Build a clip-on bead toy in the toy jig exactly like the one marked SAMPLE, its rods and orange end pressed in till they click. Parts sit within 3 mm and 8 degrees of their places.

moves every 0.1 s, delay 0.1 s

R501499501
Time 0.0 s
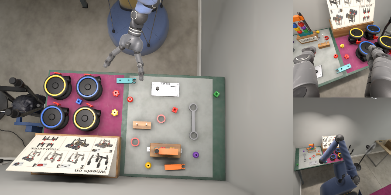C581 R472801332471556422408506538152t500408677i515590678m485590678e450656393

B501497503
B503490511
B507481521
B511472532
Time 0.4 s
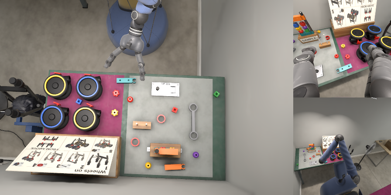C581 R474801332473556421407506536152t500408677i515590678m485590678e450656392

B514463541
B518456550
B520450556
B522445562
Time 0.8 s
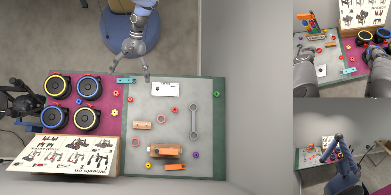C581 R480801326484556419403506524152t500408677i515590678m485590678e448656384

B524442565
B525441567
B524441566
B523443564
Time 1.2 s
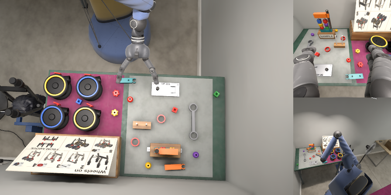C581 R490801320500556417400506504152t500408677i515590678m485590678e448656371

B522446561
B521451556
B517457548
B514464540
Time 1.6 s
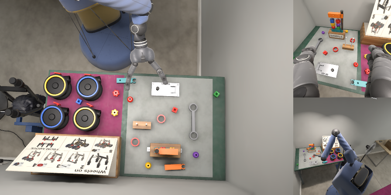C581 R500801316515556418401506486152t500408677i515590678m485590678e450656359

B511473530
B507482520
B503492509
hold
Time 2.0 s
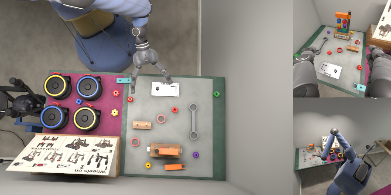C581 R505801315522556420403506478152t500408677i515590678m485590678e452656353

hold
hold
hold
hold
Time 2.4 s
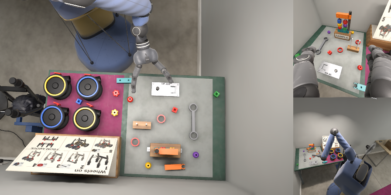C581 R506801316522556420403506478152t500408677i515590678m485590678e452656352

hold
hold
R499500503503503501500t500502500i500498500m500498500
R497501503506506502500t500511500i500489500m500489500
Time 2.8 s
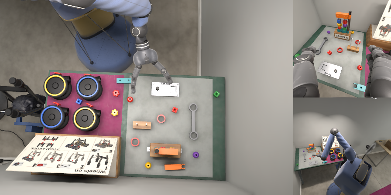C581 R505801315522556420403506478152t500408677i515590678m485590678e452656352

R495502504510509502500t500512500i500488500m500488500
R493504505513511502500t500510499i500490499m500490499
R492505505514512502500t500508499i500490499m500490499
R491506506514512502500t500506500i500489500m500489500
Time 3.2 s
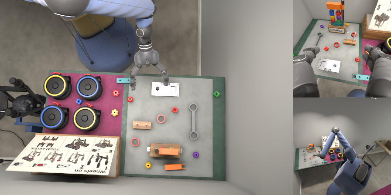C581 R502803317508569428400505494132t500422677i515576678m485576678e446655345

R491506506514512501500t500506500i500488500m500488500
R491506506514512500500t500507500i500488500m500488500
R491506505514513499500t500507500i500488500m500488500
R490507505514513499500t500508500i500488500m500488500e477509473
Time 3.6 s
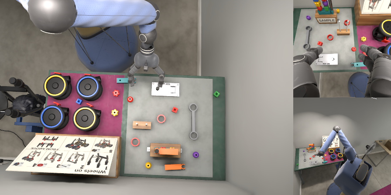C581 R498807319496582444401504513108t500430677i515561678m485561678e436657335

R490507505513513498500t500508500i500488500m500488500
R490508506513514498500t500509500i500488500m500488500
R489509507512514497500t500509500i500488500m500488500
R489509506511514496500t500510500i500488500m500488500
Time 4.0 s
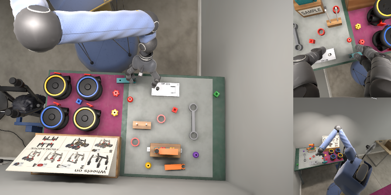C581 R493811321489592463406502534084t500440677i515547678m485547678e427661323

R488509506511515496500t500509500i500488500m500488500
R488510506510515496500t500511500i500495500m500495500
R488511507509516495500t500512500i500495500m500495500
R488512508508516495500t500512500i500496500m500496500e473519476
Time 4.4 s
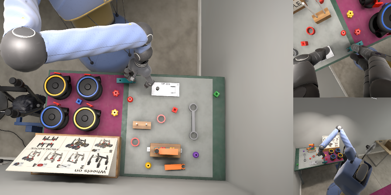C581 R488815323488597478415502552062t500451677i515536678m485536678e415668311

R488512507507516495500t500512500e474519478
R487513508507517495500t500506499i500494499m500494499e474520478
R487514507506517495500t500503500i500499500m500499500e474521479
R487515507504517496500t500506499i500496499m500496499e476522480
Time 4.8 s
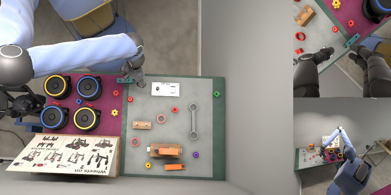C581 R482822327493599493433501574043t500465676i515530678m485530678e404676302

R487515507503518496500t500502500i500502500m500502500e479522483
R488515508503518497500
R489516508502518497500
R489517507501518498500
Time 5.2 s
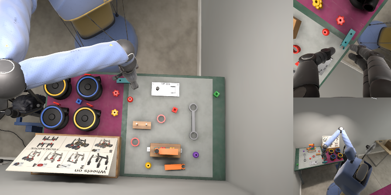C581 R477829330497600499456500590041t500468676i515531678m485531678e395684295

R490518506501518499500
R491519506500518499500
R492521505500518499500e498519492
R494520505500517500500
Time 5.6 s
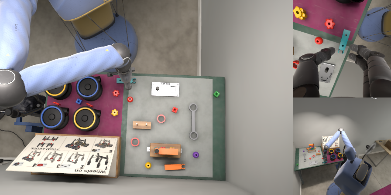C581 R473837331499600500479500598042t500467676i515532678m485532678e392693290

R497516504500514500500
R499512502500510500500
R499506501
R500501501
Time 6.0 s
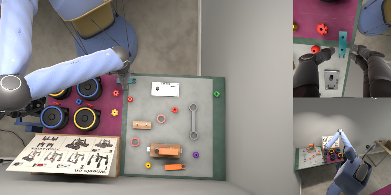C581 R471845332500600501501499600042t500467676i515532678m485532678e392699288

hold
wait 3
R501498502
R501497502
hold
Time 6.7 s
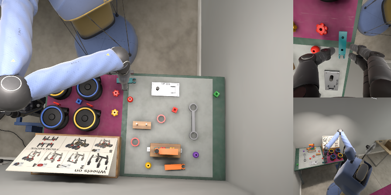C581 R471845332500600501501499600042t500467676i515532678m485532678e393699288

hold
hold
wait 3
R502505502
R504512502499499500500
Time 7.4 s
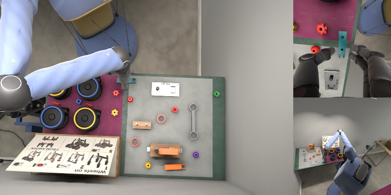C581 R471845333500600501500499600042t500467676i515532678m485532678e393699288

R505520502
R504523502500499500500e509519495
R502521502e507516496
R500515502
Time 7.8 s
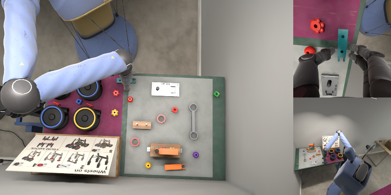C581 R473854333499600500499500600042t500467676i515532678m485532678e397705286

R500507502
R500501501
hold
hold
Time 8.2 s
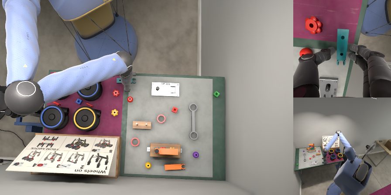C581 R473858333500600500499500600042t500467676i515532678m485532678e399708286

Rt500503500i500497500m500497500
Rt500511500i500489500m500489500
hold
Rt500503500i500498500m500498500
Rt500511496i500492498m500492498
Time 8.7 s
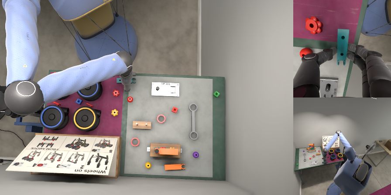C581 R473858333500600500499500600026t500476676i515524678m485524678e399708286

Rt500520492i500485495m500485495
Rt500522491i500482494m500482494
Rt500522491i500482494m500482494
Rt500520492i500483494m500483494
Rt500519492i500484494m500484494
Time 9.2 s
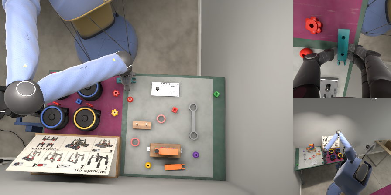C581 R473858333500600500499500600022t500478676i515522677m485523677e399708286

Rt500518493i500485495m500485495
R500498501i500486495
R501492501500498500500t500517493m500486495
R503486501500495500500
R506486500499491500500
R509488499499486500500
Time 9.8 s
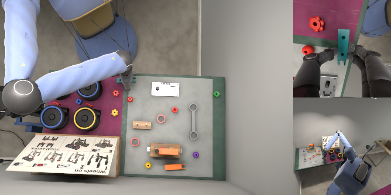C581 R474854333500600500494500600022t500478676i515522677m485523677e398706286

R512489499500483500500e504490504
R513490498500482500500e505491504
R513491498500481500500e506492504
R513492498500481500500e506493504
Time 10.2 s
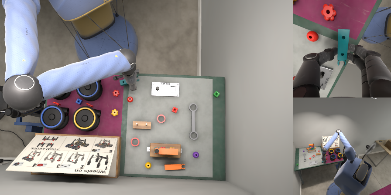C581 R479850331500600500468500595022t500478676i515522677m485523677e401702288

R513493498500482500500e507494504
R513494498500482500500e507494504
R514494498500482499500e507494504
R514494498500481499500
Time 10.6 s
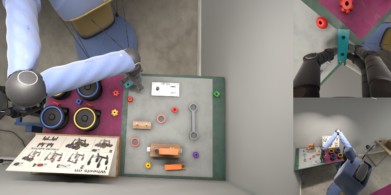C581 R484848330500600500443500582022t500478676i515522677m485523677e405698291

R513493498500481500500
R513494498500482500500
R514495497500482500500
R513495498500481500500
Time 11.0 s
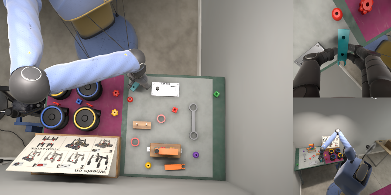C581 R490845328500600500422500563022t500478676i515522677m485523677e408695293

R513495498499481499500e510494507
R513495498499482499500e510493507
R513495498500482500500e510495506
R514495498500481500500e510496505
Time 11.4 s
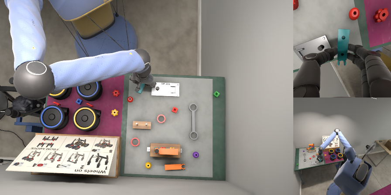C581 R496844327500600500408500538022t500478676i515522677m485523677e413692296

R513496498500481500500e510497505
R513496498500482500500e510497506
R513497498500482500500e510497506
R512497498500482499500e509499505
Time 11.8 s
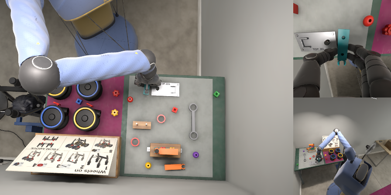C581 R502843325500600500401500511022t500478676i515522677m485523677e418690299

R513496498500481499500e504509497
R512496498500481500500e503513495
R512498498500482500500e507507500
R513498498499482499500
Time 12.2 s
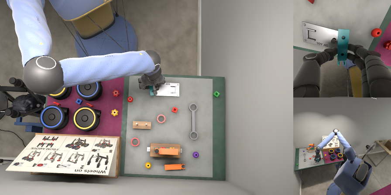C581 R507842324500600501402500482022t500478676i515522677m485523677e420691299

R512497499499482499500
R511497499500481500500
R511498498500481500500
R511498498500482500500
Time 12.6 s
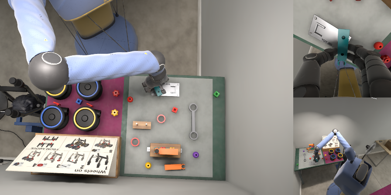C581 R512841323500600500411500455022t500478676i515522677m485523677e424690302

R511498498500482500500e506508499
R511499499500481500500e505512496
R510500499500482499500e507507500
R510499499499482499500e510500505
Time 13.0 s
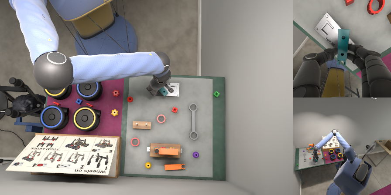C581 R517841321500600501427500432022t500478676i515522677m485523677e427692303

R510499499499481500500
R509500499500481500500
R509501499500482500500e504511497
R508501499500482500500e503515494
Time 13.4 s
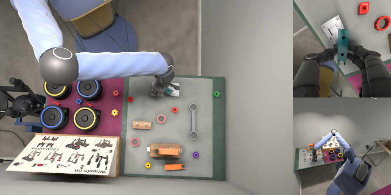C581 R521842320500600500449500414022t500478676i515522677m485523677e432690306

R507502499500481499500
R506502500500481499500
R505504501499482500500
R504504501499484500500
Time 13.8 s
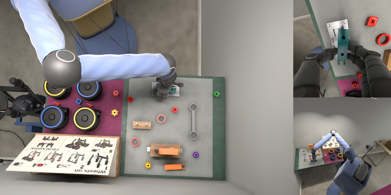C581 R524843320501600500476500403022t500478676i515522677m485523677e433693305

R502503501500487500500
R501502500500491500500
R500501500500495500500
hold
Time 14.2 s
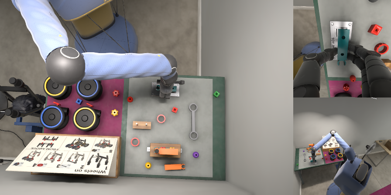C581 R525845319500600500493500400022t500478676i515522677m485523677e436692307

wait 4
Rt500516494
hold
hold
R500505506498500499500
R500511509496500498500
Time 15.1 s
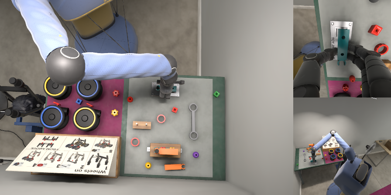C581 R525845319501600500494500400022t500478676i515522677m485523677e436692307

R500513508
R500513504
R500513501
R499513501e502518493
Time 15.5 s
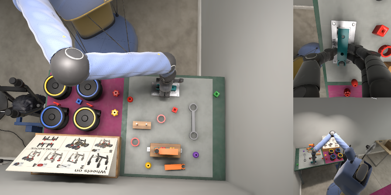C581 R525851322502600496494497400022t500478676i515522677m485522677e438695307

R499510502t500518494i500485495m500484496e500516493
Re500508497
hold
Rt500516494i500486495m500484494
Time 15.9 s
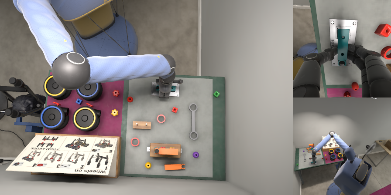C581 R524854321502600497494497400022t500478676i515522677m485523678e439699305

Rt500514495i500487496m500485495
Rt500513495m500486495
Rt500512495i500488496
Rt500512496m500487495
Ri500489496
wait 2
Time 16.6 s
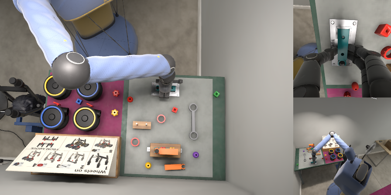C581 R524854321502600497494497400023t500478676i515523677m485524678e438699305

R500491502
R500485502
R501488503
R501495502
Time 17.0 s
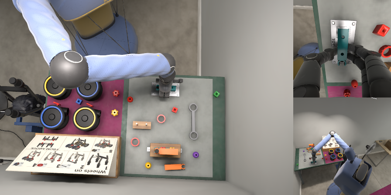C581 R524851321502600497494497400023t500478676i515523677m485523678e437697306

hold
hold
hold
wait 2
R500498501501500498500
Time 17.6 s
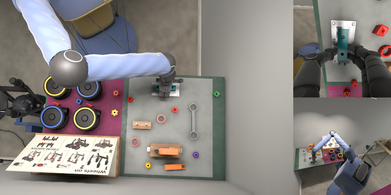C581 R524850321502600497494497400023t500478676i515523677m485523678e437697306

R499499501503500497500
R499501501504501497500
R499504501504501497500t500513495i500488497m500486496
R500508502
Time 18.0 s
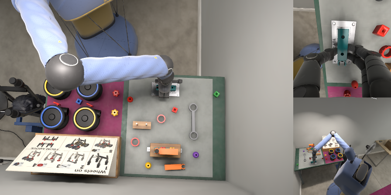C581 R524851321505600500494500400023t500478676i515523677m485523678e433698303

R500510502
R500507502
hold
hold
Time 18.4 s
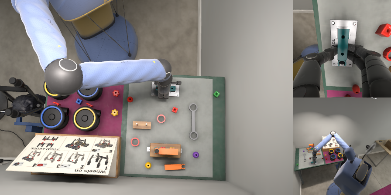C581 R524854321507600502493502400023t500478676i515523678m485523678e432701301

hold
Rt500512495i500489496m500487495
hold
hold
R500498501
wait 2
R500499502
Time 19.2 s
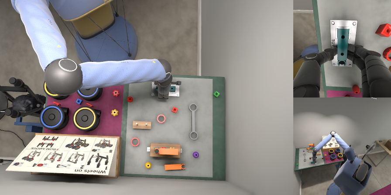C581 R524854321507600502493503400023t500478676i515523677m485523677e432701301

R500499501
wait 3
Rt500509497i500493498m500491497
Rt500503499i500498499m500497499
Rt500499500i500501500m500501500
Rt500498500i500502500m500502500
Rt500497500i500503500m500503500
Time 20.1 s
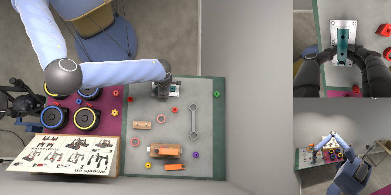C581 R524854321507600502493503400025t500476676i515523677m485524678e432701301

Rt500495500i500504500m500504500
Rt500495500i500504500m500504500
hold
Rt500498500
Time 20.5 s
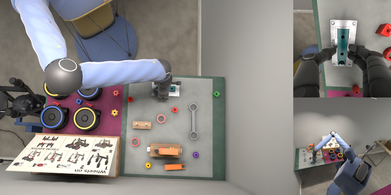C581 R524854321507600502493503400035t500471676i515528678m485528678e432701301

hold
Ri500501500
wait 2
R500487501500501499500
R498475500500502498500
R492466493499505493500
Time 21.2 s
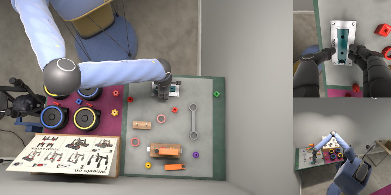C581 R524853321508600502493503400037t500469676i515529678m485529678e431700301

R486465487498508489500
R483467481498510486500
R483472481498511485500
R484475480497511486500
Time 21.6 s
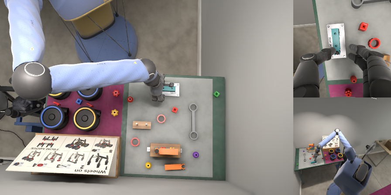C581 R518837314525597497480502402038t500469676i515529678m485529678e411693295

R484477481496511486500e442514481
R483479481495511486500e441519481
R482481480494511486500
R483482480494511486500
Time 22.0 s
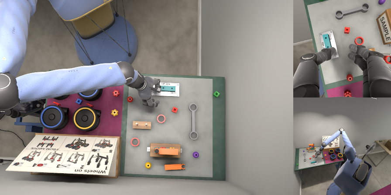C581 R511827304544589485464502407038t500469676i515529678m485529678e386696288

R484484481494511487500
R484486482493511487500
R485487482492511487500
R485489482491511488500e473512496
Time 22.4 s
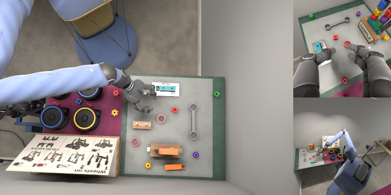C581 R504820295556576469450502414038t500469676i515529678m485529678e368699286

R485490482491511488500e480505499
R486492483491511488500e484508498
R486493483490511489500e487514496
R486496484489511489500e488521494
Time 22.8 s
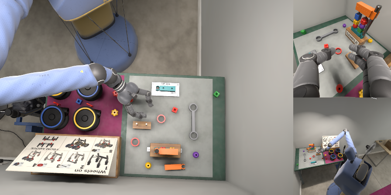C581 R497816286562560450436501423038t500469676i515529678m485529678e360702285

R488498484489511489500e491527492
R489501486489511490500e494528492
R490503487489510490500e501523493
R493506492490509492500e514507497
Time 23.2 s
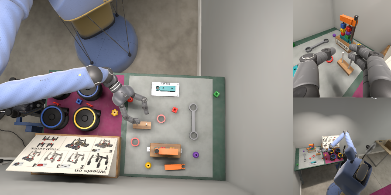C581 R491815278561542432425501434038t500469676i515529678m485529678e357710282

R495506495492507495500e529490501
R497507497494506497500e549471508
R497505496494506496500e567460514
R497507494492507495500e563484509
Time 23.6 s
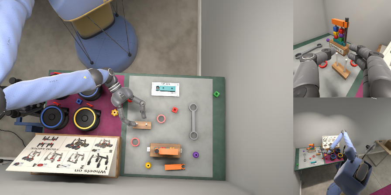C581 R488819274556529422419501442038t500469676i515529678m485529678e369708283

R497516494490509494500e539531494
R497522495490509495500e515558484
R496521496492507496500e505558485
R498513500495504497500e507536493
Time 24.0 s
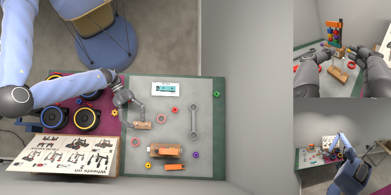C581 R487825271548514414413500451038t500469676i515529678m485529678e388713282

Re505514498
hold
hold
hold
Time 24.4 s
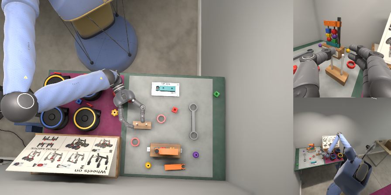C581 R487827271547510412412500453038t500469676i515529678m485529678e388723280

hold
hold
hold
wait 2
R499507503t500505500i500496500m500496500e506507500
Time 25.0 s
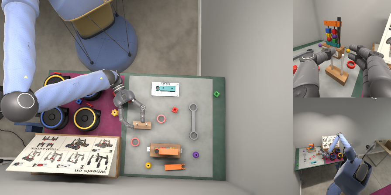C581 R486827271547510412412500453038t500469676i515529678m485529678e389722280

R497516503e508515498
R498520503t500505500i500496500e510519498
R500517502t500503500i500496500m500496500e508519498
R500510502i500499500m500499500e505512499
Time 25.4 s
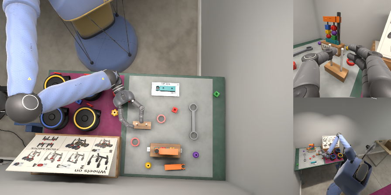C581 R486833272547510412412500453029t500474676i515526678m485526678e391728280

Rt500508498i500495499m500494499e503503500
Rt500502500i500499500m500499500
Rt500506498i500495499m500495499
Rt500496501i500500501m500501501
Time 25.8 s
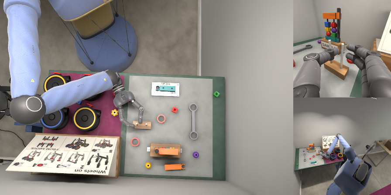C581 R485836272547510412412500453020t500480675i515522677m485522677e391731279

Rm500501501
Rt500502501i500497501m500497501
Rt500504500
Rt500504500i500495500m500495500
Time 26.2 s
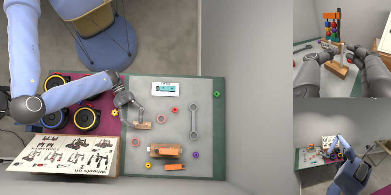C581 R486836272547511412412500453021t500478676i515521678m485522678e391732279

Rt500504501i500495500m500495500
Rt500504501i500495500m500495500
Rt500505500i500495500m500495500
Rt500506500i500495500m500495500
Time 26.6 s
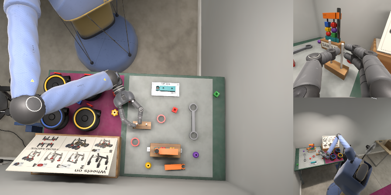C581 R486836272547511412412500453009t500484677i515515678m485515678e391732279

Rt500501500i500494500m500495500
Rt500505497i500496498m500496498
Rt500516492i500489494m500488494
Rt500526486i500483491m500482491
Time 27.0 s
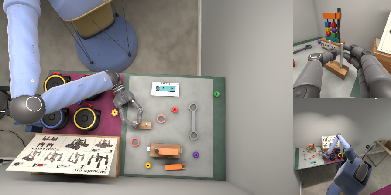C581 R486836272547511412412500453004t500485677i515512679m485512679e391732279

Rt500527485i500481490m500480490
Rt500526486
Ri500480491
hold
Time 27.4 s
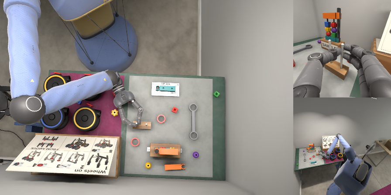C581 R486836272547511412412500453001t500488676i515511677m485512678e391732279

hold
R501487502e490499499
R501477502e478501497
R501476503e477504497
R504480506499499500500e487505498
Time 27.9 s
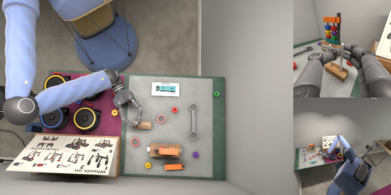C581 R486830272547511412412500453001t500488676i515511677m485512678e385733278

R514485515499497500500
R523489525499495500500
R531491533500494500500
R534493538500493500500
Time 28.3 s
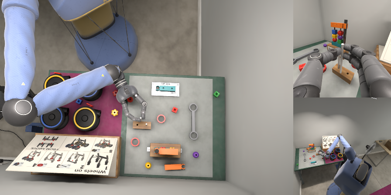C581 R491825277550511414414500450001t500488676i515511677m485512678e383736278

R535495539500492500500e539494506
R535496539499492499500e545491508
R536496540499492499500e544494508
R536498540500492500500
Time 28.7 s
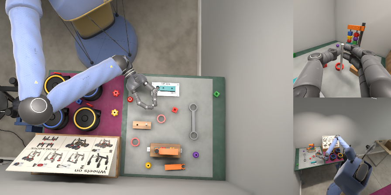C581 R508823296560510420420500440001t500488676i515511677m485512678e396739279

R535497539500492500500
R534499538500492500500
R534500538500492500500
R532501535500492500500
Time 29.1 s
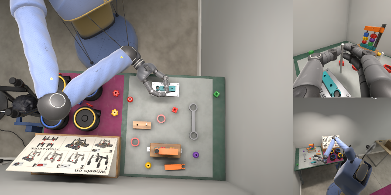C581 R524823312568510428427500431001t500488676i515511677m485512678e412741283

R525502527500494500500e537485516
R516502519500496500500e527487512
R507501510e514492507
Re506494504
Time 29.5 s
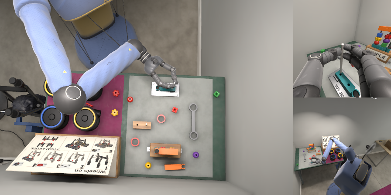C581 R533824322574510433433500426001t500488676i515511677m485512678e426739289

hold
hold
R501499502
hold
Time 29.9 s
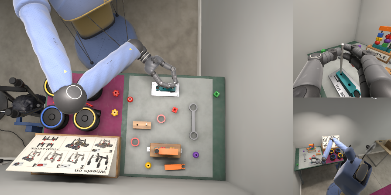C581 R533824322574510433433500426001t500488676i515511677m485512678e427738289

hold
R500499502
hold
hold
R501499502
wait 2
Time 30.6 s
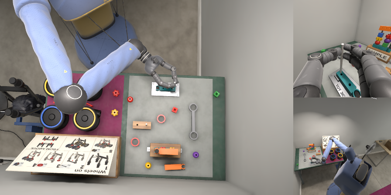C581 R534825322574510433433500426001t500488676i515511677m485512678e427738289

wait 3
R498500501
R496502501
R497503501
R499503502
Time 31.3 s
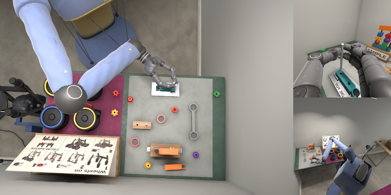C581 R533826322574510433433500426001t500488676i515511677m485512678e427738289

R500503502
R500503501
hold
hold
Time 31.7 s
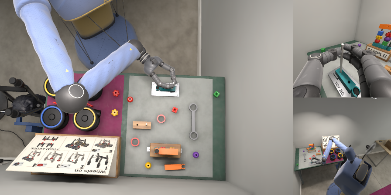C581 R532827322574510433433500426001t500488676i515511677m485512678e429738290

R501499502
hold
R500500502
R500504502501500500500
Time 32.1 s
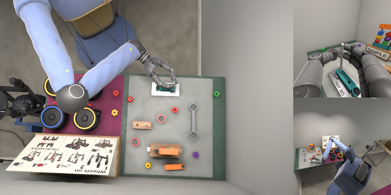C581 R533827322574510433433500426001t500488676i515511677m485512678e429739290

R500509501
R500510501
R501507502
R500504502
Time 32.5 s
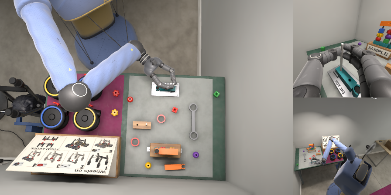C581 R533831322574511434433501426001t500487676i515511677m485512678e431739291

hold
hold
hold
R499503503t500504497i500505499m500504499
Rt500489498i500508499m500508499
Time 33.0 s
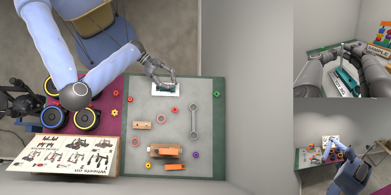C581 R533831322574510433433501426001t500487676i515511677m485512677e432739292

Rt500491497i500509499m500508499
Rt500491496i500509498m500508498
Rt500482501i500512500m500512500
Rt500485504i500515502m500515502
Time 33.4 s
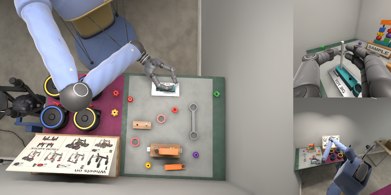C581 R533832322574511434433501426019t500479672i515520676m485520676e432740291

Ri500517502
Ri500516501
hold
hold
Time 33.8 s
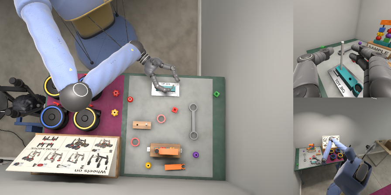C581 R533832322574511434433501426050t500464676i515539678m485534678e432740291

hold
hold
R500488501e495492498
R500476501e486490494
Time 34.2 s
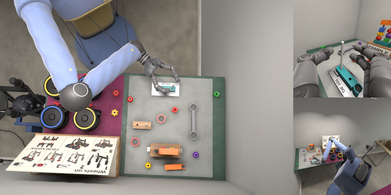C581 R533832322574511434433501426053t500464676i515544678m485535678e432740291

R500469502e481489492
R499469500500500501500
R494475492501499503500
R487484481504499506500
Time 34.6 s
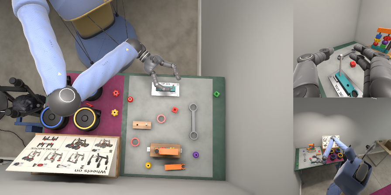C581 R532819321573513433433500426053t500464676i515544678m485535678e422739287

R478493474506498511500
R469501470508498514500e460444496
R466504473508498516500e453453496
R464509478508499516500e449469496
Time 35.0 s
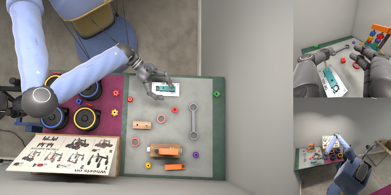C581 R521818309571531437435496424053t500464676i515544678m485535678e406722284

R463511482508498516500
R462514487509498517500
R461516492509499517500e463488499
R459518497508499517500e462506495
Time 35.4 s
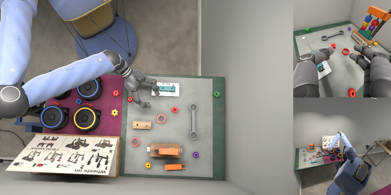C581 R504825301563554444439491422053t500464676i515544678m485535678e386711283

R458520501507499517500e467510495
R458522505507499516500
R462524510506499515500
R467525513505499513500
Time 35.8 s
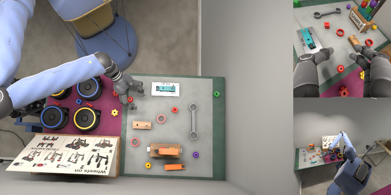C581 R485835302549573452443486419053t500464676i515544678m485535678e373712282

R478523511503499509500
R488518507502500505500e499517496
R495510504e497515496
R499503502500500501500e497508498
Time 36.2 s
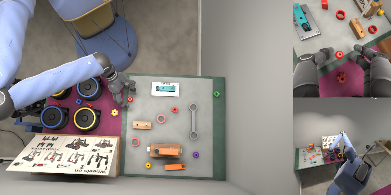C581 R476845306541580456446483418053t500464676i515544678m485535678e372715281

R501499502e497504499
hold
hold
hold
hold
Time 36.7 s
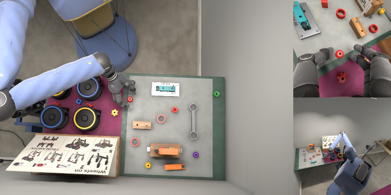C581 R476845306541580456446483418053t500464676i515544678m485535678e373716280

hold
R501504502
R502510502
R502517502
R502519502
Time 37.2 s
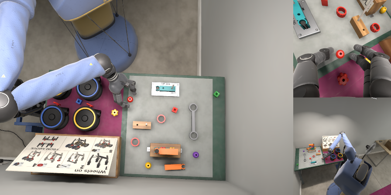C581 R477848306541580456446483418053t500464676i515544678m485535678e373718280

R501518502
R500513502
R500507502
hold
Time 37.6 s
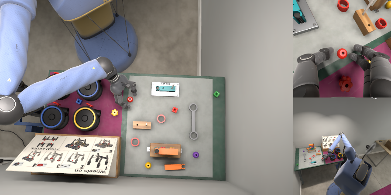C581 R477856306541580456446483418053t500464676i515544678m485535678e375726278

hold
hold
Rt500512500m500488500
hold
hold
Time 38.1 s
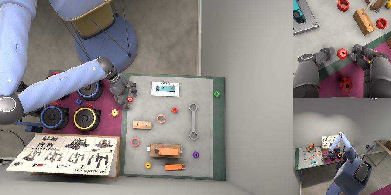C581 R477856306541580456446483418044t500470677i515544678m485529678e375726278

hold
Rt500504500m500495500
Rt500505500m500493500
Rt500507500m500491499
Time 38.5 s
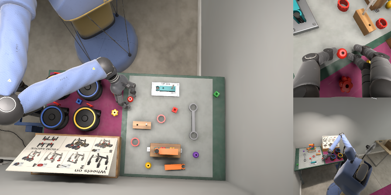C581 R477856306541580456446483418037t500475677i515544678m485525679e375726278

Rt500507499m500489498
Rt500507498m500487496
Rt500507497m500487495
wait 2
R501487502e497489502
R503473502
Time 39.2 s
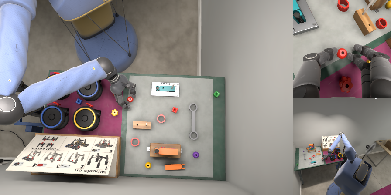C581 R477856306541580456446483418036t500476677i515544678m485524679e375726278

R512461503500499500500
R521456505500498500500
R530456506500496501500e512469509
R537461507500495501500e518471510
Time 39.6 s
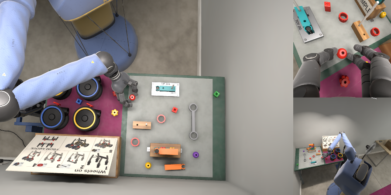C581 R482841307542580457447483417036t500476677i515544678m485524679e377714281

R542466508500495500500e521478509
R545470508499495500500e522484507
R547474508500494500500e523489507
R548477508500494500500e523492507
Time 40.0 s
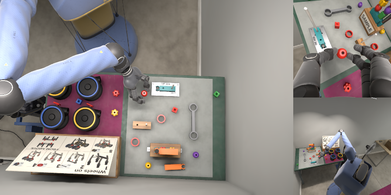C581 R499826310544580460454483413036t500476677i515544678m485524679e387702286

R549479509500494499500e525495507
R550481510500493499500e526497507
R549484509500493499500
R546488508500494499500
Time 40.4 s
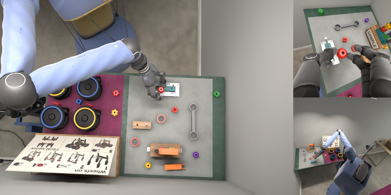C581 R521817313548580465462483409036t500476677i515544678m485524679e400698290

R536493507500495499500
R523498506
R511499504
R503498502499499500500
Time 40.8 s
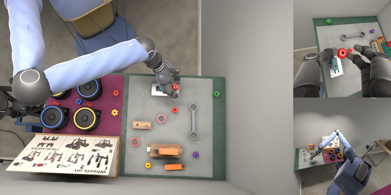C581 R537815316550580468468483407036t500476677i515544678m485524679e410699292

hold
hold
R501500501500500499500
hold
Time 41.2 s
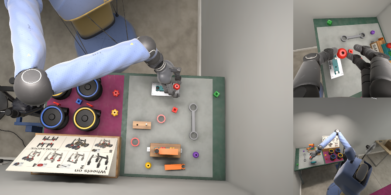C581 R538814316550580468469482407036t500476677i515544678m485524679e410699292

hold
R500498502
hold
hold
hold
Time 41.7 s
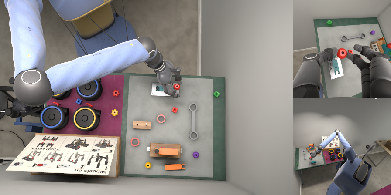C581 R538815316551580468469483407036t500476677i515544678m485524679e410699292

hold
hold
R500499501
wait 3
R497499507499500501500
R494499513
R494500514499500501500
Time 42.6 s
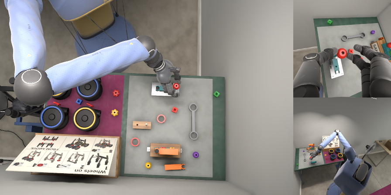C581 R537815317551580468469482407036t500476677i515544678m485524679e410699292

R495502511
R497504507
R499506503e503503500
R500506501
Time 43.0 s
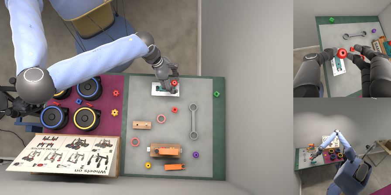C581 R535816321550580467469481407036t500476677i515544678m485524679e412699293

R501507501
R500514502
R500522502499500500500
R500530501
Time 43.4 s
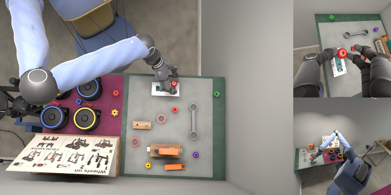C581 R535822321550580467469481407036t500476677i515544678m485524679e414701293

R501536501
R501537502
R500536502e507527495
R499530502
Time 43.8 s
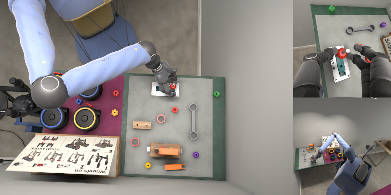C581 R535838321550580467469481407036t500476677i515544678m485524679e418712290

R500522502
R500511501
hold
hold
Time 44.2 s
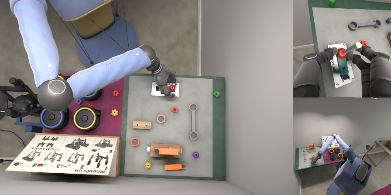C581 R535846321550580467469480407036t500476677i515544678m485524679e420719289

hold
Rt500484500m500512500
Rt500485499m500511499
Rt500486498m500511499
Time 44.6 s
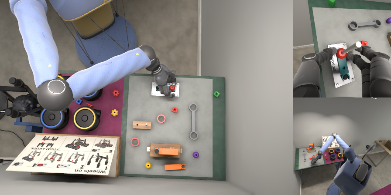C581 R535846321550580467469481407039t500473677i515544678m485525678e420719289

Rt500492499m500509499
Rt500499500m500504500
Rt500502501
Rm500499501
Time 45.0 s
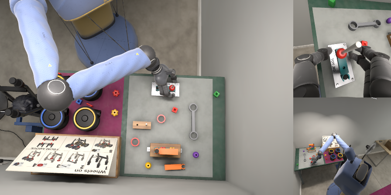C581 R535846321550580467469481407059t500459676i515544678m485537678e420719289

Rt500502500m500499500
Rt500501500
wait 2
R497488502500502500500
R490477503500504500500
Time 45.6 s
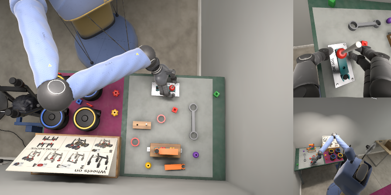C581 R535846321550580467469481407056t500462676i515544678m485536678e420719289

R474474504500508500500
R459478505500512500500
R450485502500514501500e492477504
R448492498500516501500e494480504
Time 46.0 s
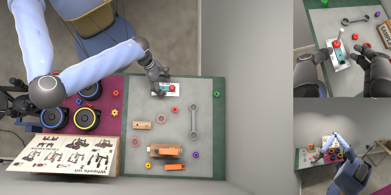C581 R521836322546580461456482412056t500462676i515544678m485536678e416711290

R449497493500517501500e495486503
R449500490499517501500e495489502
R449501486499517501500e493491501
R450503483500518501500e491494499
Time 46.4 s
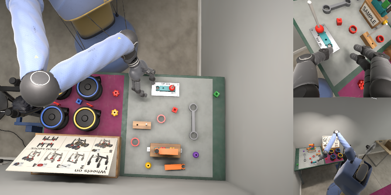C581 R501835319537580453439482423056t500462676i515544678m485536678e413703292

R451505479500518501500e491494500
R453507476499518501500e496482506
R456507473499519501500e495484505
R459507471500519501500e487496498
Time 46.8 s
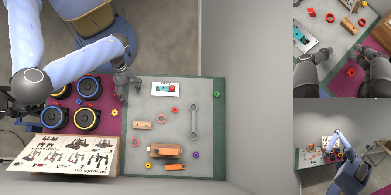C581 R479838309524580445421483441056t500462676i515544678m485536678e409698292

R462509468500520501500e482505492
R465510466500520501500e483508492
R472509469500519501500
R479507474499518501500
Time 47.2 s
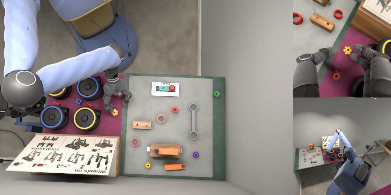C581 R460842293505580441406483469056t500462676i515544678m485536678e402697290

R488505483499514501500
R495503492499510500500
hold
hold
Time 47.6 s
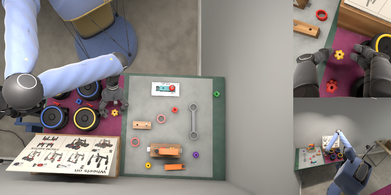C581 R455845286494580440402483487056t500462676i515544678m485536678e401700289

hold
hold
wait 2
R501504502
R502510502
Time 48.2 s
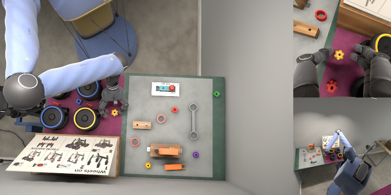C581 R455845286494580440402483487056t500462676i515544678m485536678e402700289

R502516502
R501519503
R501518503500500500500e507515497
R500513502
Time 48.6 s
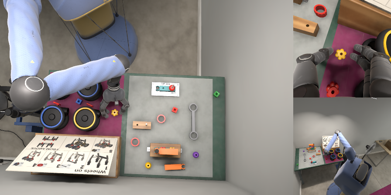C581 R456852287494580440402483487056t500462676i515544678m485536678e405706288

R500506501
hold
hold
hold
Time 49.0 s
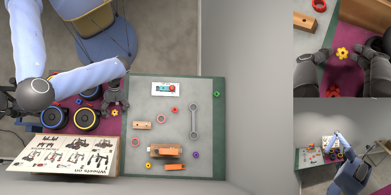C581 R456856287494580440402483487056t500462676i515544678m485536678e407708288

Rt500514500m500488500
hold
Rm500488500
Rm500494500
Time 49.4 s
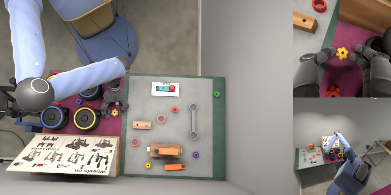C581 R456856287494580440402483487042t500472677i515544678m485528678e407708288

Rt500503500m500494500
Rt500505500m500491499
Rt500507499m500488498
Rt500508498m500486497
Rt500509497m500484495
Rt500510496m500484494
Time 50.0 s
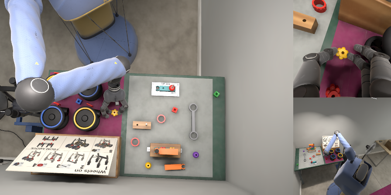C581 R456855287494580440402483487037t500475678i515544678m485525679e407708288

hold
hold
R502488502
R505476503
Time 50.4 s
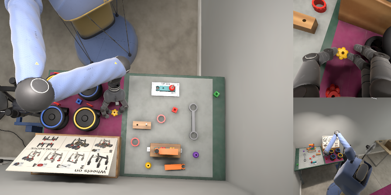C581 R456856287494580440402483487036t500475677i515544678m485524679e407708288

R515467506500497500500
R525464510500494500500e509464517
R534465513500493500500e521458525
R539469515500492501500e520469521
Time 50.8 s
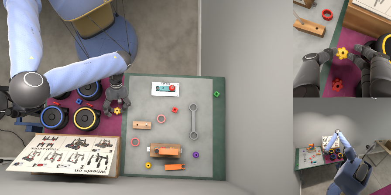C581 R462843289497580440403483483036t500475677i515544678m485524679e408697292

R541473516500491500500e514482514
R541476515500491500500e511487511
R542478515500490500500e512490511
R544479516500490500500e513491511
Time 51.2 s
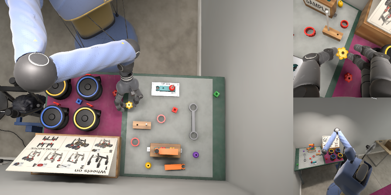C581 R480832295504580440406482471036t500475677i515544678m485524679e417686301

R545480517500490499500e514492510
R545482517500490499500e513495509
R545483517500490500500e513496509
R544484516500490500500e513498508
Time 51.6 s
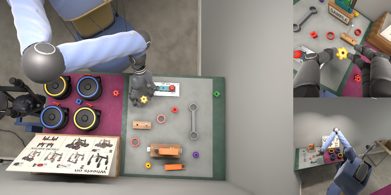C581 R499823302512580441411482457036t500475677i515544678m485524679e424681307

R545484517500489499500e513498508
R545486517500489499500e513499508
R544488517500490499500e512509501
R541489515500491499500e510513498
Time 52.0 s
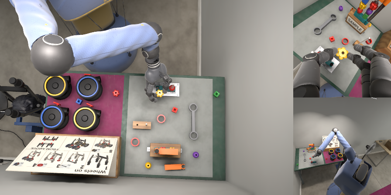C581 R517818308520580444418482445036t500475677i515544678m485524679e431679312

R531494511500493499500
R520498509500495499500
R510498505
R503498502500499500500
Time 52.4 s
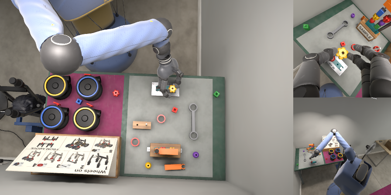C581 R533815313527580447425482436036t500475677i515544678m485524679e436683313

hold
hold
hold
hold
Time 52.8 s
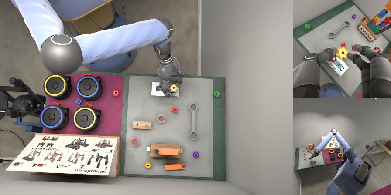C581 R534814314528580447426483435036t500475677i515544678m485524679e436683313

hold
R502499510499501501500
R503500517499502502500
R504501519499502502500
R503503516
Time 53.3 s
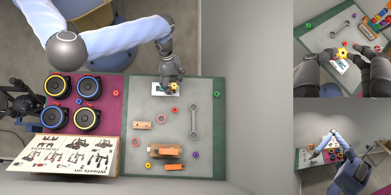C581 R535815317526580446425481436036t500475677i515544678m485524679e440683315

R501504509500501501500
R500506503
R500506501
R501508501
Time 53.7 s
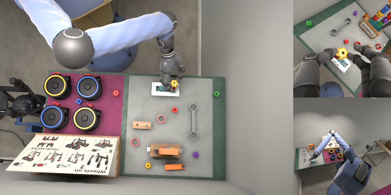C581 R535817321524581446425480437036t500475677i515544678m485524679e444684317

R501516502
R500525502
R500533501e513523496
R500536501e515526497
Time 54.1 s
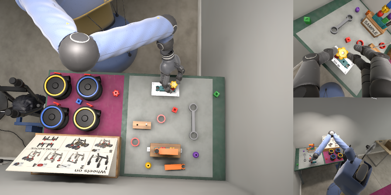C581 R535826321524581446425480437036t500475677i515544678m485524679e447689316

R500531502e512524496
R500523502e508519497
R500512502
hold
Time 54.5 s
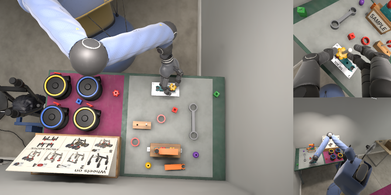C581 R536839321524581446425480438036t500475677i515544678m485524679e452698316

Rt500501500m500497499
Rm500496498
Rt500487500m500508500
Rt500485499m500512500
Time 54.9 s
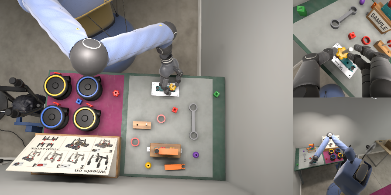C581 R535839321524580446425480437038t500474677i515544678m485526679e452698316

Rt500485499m500513500
Rt500492499
Rt500499500m500502499
Rt500503501m500499500
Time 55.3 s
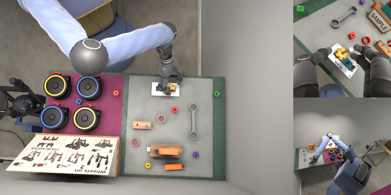C581 R535839321524581446425480437061t500458676i515544678m485538678e452699316

hold
Rm500499500
Rt500501500
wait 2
R500486501t500499500i500495501m500502500
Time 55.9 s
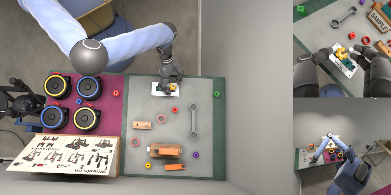C581 R535839321524581446425480437056t500461677i515544678m485537678e452699316

R500472501
R500459501i500495500
R501452501t500499500
R500456501
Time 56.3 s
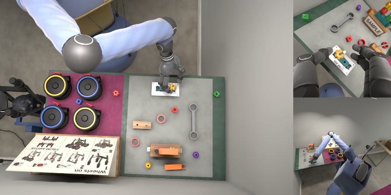C581 R535826321524581446425480437055t500461677i515539678m485538678e448692316

R497466501
R485477498502503501500e481484496
R472484496505505501500e473487489
R459490494507507502500
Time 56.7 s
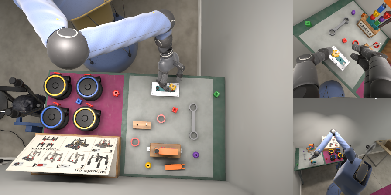C581 R531813320522582447423481439056t500460677i515539678m485538678e440681317

R450494493508508502500
R447497492509509502500
R446499492509509502500e449501476
R447500493509509501500e448502478
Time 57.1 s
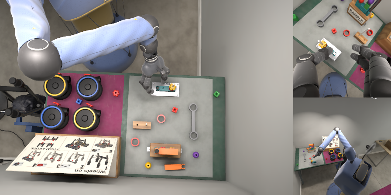C581 R509811317515588456417487446056t500460677i515539678m485538678e422678307

R447501494509509501500e446505478
R447502493509509501500e443508478
R447503492509509501500e440511480
R447504492509509501500e437512482
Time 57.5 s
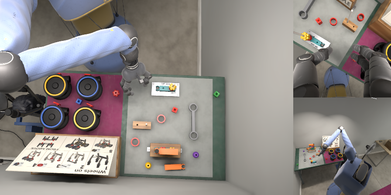C581 R486812313510593466410493456056t500460677i515539678m485538678e398679298

R447504493509509500500e435514485
R448504493509509500500e432516487
R448505493509508500500e430518490
R447506493509508499500e427522494
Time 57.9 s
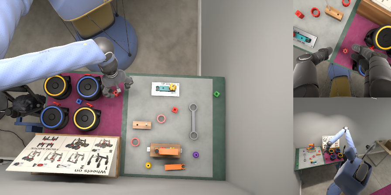C581 R462815310507597478405500468056t500460677i515539678m485538678e370684292

R448506493509509499500e427523498
R448507492509509499500e426525503
R448508493508508499500e426527507
R448508493508508498500e425531512
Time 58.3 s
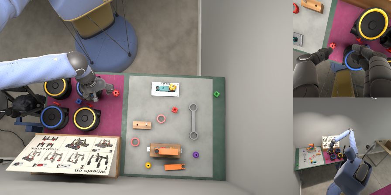C581 R438818306508599490402506481056t500460677i515539678m485538678e338694292

R449509493508509498500e426533516
R449511493508509498500e428536520
R450513493508508498500e431540523
R454516494507507497500e439539526
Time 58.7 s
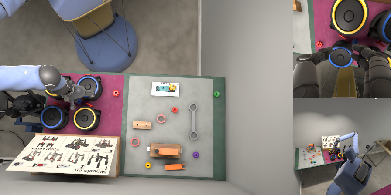C581 R418822303511599500401511493056t500460677i515539678m485538678e305707299

R461520495506507498500
R476520497503504499500
R490518499501502500500
R499510501e497512500
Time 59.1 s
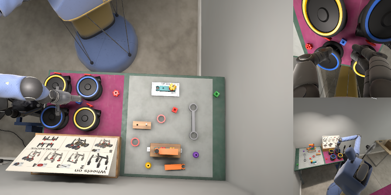C581 R401832300515598508401515503056t500460677i515539678m485538678e285722308

hold
hold
hold
hold
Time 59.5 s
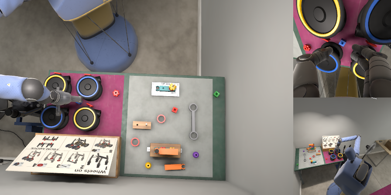C581 R401834300515599508401515504056t500460677i515539678m485538678e284724308

Ri500488500m500488500
Ri500491502m500490502
Ri500490502m500490502
Ri500489501m500488500
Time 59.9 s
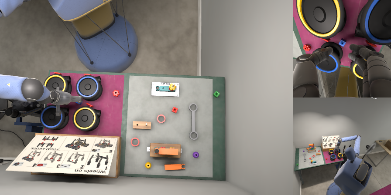C581 R401834300515599508401515504048t500460677i515530679m485530679e284724308

Ri500487499m500486498
Ri500486498m500489498
Ri500486497
hold
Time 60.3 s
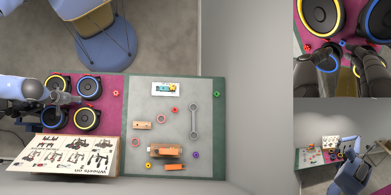C581 R401834300515599508401515504035t500460677i515518679m485517678e284724308

hold
Rm500499500
hold
hold
R500507500501501500500
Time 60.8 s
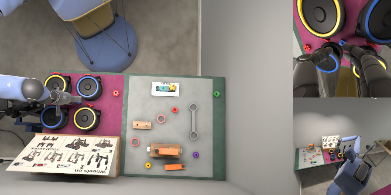C581 R401834300515599508401515504029t500460677i515508677m485515678e284724308

R499516499502502500500
R499520499502503500500e499517498
R500519499502502500500e497519498
R500517501
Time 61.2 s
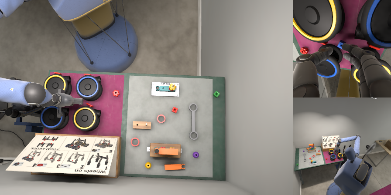C581 R401841299515598510401514507029t500460677i515508677m485515678e285728307

R500515501
R501513502
R500512502
R500507501
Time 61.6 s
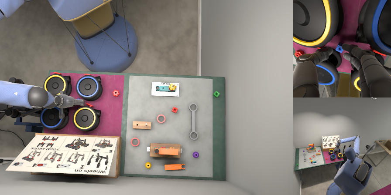C581 R400848299515598511401514507029t500460677i515508677m485515678e286732305

hold
hold
hold
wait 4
R500500502
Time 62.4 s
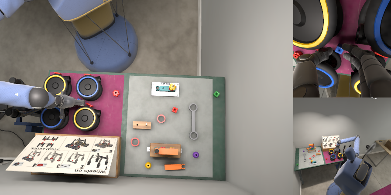C581 R400850299515598511401514507029t500460677i515508677m485515678e286733305

R500502502
R501503502e495510501
R501503501e495512501
R500504501e497509501
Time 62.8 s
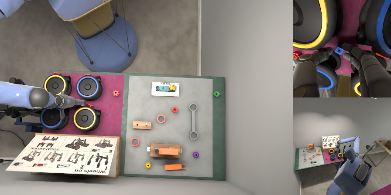C581 R401851300515598511401514507029t500460677i515508677m485515678e286734305

R500504501
R500504502
R500503502
R501503501
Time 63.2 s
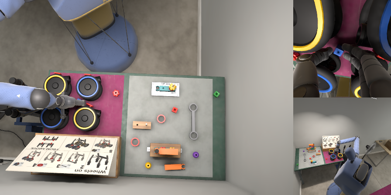C581 R400854300515598511401514507029t500460677i515508677m485515678e286737305

R501503501
R500504501
R500504501
R500503501
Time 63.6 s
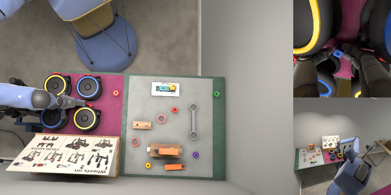C581 R400856300515598511401514507029t500460677i515508677m485515678e286737304

hold
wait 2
Rt500506500m500491497
hold
Rm500493498
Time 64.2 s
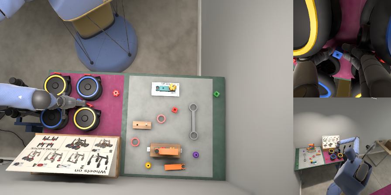C581 R400857299515598511401514507027t500461677i515508677m485513678e286738304

Rt500504499m500495498
Rt500505499m500492497
Rt500507498m500489495
Rt500508498m500487494
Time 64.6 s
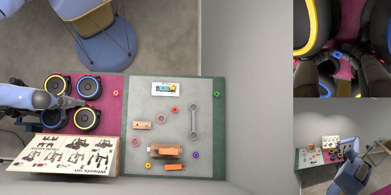C581 R400857299515598511401514507022t500464677i515508677m485509677e286738304

Rt500509498m500485493
Rt500510498m500484491
hold
hold
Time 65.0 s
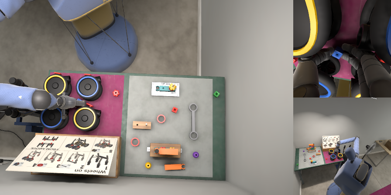C581 R400857299515598511401514507021t500465677i515508677m485508676e286738304

R501492502
R501486502
R500484501
R500482501
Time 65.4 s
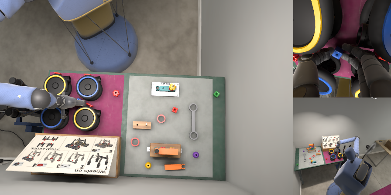C581 R400855300515598511401514507021t500464677i515508677m485507675e286737305

R501475501
R501468502e495490505
R501459501e494487506
R505454502e498487504
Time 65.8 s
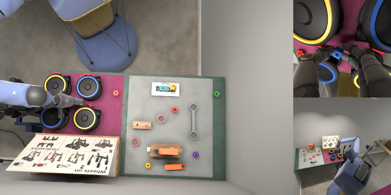C581 R400844300515598511401515507021t500464677i515508677m485507675e284734306

R518458504500498500500e512482495
R533464507500496500500
R545471508500495501500
R550479509500495501500
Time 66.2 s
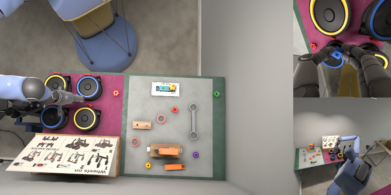C581 R408826301516598510401515505021t500464677i515508677m485507675e289726304

R552484510500495500500e548477478
R551486511501495499500
R552487510500495499500
R552489510500495499500
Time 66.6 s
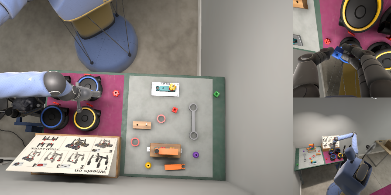C581 R430819305514598512401514497021t500464677i515508677m485507675e312715293

R553491510500494499500e552486486
R553492510500494499500
R553493510500495499500
R553494511500495499500
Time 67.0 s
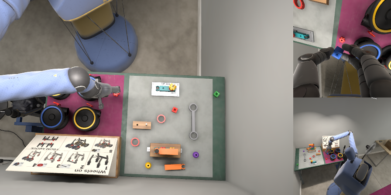C581 R453815308513598513402514489021t500464677i515508677m485507675e337708287

R553495511500495499500e553493495
R553495510500495499500e553494497
R554495510500495499500e553496499
R554496511500495499500e553497501
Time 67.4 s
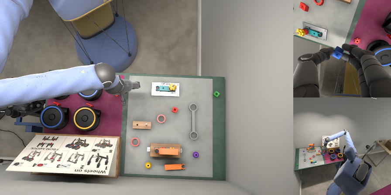C581 R477813312512598514403515481021t500464677i515508677m485507675e362704284

R553498511499494499500
R553498510499494499500
R554499510500495499500
R554500510500495499500
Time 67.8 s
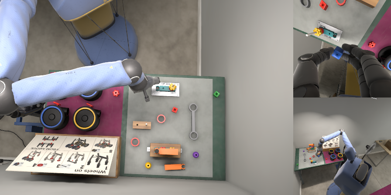C581 R501813316511598515405515473021t500464677i515508677m485507675e386703285

R552501510500495499500e551501511
R549502510499495499500
R538504508499496499500
R525506506
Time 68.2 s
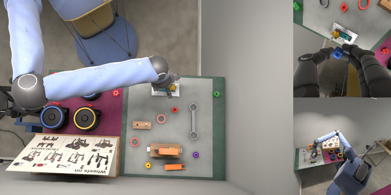C581 R524813320510598517407515465021t500464677i515508677m485507675e409702291

R511503502500499499500
R503500501
hold
hold
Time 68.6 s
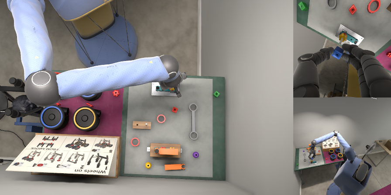C581 R530815321509598517408515463021t500464677i515508677m485507675e416704292

hold
R500499502
hold
hold
hold
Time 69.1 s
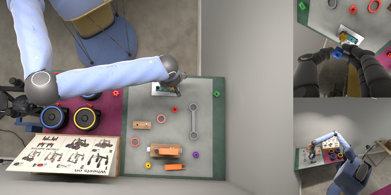C581 R530815321510598517408516463021t500464677i515508677m485507675e416704292

R502500496499501498500
R504501491499502497500
R504502490500501497500
R503503492500501498500
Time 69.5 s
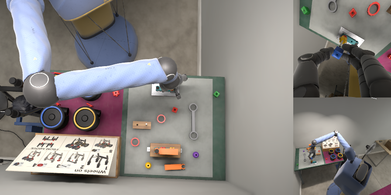C581 R531816319513598516408518464021t500464677i515508677m485507675e414705291

R502504496
R501504500
R500504502
R500505501
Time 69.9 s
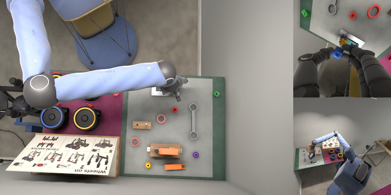C581 R532818317514598516408519465021t500464677i515508677m485507675e414707290

R500509501
R500513501
R501521502
R501526502
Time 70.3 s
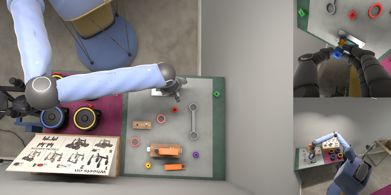C581 R532822317514598516408519465021t500464677i515508677m485507675e414710290

R501524502
R500518502
R500509501
hold
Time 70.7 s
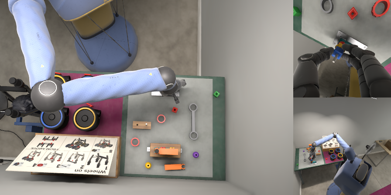C581 R532833317514598516408519465021t500464677i515508677m485507675e416716288

hold
R500499502
Rt500489500m500510502
Rt500480500m500512502
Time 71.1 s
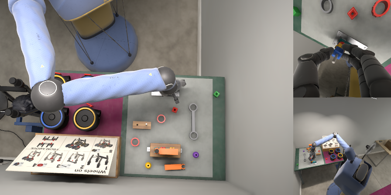C581 R532833317514598516408519465021t500464677i515508677m485507675e416717288

Rt500478499m500512502
Rt500490499
Rt500503500m500501501
Rt500507500m500498501
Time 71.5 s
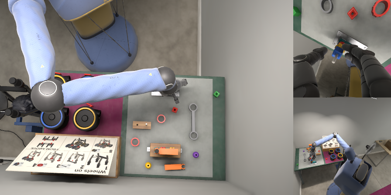C581 R532833317514598516408519465047t500444676i515508677m485519677e416717288

Rt500506500
hold
Rt500502500m500499500
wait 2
R500490501e500493502
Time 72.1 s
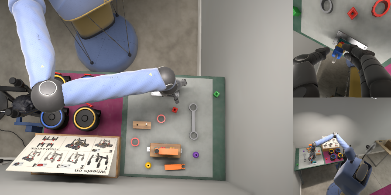C581 R532833317514598516408519465038t500452676i515508677m485517678e416717288

R500480501
R500472502
R500469502
R501473501
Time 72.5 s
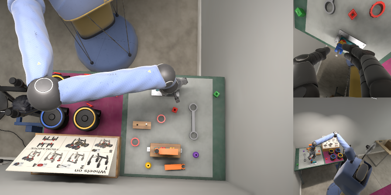C581 R532825317514598516408519465038t500452676i515508677m485517678e415712289

R501480500
R501490501
hold
hold
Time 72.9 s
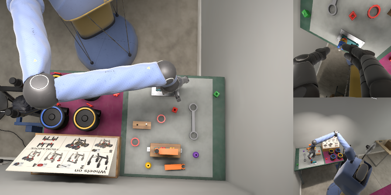C581 R532818317514598516408519465038t500452676i515508677m485517678e414707290

hold
hold
Re499511496
Re499522493
R500499501e500528492
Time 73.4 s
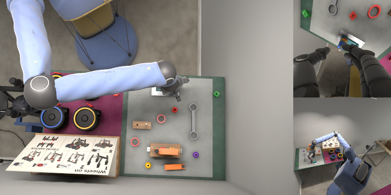C581 R532818317514598516408519465038t500452676i515508677m485517678e413708290

Re500529492
Re501529493
Re501529494
Re502530495
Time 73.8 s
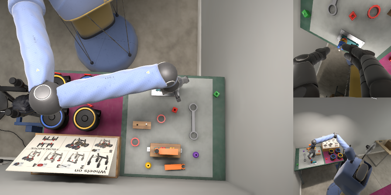C581 R532818317514598516408519465038t500452676i515508677m485517678e413720286

Re503530496
R501499500t500503500i500517501m500513500e503527497
R506497492t500512500i500521501e506515500
R513495480499499500500t500512500i500518501e510503503
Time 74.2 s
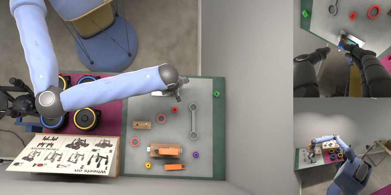C581 R532818316514598516408519465043t500454676i515516677m485523678e413732285

R518492467t500512500m500504500e515495506
R521490458499499500500t500499500i500502500m500499500e516492507
R519489452499498499500t500503499i500496499m500495499e517489508
R515488449498498499500t500501500i500501500m500499500
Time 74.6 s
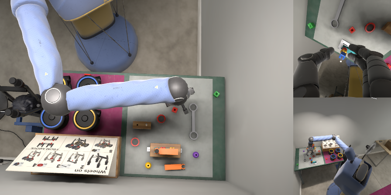C581 R540815300514598516409519463042t500464677i515528678m485528678e419730287

R508487449495499499500t500508499i500497499m500497499
R500486450492499498500t500512497i500494498m500494498
R490488457488499496500t500501501i500502501m500503501
R482490466484499494500t500498501m500505501
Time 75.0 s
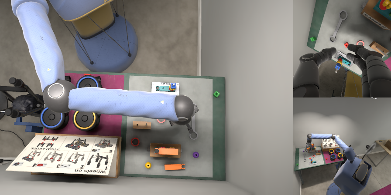C581 R542810277516598509410518460028t500473675i515524676m485523677e422725289

R477495478481500493500
R477497487481500493500
R478499494481500493500
R479500498481501493500i500501500
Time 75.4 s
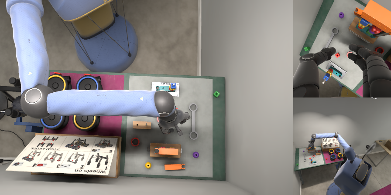C581 R533808267525595483412515455037t500469676i515529678m485529678e406721284

R479502500482501493500
R480503501482501493500
R480503502482501493500
R480504503482501493500
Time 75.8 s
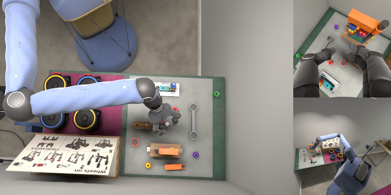C581 R524809265534584458413512452038t500469676i515529678m485529678e391721281

R481505504482501493500
R481506505482502493500
R482506505482502493500e494507498
R482507506482501493500
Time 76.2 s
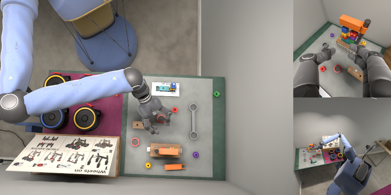C581 R515811266541565437413508451038t500469676i515530678m485529678e384723280

R482509506482501493500
R482510506482502493500
R484510506483502494500
R485511506484502494500
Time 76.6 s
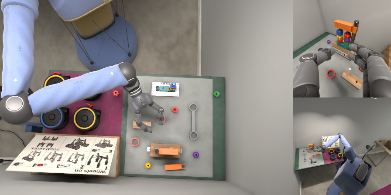C581 R507815267546542422413504451038t500469676i515530678m485529678e384728279

R490511507487501494500e510551495
R498509508491500496500e493569495
R498507505493501498500e478575496
R492505500494502498500e473567502
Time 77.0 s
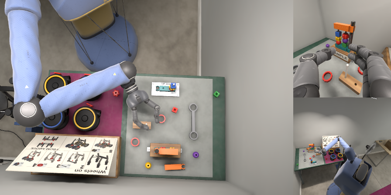C581 R504818270548526416413502450038t500469676i515530678m485529678e386748277

R490506501494502498500e483540503
R494505505494501498500e495513501
R496504505494501497500e502498500
R496509506494500497500e508494500
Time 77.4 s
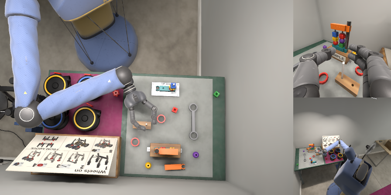C581 R501821269547518413412501453038t500469676i515530678m485529678e376770278

R496515505494500498500e513488500
R496516504496500499500e513488500
R497509503498501499500e508491498
Re504493498
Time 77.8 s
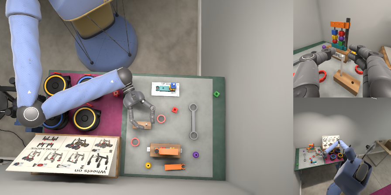C581 R499827270547510412412500453038t500469676i515530678m485529678e379769278

R500498502500500500500
hold
hold
hold
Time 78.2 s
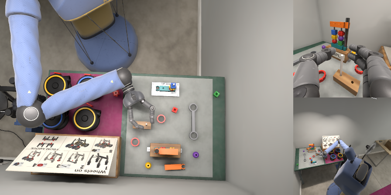C581 R499827270547510412412500453038t500469676i515530678m485529678e379768278

hold
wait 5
R499508505t500504500i500495500m500495500e507496500
R498516506e511492501
R499519505t500504500i500495500e516487501
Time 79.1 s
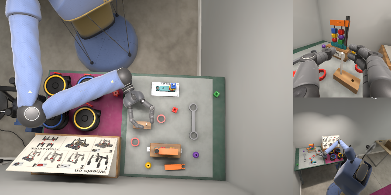C581 R498830271547510412412500453033t500471676i515527678m485527678e380768278

R500517503t500501500i500499500m500501500e519482500
R500510502t500505499i500496499m500496499e513486501
Rt500502500i500498500m500497500e506492501
Rt500504499i500495499m500496499
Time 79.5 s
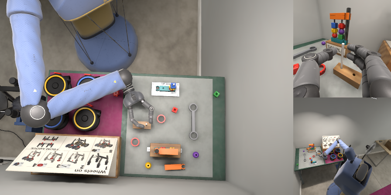C581 R498837272547510412412500453026t500475676i515523678m485524678e385764278

Rt500500501i500499500m500499501
Rt500504499i500496499m500497499
Rt500503501i500496501m500497501
Rt500503501m500496501
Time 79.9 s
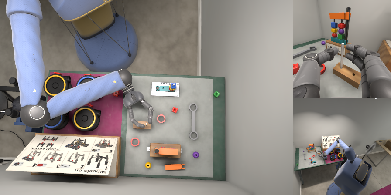C581 R498836272547510412412500453020t500478676i515520677m485521677e385764278

Rt500503501i500496501m500497501
Rt500505500i500494500m500495500
Rt500505500i500494500m500494500
Rt500505500i500494500m500494500
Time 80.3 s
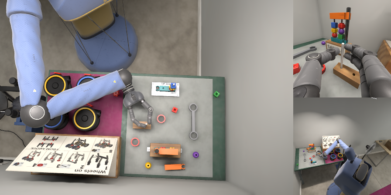C581 R498836272547510412412500453012t500482677i515515679m485517678e385764278

Rt500505500i500494500m500494500
Rt500500499i500498499m500497499
Rt500511495i500491495m500491496
Rt500521490i500484492m500484493
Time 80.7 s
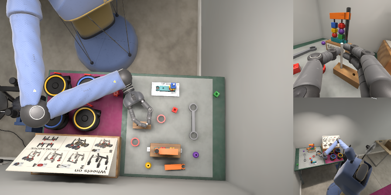C581 R498836272547510412412500453005t500484677i515511679m485512679e385764278

Rt500528485i500479490m500480490
Ri500479490m500480490
Rt500526486m500479490
hold
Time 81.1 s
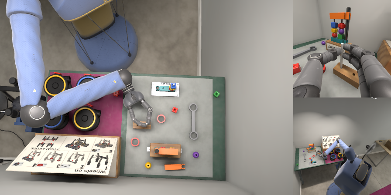C581 R498836272547510412412500453001t500487676i515510678m485511678e385764278

hold
R500487502
R500477502
R501475504
R503480507500499500500
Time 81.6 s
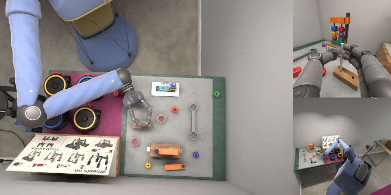C581 R498831272547510412412500453001t500487676i515510678m485511678e382763278

R508485517500495500500
R512488529500491500500
R517490539499489500500e534468502
R519493544499488500500e544460506
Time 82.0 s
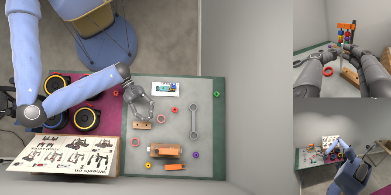C581 R502825280555510417417500445001t500487676i515510678m485511678e384758277

R520495546500487500500e554450510
R520496546500487500500e557452514
R520497546500487501500e556462517
R519498545500487501500e555469520
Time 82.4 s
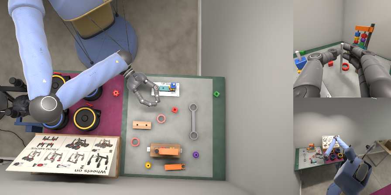C581 R510823298568509428427500431001t500487676i515510678m485511678e404741281

R519499544500487500500e557473524
R518500541500488500500e555475526
R514502532501491500500e547476524
R509504522500495501500e538477524
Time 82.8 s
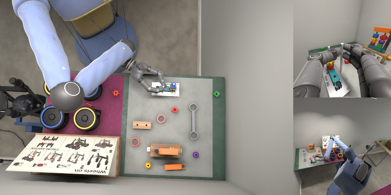C581 R519824318582509444444500417001t500487676i515510678m485511678e427730290

R504502511500497501500e525483516
R501500504e513492509
R500499502500500500500e507494505
Re504497503
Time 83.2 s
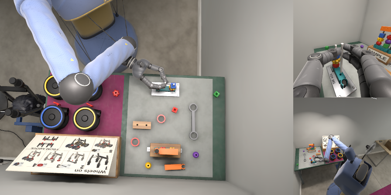C581 R521825322584510447447500415001t500487676i515510678m485511678e436725296

hold
hold
hold
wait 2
R499501502502500500500e510491507
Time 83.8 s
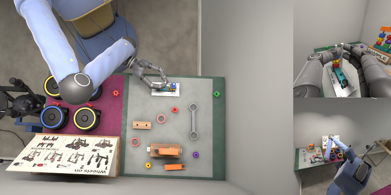C581 R521825322584510447447500415001t500487676i515510678m485511678e436725296

R497503502503500500500e515486512
R498503502e515486512
R500503502e513490510
R500504502
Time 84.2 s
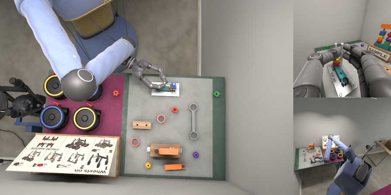C581 R520826322584511448447502415001t500487676i515510678m485511678e439721298

R500503501
R500502501
hold
hold
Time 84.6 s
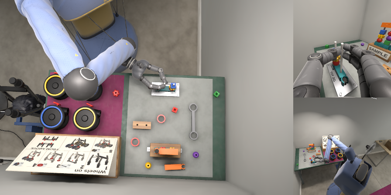C581 R520828322584511448447502415001t500487676i515510678m485511678e441721299

hold
R500504502
R500509502
R500510502
R500507502
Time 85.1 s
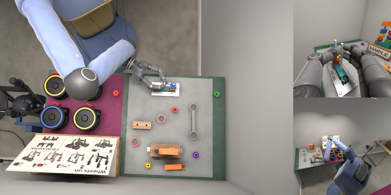C581 R520830322584511448447502415001t500487676i515510678m485511678e442723299

R500505502
hold
hold
Rt500487499i500508499m500509499
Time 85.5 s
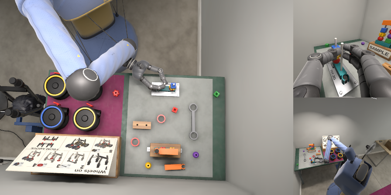C581 R521831322585510448447502415001t500487676i515510678m485511678e442725299

Rt500491497
Rt500491497i500509499m500509499
Rt500485500i500510500m500511500
Rt500486502i500513501m500513501
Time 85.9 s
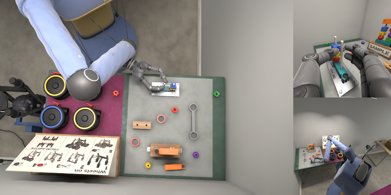C581 R521833322584511448447502415017t500479673i515517677m485519677e443725300

Rt500491503i500514501m500512501
Ri500515501m500507501
Ri500515501
Rt500500501i500512501
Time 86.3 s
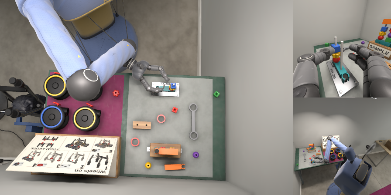C581 R520832322584511448447502415042t500466675i515530678m485531677e442725299

hold
hold
R500486502
R500472502
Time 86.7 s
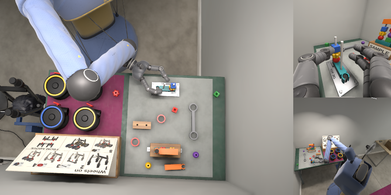C581 R520832322584511448447502415050t500466677i515544679m485532678e443725299

R499458502
R500450503
R503446503500500501500e493441516
R506451505501500502500
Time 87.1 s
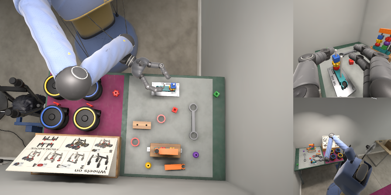C581 R520816322584511447447502415050t500466677i515544679m485532678e435711299

R507468507501500502500
R506488506500500502500
R505497503500500502500e521485522
R505497503
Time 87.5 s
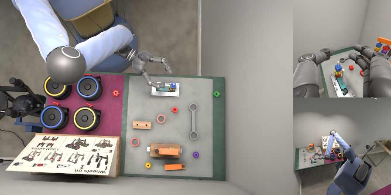C581 R523802324584515448447502415050t500466677i515544679m485532678e438692308

R507497507501500501500e532476538
R507498509501500502500e547461563
R506497509500500502500e551458577
R503496503500501502500e546463581
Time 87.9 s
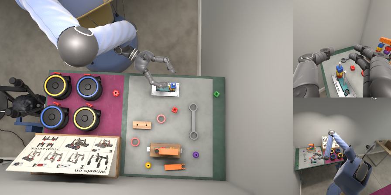C581 R526802325584517449448502414050t500466677i515544679m485532678e450682324

R500496498500502502500e528469562
R500498499500502502500e504474532
R501499502501502503500e490476515
R504497507501500502500e488475514
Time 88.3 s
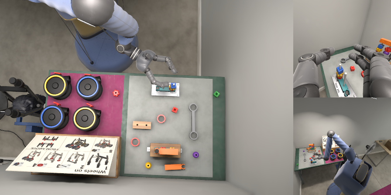C581 R527800325584518448447501415050t500466677i515544679m485532678e459669344

R506495511501499502500e492477517
R506495511501499502500e497482519
R506497511501499502500e502485521
R506497509501499502500e501488516
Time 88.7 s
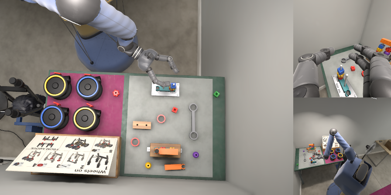C581 R529799325583521448447500415050t500466677i515544679m485532678e452662344

R514500509502499505500e497487512
R533503513504499511500e486490496
R548507515506498516500e477503473
R552512512506498518500e476520453
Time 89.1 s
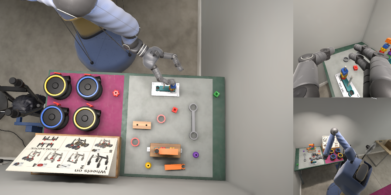C581 R537800328581530450448499415050t500466677i515544679m485532678e449658346

R552516505506497518500e482536444
R550520499507498517500e494541455
R548523496506498517500e509535476
R548525495505498517500e515541479
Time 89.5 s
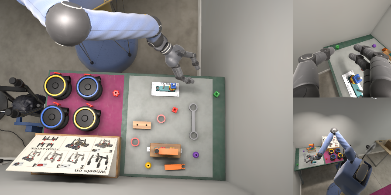C581 R559808331571554455451493413050t500466677i515544679m485532678e444670328

R546525492505498516500e520542485
R543529486505499515500e527537497
R541530483505499514500e533534507
R539532482504499514500
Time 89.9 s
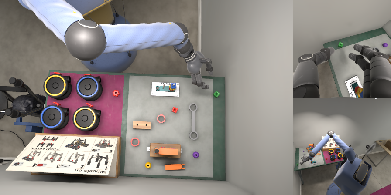C581 R579820326556573462455488411050t500466677i515544679m485532678e454686325

R536533481503498513500e533547506
R533534481503499511500e527562495
R525533483502500508500e519565490
R514528488501500505500e512554491
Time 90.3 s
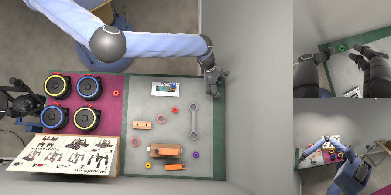C581 R595835318541585468460485410050t500466677i515544679m485532678e468705327

R506518494e505536493
R501507499499500500500e501518496
hold
hold
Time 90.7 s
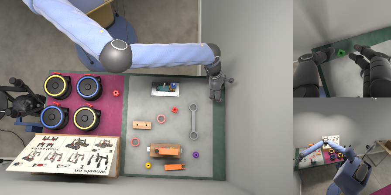C581 R599844314536588469460484409050t500466677i515544679m485532678e471720324

hold
hold
hold
R499499500
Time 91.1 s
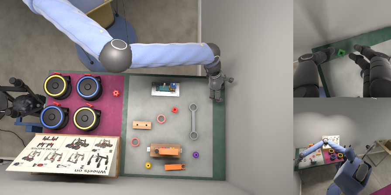C581 R599845314537588469460484410050t500466677i515544679m485532678e471720324

R499499499
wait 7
R499498501
R499498502
hold
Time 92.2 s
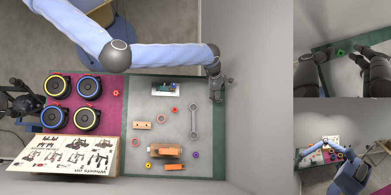C581 R599845314537588469460484410050t500466677i515544679m485532678e471720324

hold
hold
R500504501e501511498
R500510501e500519495
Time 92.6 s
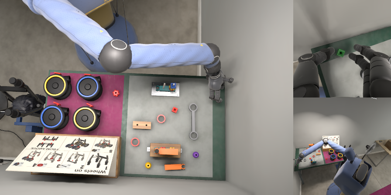C581 R599845314537588468460484410050t500466677i515544679m485532678e471720324

R499516500e500526493
R499518500e501525495
R500517501
R500512501
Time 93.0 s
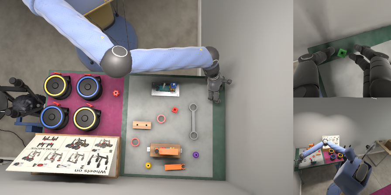C581 R599852314536588469460484410050t500466677i515544679m485532678e471728322

R499506501
hold
hold
hold
Rt500512500m500489501
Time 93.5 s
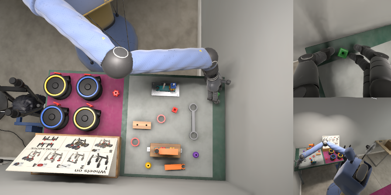C581 R599855314537588469460484410050t500466677i515544679m485532678e471731322

hold
Rm500488500
hold
Rt500503500m500494499
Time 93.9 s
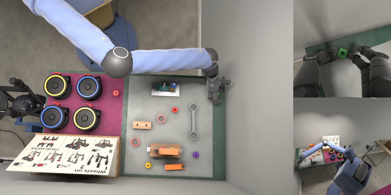C581 R599855314537588469460484410034t500476677i515544679m485522679e471731322

Rt500504499m500492498
Rt500506498m500490497
Rt500507498m500489496
Rt500508497m500487495
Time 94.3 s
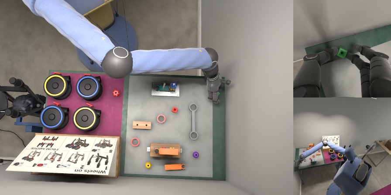C581 R599855314537588469460484410033t500476677i515544679m485521679e471731322

Rt500509497m500486495
hold
hold
R499487501
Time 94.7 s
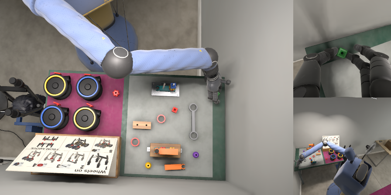C581 R599855314537588469460484410032t500477677i515544679m485520679e471731322

R495475501500499500500
R486465502500496500500
R475462503500493500500
R467461503500491500500
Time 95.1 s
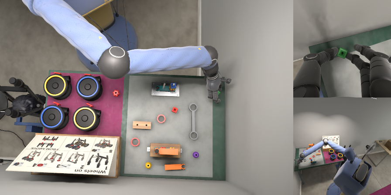C581 R596846314537588469463484409032t500477677i515544679m485520678e467724319

R462464504500489500500
R459468505501489500500
R457471505501488501500
R455473505501487501500
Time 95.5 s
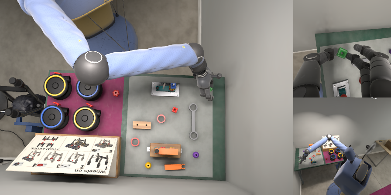C581 R580831316542587475476484404032t500477677i515544679m485520678e450709309

R455474506501487501500
R454476506501487501500
R453479506500487501500
R453481506500486500500
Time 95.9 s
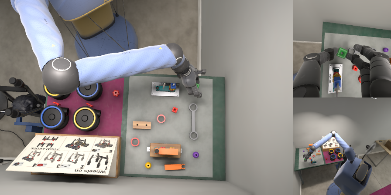C581 R561820318546587483495484401032t500477677i515544679m485520678e428698300

R452483506501486501500e447488485
R453486506501486501500e448490487
R456491506501487501500e451496487
R467499505501490501500e464503489
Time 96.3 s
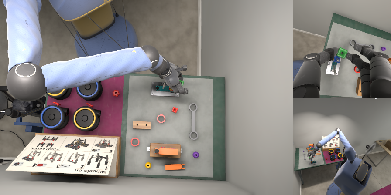C581 R540813320548587492515483403032t500477677i515544679m485520678e405692294

R479506503501494501500e478507492
R491507502501497501500
hold
R500499502
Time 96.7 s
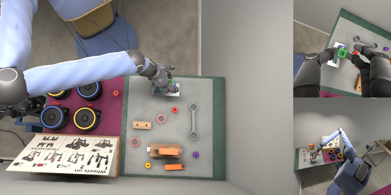C581 R530814321548587498525484404032t500477677i515544679m485520678e395693291

hold
hold
hold
hold
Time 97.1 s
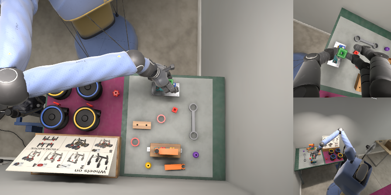C581 R529814321548588498525485404032t500477677i515544679m485520678e394692291

hold
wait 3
R501499502
hold
hold
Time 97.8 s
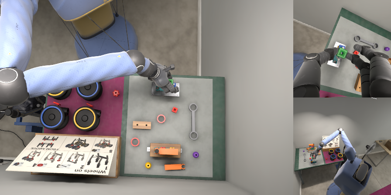C581 R530814322548588499525485404032t500477677i515544679m485520678e395693291

hold
R493499501499499500500
R486499501498497501500
R485500501498497501500
R488501501499498501500
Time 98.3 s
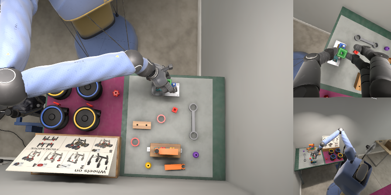C581 R527814321548588498527483405032t500477677i515544679m485520678e392692291

R494504502499499501500
R499505501
R501506501500500501500
R500507501
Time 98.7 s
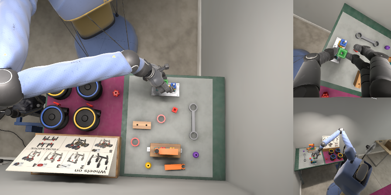C581 R523816321547588498529482406032t500477677i515544679m485520678e391692290

R500514502
R500523502e506516494
R500531501e508520493
R501535501e509524492
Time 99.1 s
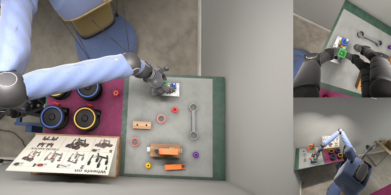C581 R523823321546589498529483406032t500477677i515544679m485520678e393696289

R501537502
R500536502
R500529501
R500522501
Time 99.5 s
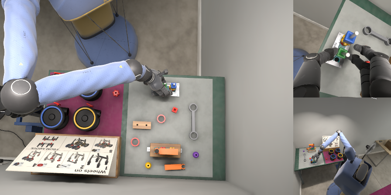C581 R524839321546589498529483406032t500477677i515544679m485520678e398707286

R500512502
hold
hold
Rt500488500m500512500
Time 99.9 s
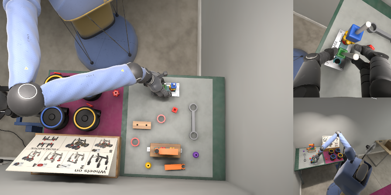C581 R524846321546589498529483406032t500477677i515544679m485520678e399712285

Rt500485499m500510499
Rt500486498m500509498
Rt500489499m500511499
Rt500498501m500507501
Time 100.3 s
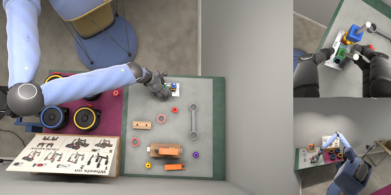C581 R524846321546589498529483406050t500464676i515544679m485529677e399712285

Rt500502501m500504501
hold
hold
hold
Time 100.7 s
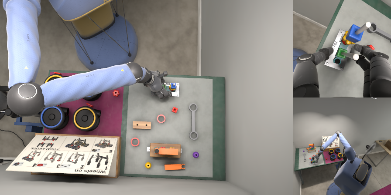C581 R524845321546589498529483406054t500463676i515544679m485535678e399712285

R500486501
R500472501e492481504
R500457501e489472507
R501449501e487469508
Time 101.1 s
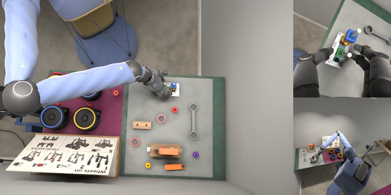C581 R524840321547588498529483406054t500463676i515544679m485535678e397707286

R504446499500501500500e487469509
R508450496500503500500e492472510
R521461486500507498500e502483508
R532473475500512497500
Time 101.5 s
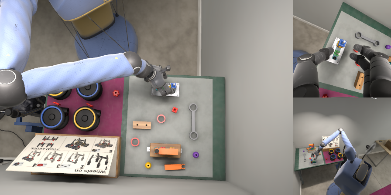C581 R526816320547588496526482405054t500463676i515544679m485535678e393693290

R538487467500515497500
R538496464500516496500
R536503461499517496500
R533506459498517495500e527515501
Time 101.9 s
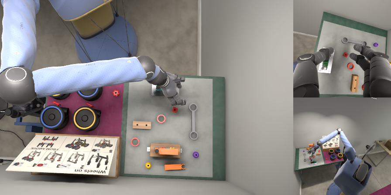C581 R540811306549586488507483402054t500463676i515544679m485535678e401693292

R530510458498517495500e526517501
R528513457498517495500
R526515456498517496500
R523517455497517496500
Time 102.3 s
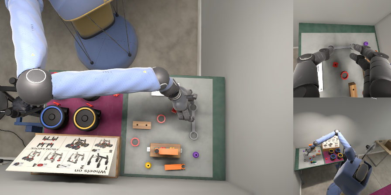C581 R553815287550583475481482404054t500463676i515544679m485535678e412700293

R521518454497517496500
R518519453497517496500
R515521454496517496500
R513522453496517496500
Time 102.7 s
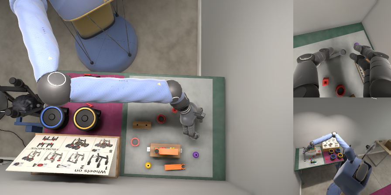C581 R563824263545579459454482413054t500463676i515544679m485535678e423710293

R510524453496516497500
R508525453496515497500
R505526455496514497500
R502526459496513498500
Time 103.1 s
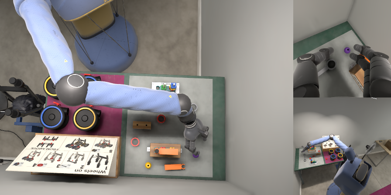C581 R568834242537576447434481427054t500463676i515544679m485535678e434722295

R500524470496510499500
R499520483497506499500
R498511493
R499503499
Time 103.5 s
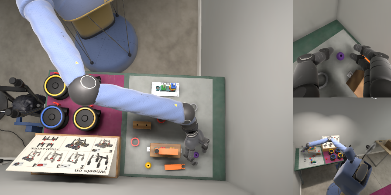C581 R567844230531574440425480436054t500463676i515544679m485535678e441734297

hold
hold
hold
hold
hold
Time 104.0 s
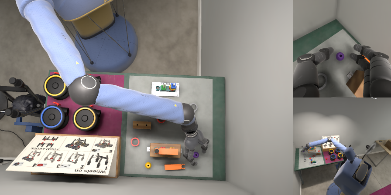C581 R567845230532573440425480437054t500463676i515544679m485535678e441735297

R499504502
R498510502
R498516501
R499519501
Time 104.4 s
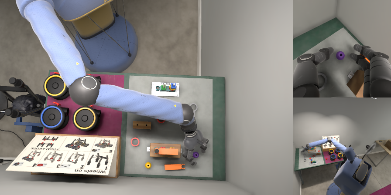C581 R567848230532573440425480437054t500463676i515544679m485535678e441736297

R500518502
R500513502
R500506502
R500501502
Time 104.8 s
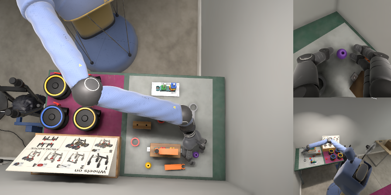C581 R567855230532573440425480437054t500463676i515544679m485535678e442741297

hold
hold
Rt500513500m500488500
hold
Rm500490500
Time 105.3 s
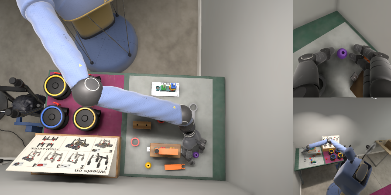C581 R567856230532573440425480437050t500466676i515544679m485533678e442741297

hold
Rt500503500m500495499
Rt500504500m500492499
Rt500505500m500490499
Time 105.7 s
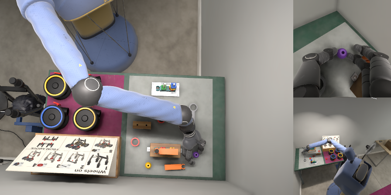C581 R567856230532573440425480437037t500475677i515544679m485525678e442741297

Rt500506499m500489498
Rm500488497
Rt500507497m500488496
hold
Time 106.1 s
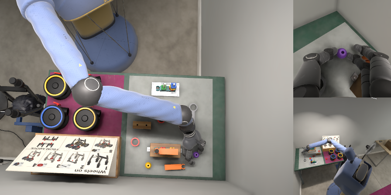C581 R567855230532573440425480437036t500475678i515544679m485523679e442741297

hold
R500488503
R498476507
R492467516500498500500
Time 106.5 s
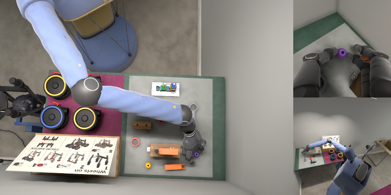C581 R567852231532573440425480437036t500475677i515544679m485523679e442740297

R487464527500495500500
R483466534500494500500e476468492
R481471539500493500500
R481475542500493500500
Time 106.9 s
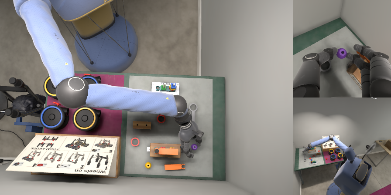C581 R561838243537573442430480431036t500475677i515544679m485523679e433727294

R480477542501493501500
R480479543501493501500
R480481544500492501500
R479482545500492501500
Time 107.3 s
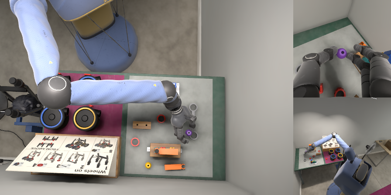C581 R552829261543572446438480424036t500475677i515544679m485523679e421715291

R479483545501492500500
R479484545501492500500e480483498
R479484546501492501500
R479485546500492501500
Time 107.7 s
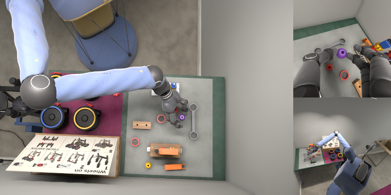C581 R543822280549572451447480417036t500475677i515544679m485523679e412706290

R479486546500492500500
R479487546501492500500
R479488545501493501500e488487502
R480490544500493501500e491487503
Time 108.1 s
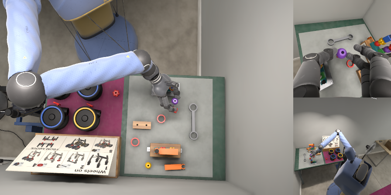C581 R534817300554572458457480412036t500475677i515544679m485523679e404700290

R482491542500493501500e491491501
R486495532500494501500e492496499
R491498521501496500500e495500499
R496500511e495502498
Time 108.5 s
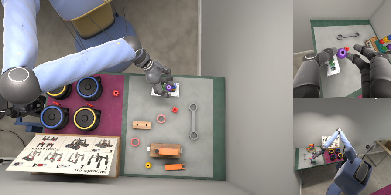C581 R527814315557573462466479408036t500475677i515544679m485523679e402694292

Re497503498
hold
hold
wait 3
R497499507499500501500
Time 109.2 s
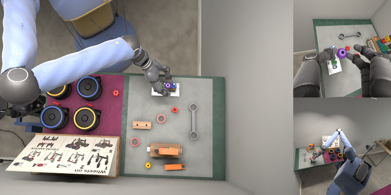C581 R526814317558573463466480408036t500475677i515544679m485523679e401694292

R494500512499500502500
R494501513499500502500
R495502510
R497504506
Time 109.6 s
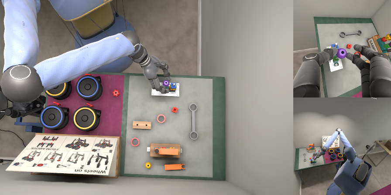C581 R524815321556574463467479408036t500475677i515544679m485523679e404693293

R499506503
R500507502
R500508502
R500515502
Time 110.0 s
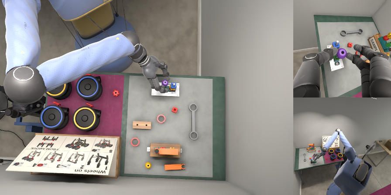C581 R523818321556574463467479408036t500475677i515544679m485523679e405694293

R500524501
R500533501e509527493
R500536501
R501531502
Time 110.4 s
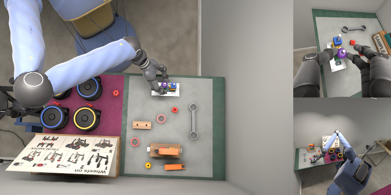C581 R523830321556574463467478408036t500475677i515544679m485523679e409702291

R500524501
R500512502
hold
R500499502
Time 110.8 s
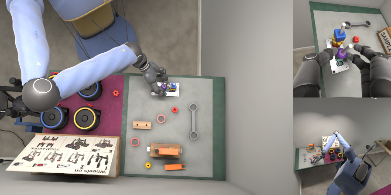C581 R523839321556574463467479408036t500475677i515544679m485523679e411711288

hold
Rt500486500m500513500
Rt500484499m500512499
Rt500485499
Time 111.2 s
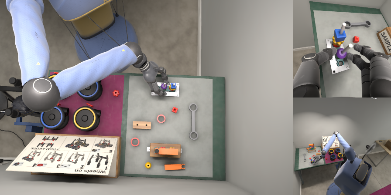C581 R523839321556574463467479408044t500469677i515544679m485527678e411711288

Rt500491500m500509500
Rt500499500m500504500
Rt500503500
Rt500504500
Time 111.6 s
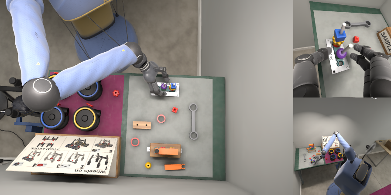C581 R523839321556574463467479408060t500458677i515544679m485537678e411711288

hold
hold
hold
R498488501
R493477501500502501500
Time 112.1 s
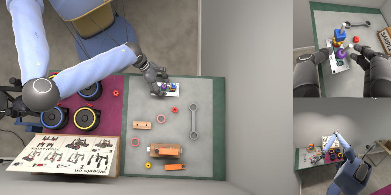C581 R523839321556574463467479408056t500461676i515544679m485537678e411711288

R479474500502507503500e492471507
R466479497504511506500e490469508
R457487496505513507500e487475506
R452496495506515507500e485482503
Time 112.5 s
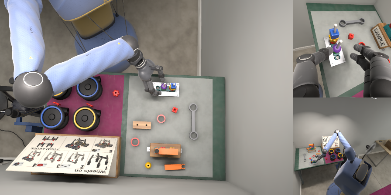C581 R514830321550577461460480411056t500462676i515544679m485537678e408700291

R451503494507516507500e484489500
R451506495507516508500e482493497
R452508495507515507500e479498496
R452511495508515506500e476502495
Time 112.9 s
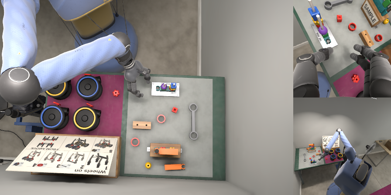C581 R493831318534585460443485419056t500462676i515544679m485537678e400694292

R452513495508515506500
R453515496508515506500
R455517496508514505500
R459517496507513504500e469513491
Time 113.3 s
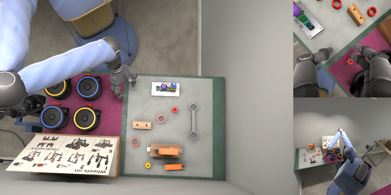C581 R472837316519592465428489432056t500462676i515544679m485537678e389695289

R469516497505510503500
R481513500504506502500
R492507501
R498501501500501501500
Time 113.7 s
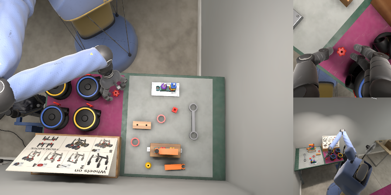C581 R457844314511595471419491443056t500462676i515544679m485537678e379701285

hold
hold
hold
hold
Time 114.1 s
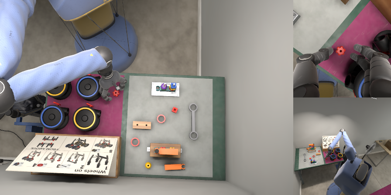C581 R457845314510595471418491443056t500462676i515544679m485537678e379701285

hold
R501505501e497510496
R502511501e496523492
R502517501e495533489
R501520501e497531490
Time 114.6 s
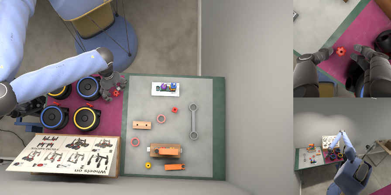C581 R457848314510595471418491443056t500462676i515544679m485537678e379705284

R501518502
R500513502
R500506502
R500501502
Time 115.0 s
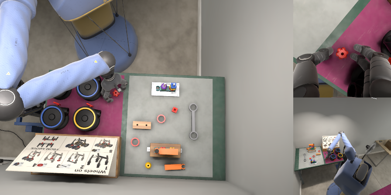C581 R457856314510595471418491443056t500462676i515544679m485537678e380714281

hold
hold
Rt500514500m500488500
hold
Rm500488500
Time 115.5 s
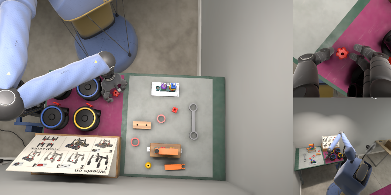C581 R457856314510595471418491443047t500469677i515544679m485531678e380715281

hold
Rt500503500m500494500
Rt500505500m500491499
Rt500507499m500488497
Rt500508498m500486496
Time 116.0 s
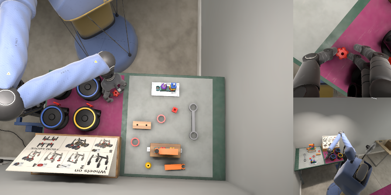C581 R457856314510595471418491443038t500474677i515544679m485525679e380715281

Rt500509497m500485495
Rt500510496m500484494
hold
hold
R502486501500499500500
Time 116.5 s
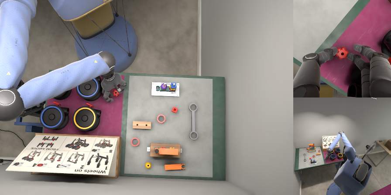C581 R457856314510595471418491443036t500475677i515544679m485524679e380715281

R506473502500497500500
R516463503500492500500e491475506
R526459503500487500500e494473508
R534460503500483500500e498477508
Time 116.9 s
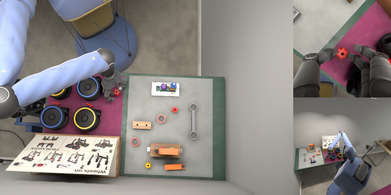C581 R461846314512595471422491438037t500475677i515544679m485524679e378708283

R538466504500481500500e501483506
R540471504500481500500
R540474504500481500500
R539476504500481499500
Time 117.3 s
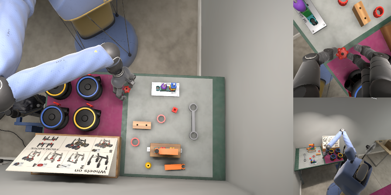C581 R477831315518595475441490420037t500475677i515544679m485524679e381699286

R538478504500481499500
R537481504500481499500e507495503
R537482504500481499500
R536484504500481500500
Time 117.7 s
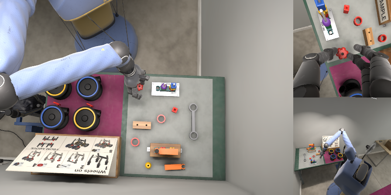C581 R494822317525595482467491406037t500475677i515544679m485524679e385695288

R534486504500481500500
R532488504500481499500
R529489503500482499500
R525492503500482499500e507501501
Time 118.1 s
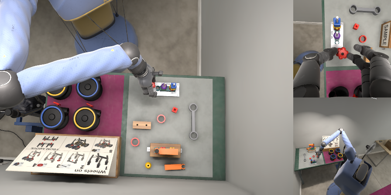C581 R509816318529595489495490401037t500475677i515544679m485524679e391694289

R520494503500483499500
R512497502500486499500
R505499501500490500500
hold
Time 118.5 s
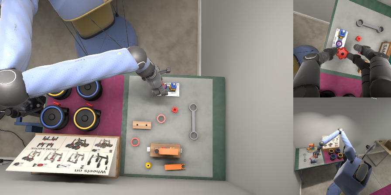C581 R517814319531595497520490402037t500475677i515544679m485524679e394694290

R501499501
R501499502500500499500
hold
R500499501500500500500
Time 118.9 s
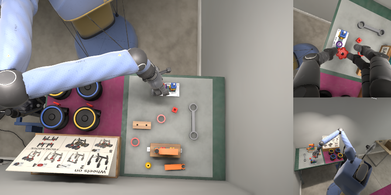C581 R518814319531595498524490403037t500475677i515544679m485524679e394694290

hold
hold
hold
R507499505
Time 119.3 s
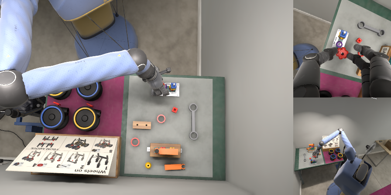C581 R518814319531595499524491403037t500475677i515544679m485524679e394695290

R514500508499501501500
R516502508
R514503507499500501500
R507503504
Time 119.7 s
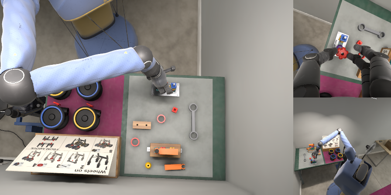C581 R523815321530595498523490403037t500475677i515544679m485524679e400695291

R502504503
R499505501
R500506501
R500508502
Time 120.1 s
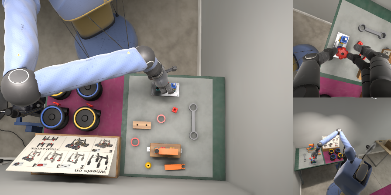C581 R524818321530595497523490403036t500475677i515544679m485524679e402696291

R501513502
R500520502
R500526501e507515496
R500525501e507515496
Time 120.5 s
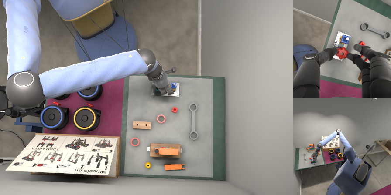C581 R524825321530595497523490403037t500475677i515544679m485524679e404700290

R501518501
R500509502
hold
hold
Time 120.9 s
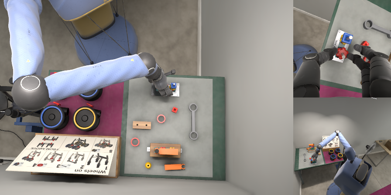C581 R524832321530595497523490403036t500475677i515544679m485524679e406704289

hold
Rt500484500m500512500
Rt500485499m500511499
Rt500486498m500511499
Rt500492500m500510500
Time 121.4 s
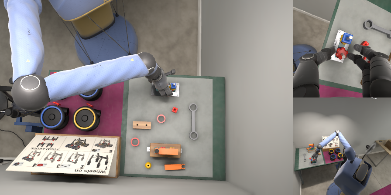C581 R524832321530595497523490403050t500465677i515544679m485530678e406704289

Rt500499500m500504500
Rt500502501
Rm500499500
Rt500502500
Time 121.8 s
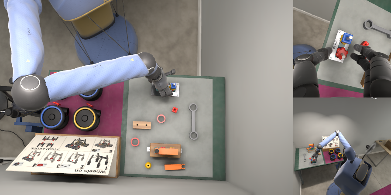C581 R524832321530595497523490403059t500459676i515544679m485538678e406704289

hold
Rt500501500
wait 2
R500489501
R500477501
R500466502
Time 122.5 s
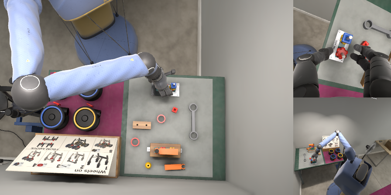C581 R524831321530595497523490403056t500462676i515544679m485537678e406703289

R500463502
R501467501
R501477501
R501488501
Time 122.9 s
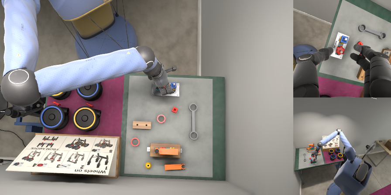C581 R524818321530595497523490403056t500462676i515544679m485537678e402695291

hold
hold
R500499502
B501500501
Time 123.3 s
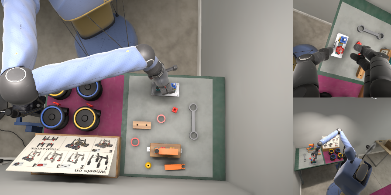C581 R524814321530595497523490403056t500462676i515544679m485537678e401694292

B506502507
B516506518
B527511529
B534513537
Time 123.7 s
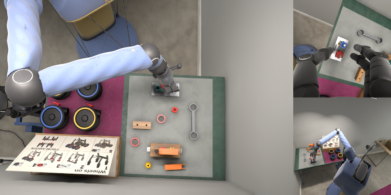C581 R532813323531595498527490404056t500462676i515544679m485537678e409694289

B535514539
B532513535
B524510527
B513505515
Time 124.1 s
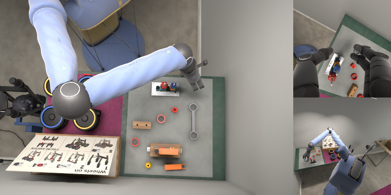C581 R561814327530596502537490408056t500462676i515544679m485537678e441694282

hold
hold
hold
hold
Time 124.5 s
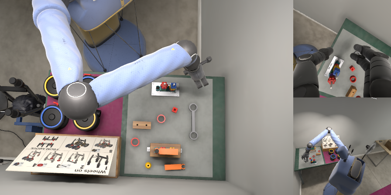C581 R563813329530595502539490408056t500462676i515544679m485537678e447693280

hold
hold
hold
R499498501500501500500
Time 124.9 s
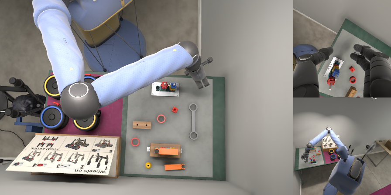C581 R564814329530595502539490408056t500462676i515544679m485537678e448694280

R500500494500504500500
R501502486500509500500
R500503476501514500500
R500504469501517499500
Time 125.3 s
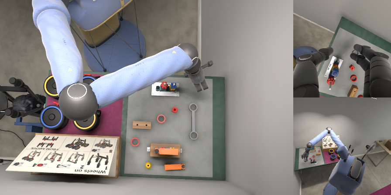C581 R564814326530595500532490406056t500462676i515544679m485537678e447694280

R500504465500519499500
R499504464500519499500
R500504463500519499500
R500505463500519499500
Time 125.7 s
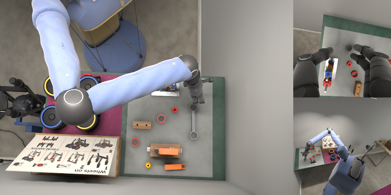C581 R564816310530595494506492400056t500462676i515544679m485537678e443698276

R500506462500519499500
R500506463500519499500e499507497
R501505463500520499500
R501504464500519499500
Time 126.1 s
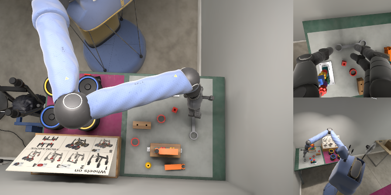C581 R564820291528595486473493404056t500462676i515544679m485537678e441701274

R500505464500519499500
R500506464499519499500
R500506464499519499500
R500506465499519499500
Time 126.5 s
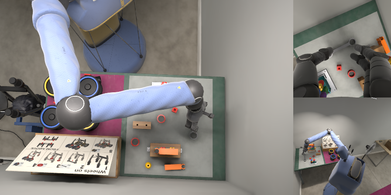C581 R564822276525595480449495414056t500462676i515544679m485537678e442705273

R501505465499519499500
R501506466499519499500
R500506467499519499500
R500506467499519499500
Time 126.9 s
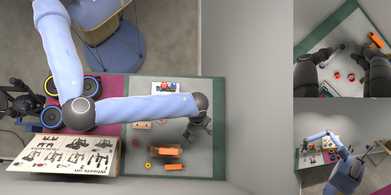C581 R564826257519594473424496435056t500462676i515544679m485537678e444710273

R501506468499519499500
R501507469498519498500
R501506470498519499500
R500507471499519499500
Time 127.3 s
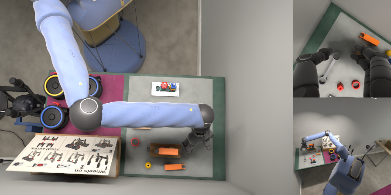C581 R563829242512594468409497459056t500462676i515544679m485537678e449715273

R501507473498519499500
R501507474498519499500
R501508477498519499500
R501509480498519499500
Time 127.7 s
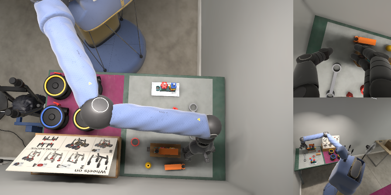C581 R563833230503594465401498487056t500462676i515544679m485537678e457721275

R501509484498519499500e528514512
R501509488498518500500e529511515
R501505493498514500500e523508513
R500504498499510500500e518507510
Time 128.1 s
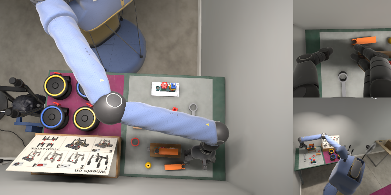C581 R564838223494593464401499515056t500462676i515544679m485537678e467726279

Re511505506
R499499501499501500500
hold
hold
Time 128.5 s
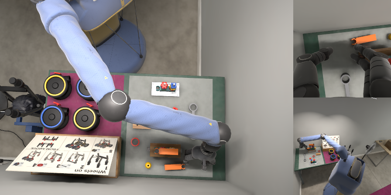C581 R563839222492593464402500521056t500462676i515544679m485537678e470726281

hold
hold
R501498502
hold
hold
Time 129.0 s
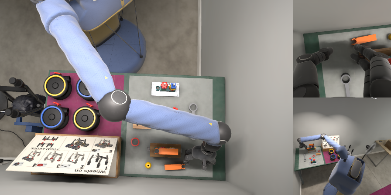C581 R564839222492593463402500521056t500462676i515544679m485537678e470726282

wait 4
R495501492
R490504482
R486507479
R484509481
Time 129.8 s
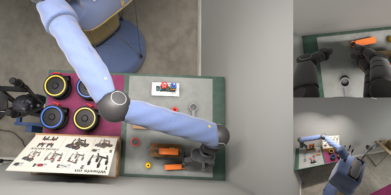C581 R562840220492593463402500521056t500462676i515544679m485537678e469727281

R483509485
R484509489
R487508494
R491508497
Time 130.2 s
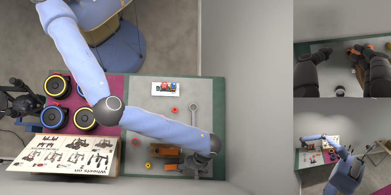C581 R555845211492593463402500521056t500462676i515544679m485537678e464730277

R494508499
R496508500
R498505501
R499501501
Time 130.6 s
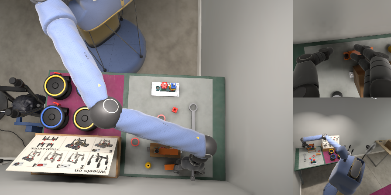C581 R552849209492593463402500521056t500462676i515544679m485537678e462732276

Rm500499501
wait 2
R502499502m500500501
R505499502m500501501
R508500503
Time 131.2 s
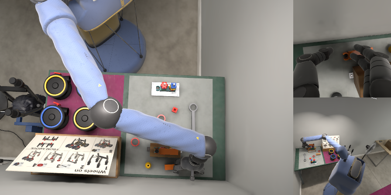C581 R552849209492593463402500521056t500462676i515544679m485536678e462732276

R510500503
R512500504m500498499
R514499505m500496498
R514499505m500495497
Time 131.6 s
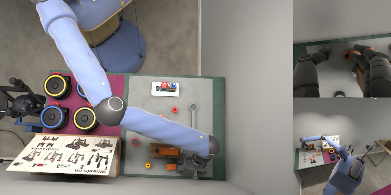C581 R556849210491593464402499521057t500462676i515544679m485538679e467733278

R514498505m500495497
R515498506m500499500
R514498506m500503502
R514499506
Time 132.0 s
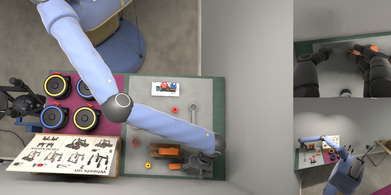C581 R562850211492593463402500521054t500462676i515544679m485533676e473735282

R514499506
R514499507
R514499507
R513499506
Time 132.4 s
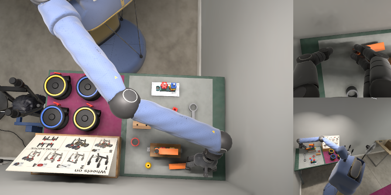C581 R568850214492593464402500521056t500462676i515544679m485536678e479738286

R512499507
R510499507
R509499507
R507500506
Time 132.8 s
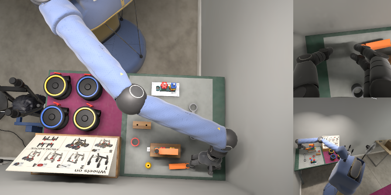C581 R574850216492593463402500521056t500462676i515544679m485536678e484740290

R505500504
R502499503
hold
hold
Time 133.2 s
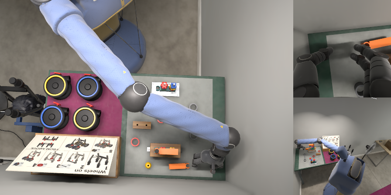C581 R576851217492593463402500521056t500462676i515544679m485536678e487741292

R495490500
R491483497
R483483493
R478490492
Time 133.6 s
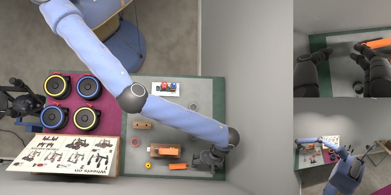C581 R575848217492593463402500521056t500462676i515544679m485536678e484738290

R477499491
R481506492
R487508495
R494508499
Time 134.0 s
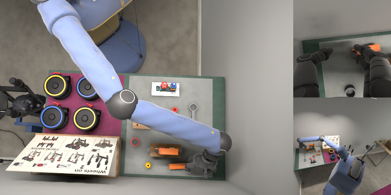C581 R565847212492593463402500521056t500462676i515544679m485536678e475735284

R497507501500500499500
R498506501
R498503501
hold
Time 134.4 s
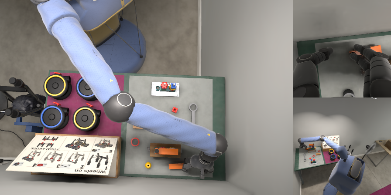C581 R563851211493593463402501521056t500462676i515544679m485536678e473737282

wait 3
R499498501
hold
R499498502
hold
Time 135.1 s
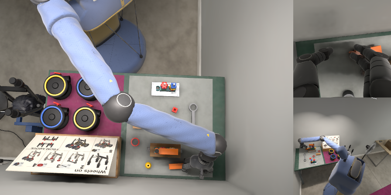C581 R563851211493593463402501521056t500462676i515544679m485536678e473737282

hold
hold
R500499501
R500500501
hold
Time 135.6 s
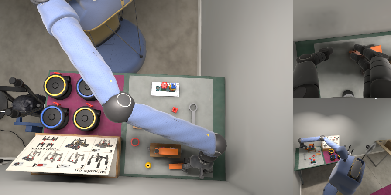C581 R563851211493593463402501521056t500462676i515544679m485536678e473737282

R499500502
R499500501m500501500
R500500501
R500498502m500501501
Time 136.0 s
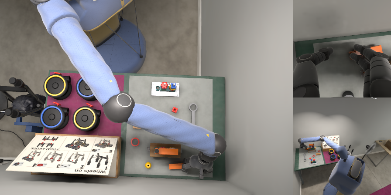C581 R563852211493593463402501521056t500462676i515544679m485536678e473737282

Rm500501501
hold
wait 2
Rm500499499
Rm500498499
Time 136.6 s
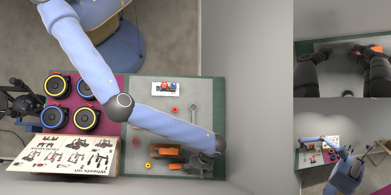C581 R563852211493593463402501521056t500462676i515544679m485537679e473737282

R502499501
R504499502m500498499
R506499503m500499499
R507499503m500500501
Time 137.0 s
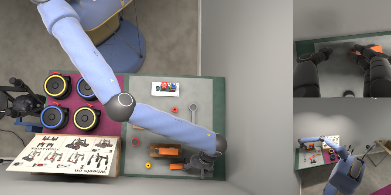C581 R564852211493593463402501521055t500462676i515544679m485536678e474738282

R509499503m500502501
R510499504m500502502
R512499505
R512499505
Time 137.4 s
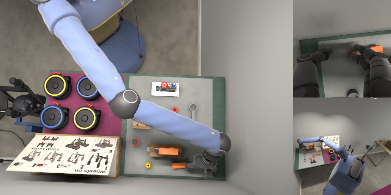C581 R568852212493593464402500521057t500462676i515544679m485538679e478739285

R512499505m500498500
R512500505m500496499
R511500505m500494498
R512499506m500493497
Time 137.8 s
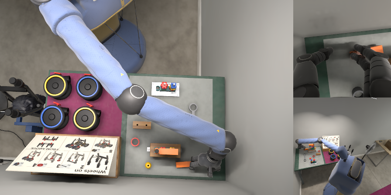C581 R573852213492593464402500521057t500462676i515544679m485538679e484742289

R512499506
R512498507m500498499
R510498506m500503501
R508498506m500507503
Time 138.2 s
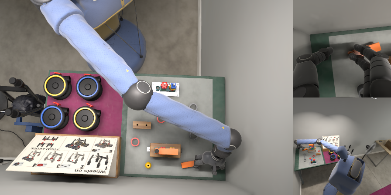C581 R579852216493593464402500521054t500462676i515544679m485532676e490744294

R507499506m500507503
R505499505m500507503
R503499504
R501500503m500501501
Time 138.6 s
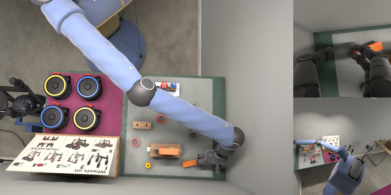C581 R582852217493593464402500521057t500462676i515544679m485539679e494746298

Rm500497499
Rm500493497
Rm500492497
R499498501m500491497
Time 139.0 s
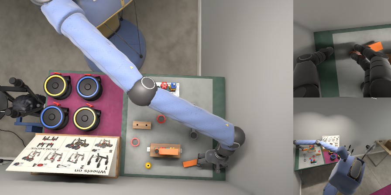C581 R582852217493593464402500521056t500462676i515544679m485537678e494746298

R499496501
R499494502m500497499
R499493502m500503501
R499492502m500505502
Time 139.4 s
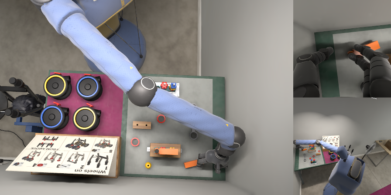C581 R582851217493593463402501521053t500462676i515544679m485530676e494745298

R499492502m500505502
R499491502
R498491502
Rm500501500
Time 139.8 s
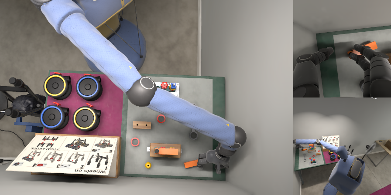C581 R582848217493593463402501521055t500462676i515544679m485536678e493743298

R499497502
hold
hold
hold
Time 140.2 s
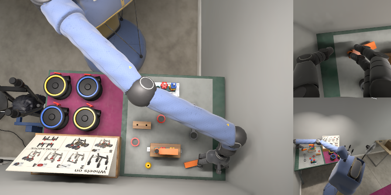C581 R582847217493593463402501521056t500462676i515544679m485536678e493743297

hold
R498498502
hold
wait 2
R495498507501504500500t500504500i500491499m500495500
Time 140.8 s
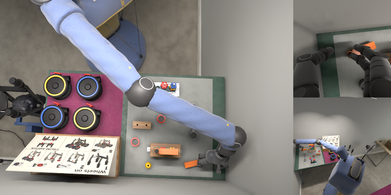C581 R582847217493593463402501521056t500462676i515544679m485536678e493742297

R489497511502507500500i500487499
R484496515504511499500t500504500i500487499m500495500
R480496517506514498500t500504500i500495500m500497500
R480496517507516498500t500500501i500501500m500499500e494498495
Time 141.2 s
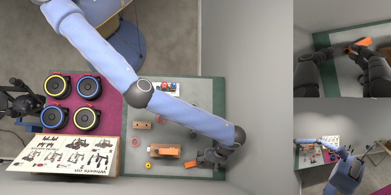C581 R578846221490594467405501531044t500466676i515533678m485532678e490741294

R480497514507516498500t500505499i500497499m500496499e495497496
R482497511507517498500t500502500i500498500m500499500e497498498
R482496507507517497500t500505499i500497500m500497500e495498496
R484497505506517497500t500500501i500499501m500501501e495500496
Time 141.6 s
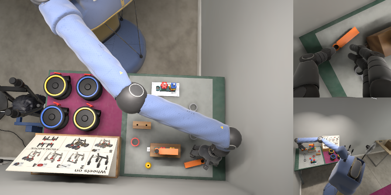C581 R570846226488597479415501553038t500469676i515530677m485529677e484736290

R486497502506517496500e495500496
R488497499505517496500m500501500
R490497496505516496500t500499500e495505496
R492498494505516495500e496506496
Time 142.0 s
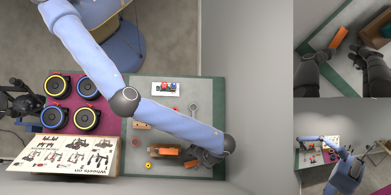C581 R564845227490599490431500573037t500470677i515530678m485529678e478734286

R493498492504517495500e496508496
R494499490503517496500e498514497
R496499489502517496500
R498499489502517496500
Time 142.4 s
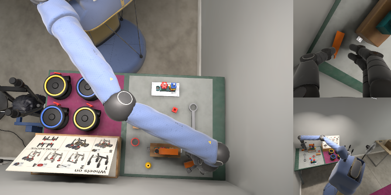C581 R561845223495600498452500588038t500469677i515530678m485529678e474735282

R498501491501516497500e506513503
R499501494500512498500e507508504
R500499498500508499500e508504505
R500499501500504500500
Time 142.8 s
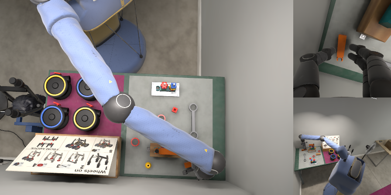C581 R561846218500600500473499596038t500469677i515530678m485529678e473737281

hold
hold
hold
hold
hold
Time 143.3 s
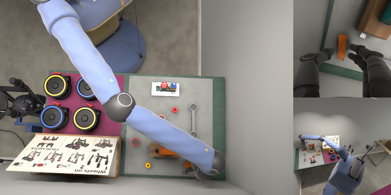C581 R561846218500600501476499597038t500469677i515530678m485529678e473737282

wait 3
R499504502t500501500i500499500m500499500
R499511502
R499518502
R499520502
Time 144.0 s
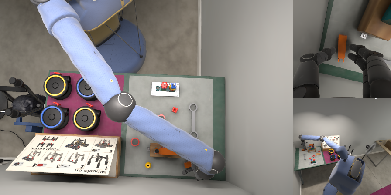C581 R561847218500600501476499597037t500469677i515529678m485529678e474739282

R499518502
R499513502
R499506502
hold
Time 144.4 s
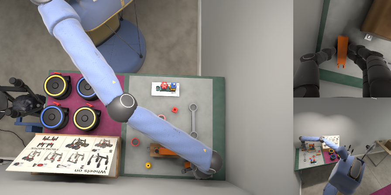C581 R561856218500600501476499597036t500470677i515529678m485529678e475744282

hold
Rt500505500i500496500m500496500
Ri500495500m500495500
Rt500505500i500495500
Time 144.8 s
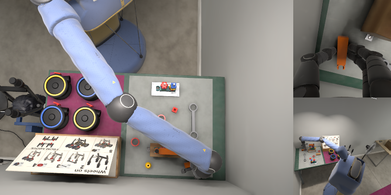C581 R561857218500600501476499597032t500472677i515527678m485527678e475744282

Rt500505500i500495500m500495500
Rt500505500i500495500m500495500
Rt500501500i500499500m500499500
Rt500510496i500492497m500493497
Rt500519492i500486494m500487495
Rt500520491i500484494m500485494
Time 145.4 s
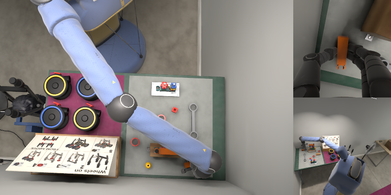C581 R561857218500600501476499597023t500477677i515522678m485522678e475744282

Rm500486495
Rm500485495
Rt500520492i500484494
Rm500484495
R499496502
R499486505500498500500
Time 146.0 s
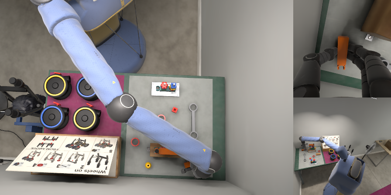C581 R561857218500600501476499597022t500478676i515522678m485522678e475744282

R499475509500495500500
R500469518500489500500
R500471527500484500500
R499475531500482500500
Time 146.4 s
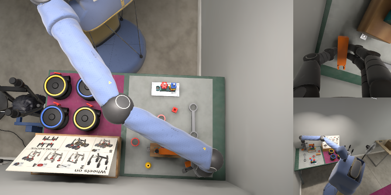C581 R561850220500600500471500596022t500478676i515522678m485522678e471737280

R499479532500481500500
R498482532501481500500
R497482532501481500500
R495484532501481500500
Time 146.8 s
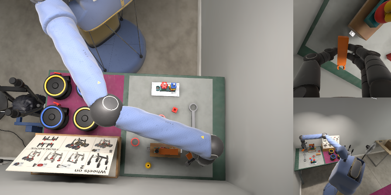C581 R561840235500600500443500582022t500478676i515522678m485522678e462725277

R495485532501481500500
R495486531501481500500
R494486530501481500500e494483501
R493487530500481501500
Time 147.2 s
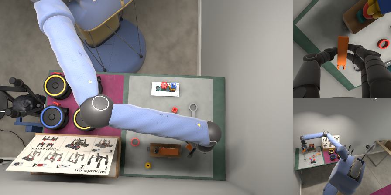C581 R559834248500600500422500562022t500478676i515522678m485522678e456717276

R492487530500481501500
R491489529501481500500
R490489528501481500500
R489489528501481500500t500519493i500484495
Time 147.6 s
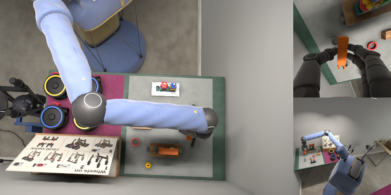C581 R556829260500600500407500537022t500478676i515522678m485522678e452709276

R489489528501481500500
R489490528501481501500
R489490527500481501500
R488491527500481500500
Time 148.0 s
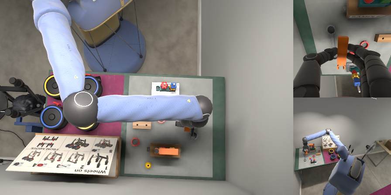C581 R551825272500600500400500508022t500477676i515522678m485522678e447703276

R487490526501481500500t500518493i500485495m500486495
R486491525501481500500e492488502
R487492524501481500500e494488503
R487492524500481501500
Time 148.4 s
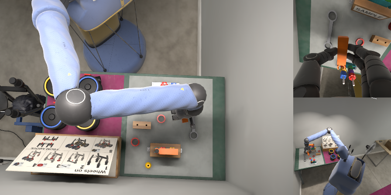C581 R545822283500600500402500479022t500477676i515522678m485522678e443696277

R486492524500481501500
R485492524501481500500
R485493522501482500500
R485493521500482500500
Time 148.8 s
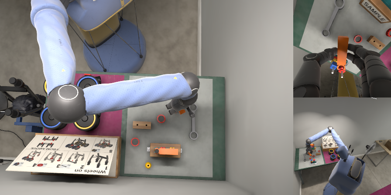C581 R539819293500600499413499452022t500477676i515522678m485522678e439691278

R485493521500481500500
R485493521501481501500e493490503
R485494519501481501500e493490503
R485494518500481500500
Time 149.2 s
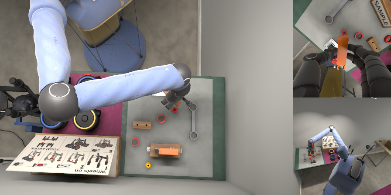C581 R532816302500600499430499429022t500477676i515522678m485522678e435686279

R485495517500481500500
R485495515500481500500
R485496514501481501500
R487497513501481501500
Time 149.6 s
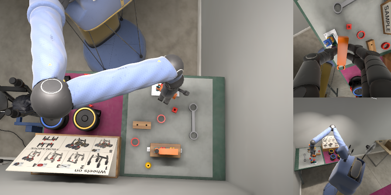C581 R526815308500600499454499411022t500477676i515522678m485522678e431682280

R489497512500481500500
R490498510500482500500e495494502
R492499508500483500500
R495499506500486500500
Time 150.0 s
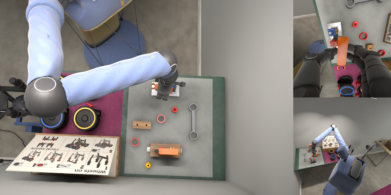C581 R521814313500600499480499402022t500477676i515522678m485522678e428679281

R498499503500490501500
hold
R500499501500499500500
hold
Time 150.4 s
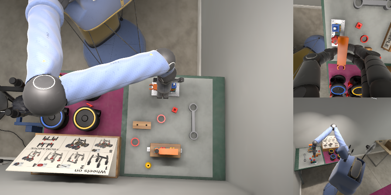C581 R519814314500600499496499400022t500477676i515522678m485522678e428678282

hold
hold
hold
R502499501
R502499501
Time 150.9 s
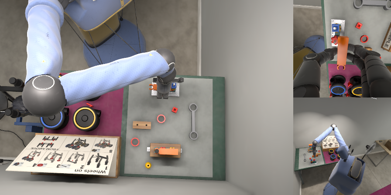C581 R519814314500600499496499400022t500477676i515522678m485522678e428678281

hold
hold
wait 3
R505500505
R510501509
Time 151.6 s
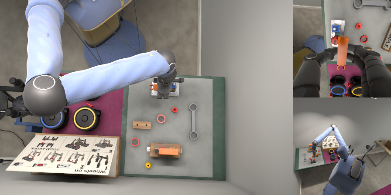C581 R520814314500600499496499400022t500477676i515522678m485522678e428678281

R512501510499500500500
R512501510
R511501510499500500500
R510502509
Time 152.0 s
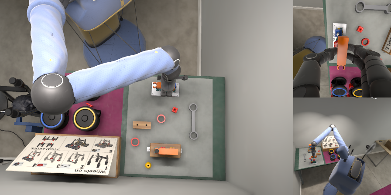C581 R524815317500600498496498400022t500477676i515522678m485522678e434679283

R510502509499500499500e513501504
R509503508
R506503506
R502505503
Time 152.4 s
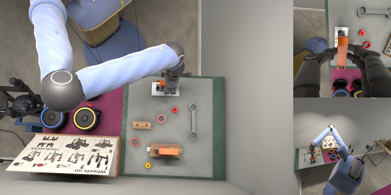C581 R529817320500600497496497400022t500477676i515522678m485522678e440679285

R500505501
R500505501
hold
hold
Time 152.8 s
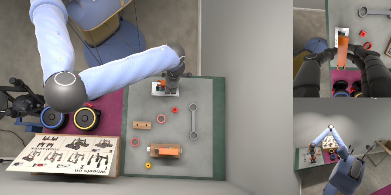C581 R529819321501600497496497400022t500477676i515522678m485522678e441680284

hold
R500505502
R499510502
R500510501
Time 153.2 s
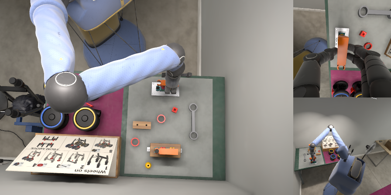C581 R529821321501600497496497400022t500477676i515522678m485522678e442681284

R500507501
hold
R500505501
R500505501500500501500i500484494m500484494
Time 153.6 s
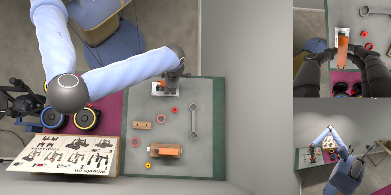C581 R529823321501600497496497400022t500478676i515522678m485522677e442683283

hold
hold
R499506501t500520492
R499508502t500521492i500483494m500484494
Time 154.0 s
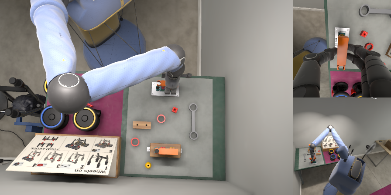C581 R529823321500600497496497400022t500477676i515522677m485522677e443683283

Rt500522491m500484495
Rt500523491i500482494m500483495
hold
Rt500523490m500482494
R500506501t500518493i500486496m500487496
R500504501t500506498i500495499m500495499
R500501502t500499500i500501500m500501500
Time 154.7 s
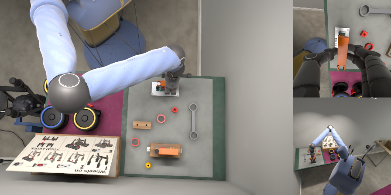C581 R529823321500600497496497400022t500478676i515522677m485522677e443683283

R500501502t500498500i500502500m500502500
Rt500497500i500503500m500503500
Rt500496500i500504500m500504500
Rt500493500i500505500m500506500
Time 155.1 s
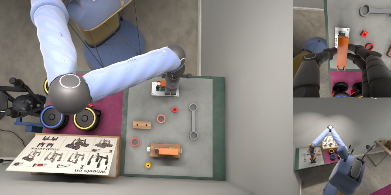C581 R530824321500600497496497400028t500474676i515525678m485525677e443683283

R499498502
Rt500497501m500503501
Ri500502501
Ri500501500
R500493501t500491500i500510500m500509500
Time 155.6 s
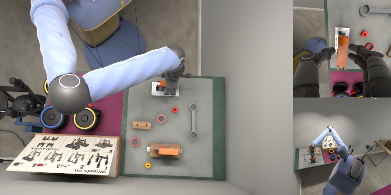C581 R529824321500600497496497400039t500468677i515530678m485531678e443683283

R500482501t500482500i500518500m500517500
R495470504499501499500e485482505
R486461510499504498500e474477505
R475459515500507497500e463479501
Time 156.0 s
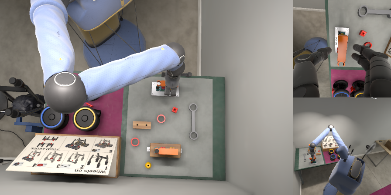C581 R528817321501600497495497400068t500454677i515544678m485544678e439679285

R466464519500510496500e457483498
R462472521500511495500m500501500e456487497
R461477522499511495500
R466482520499510496500
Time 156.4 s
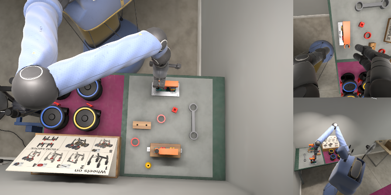C581 R515802328507600496482497402074t500451677i515548678m485547678e422670285

R475488516500507497500
R485494510500504499500
R494497505500502500500
hold
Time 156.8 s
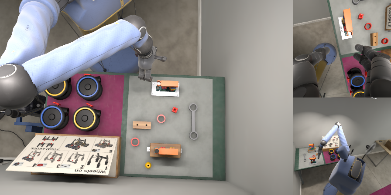C581 R504796335512599493471497404074t500451677i515548678m485548678e411667285

hold
hold
hold
hold
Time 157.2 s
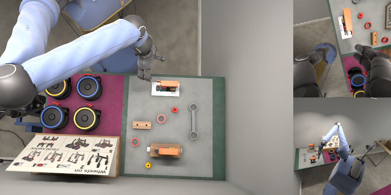C581 R503796335512599493470497405074t500451677i515548678m485548678e410667285

hold
hold
hold
hold
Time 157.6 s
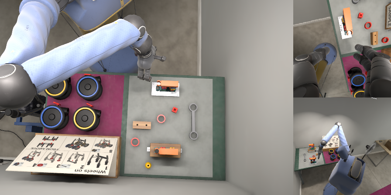C581 R503796335512599494470497405074t500451677i515548678m485548678e410667285

hold
hold
hold
hold
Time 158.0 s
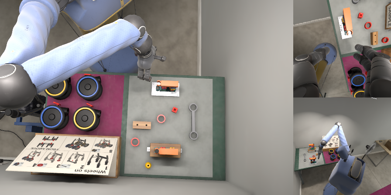C581 R503796335512599494470497405074t500451677i515548678m485548678e410667285

done
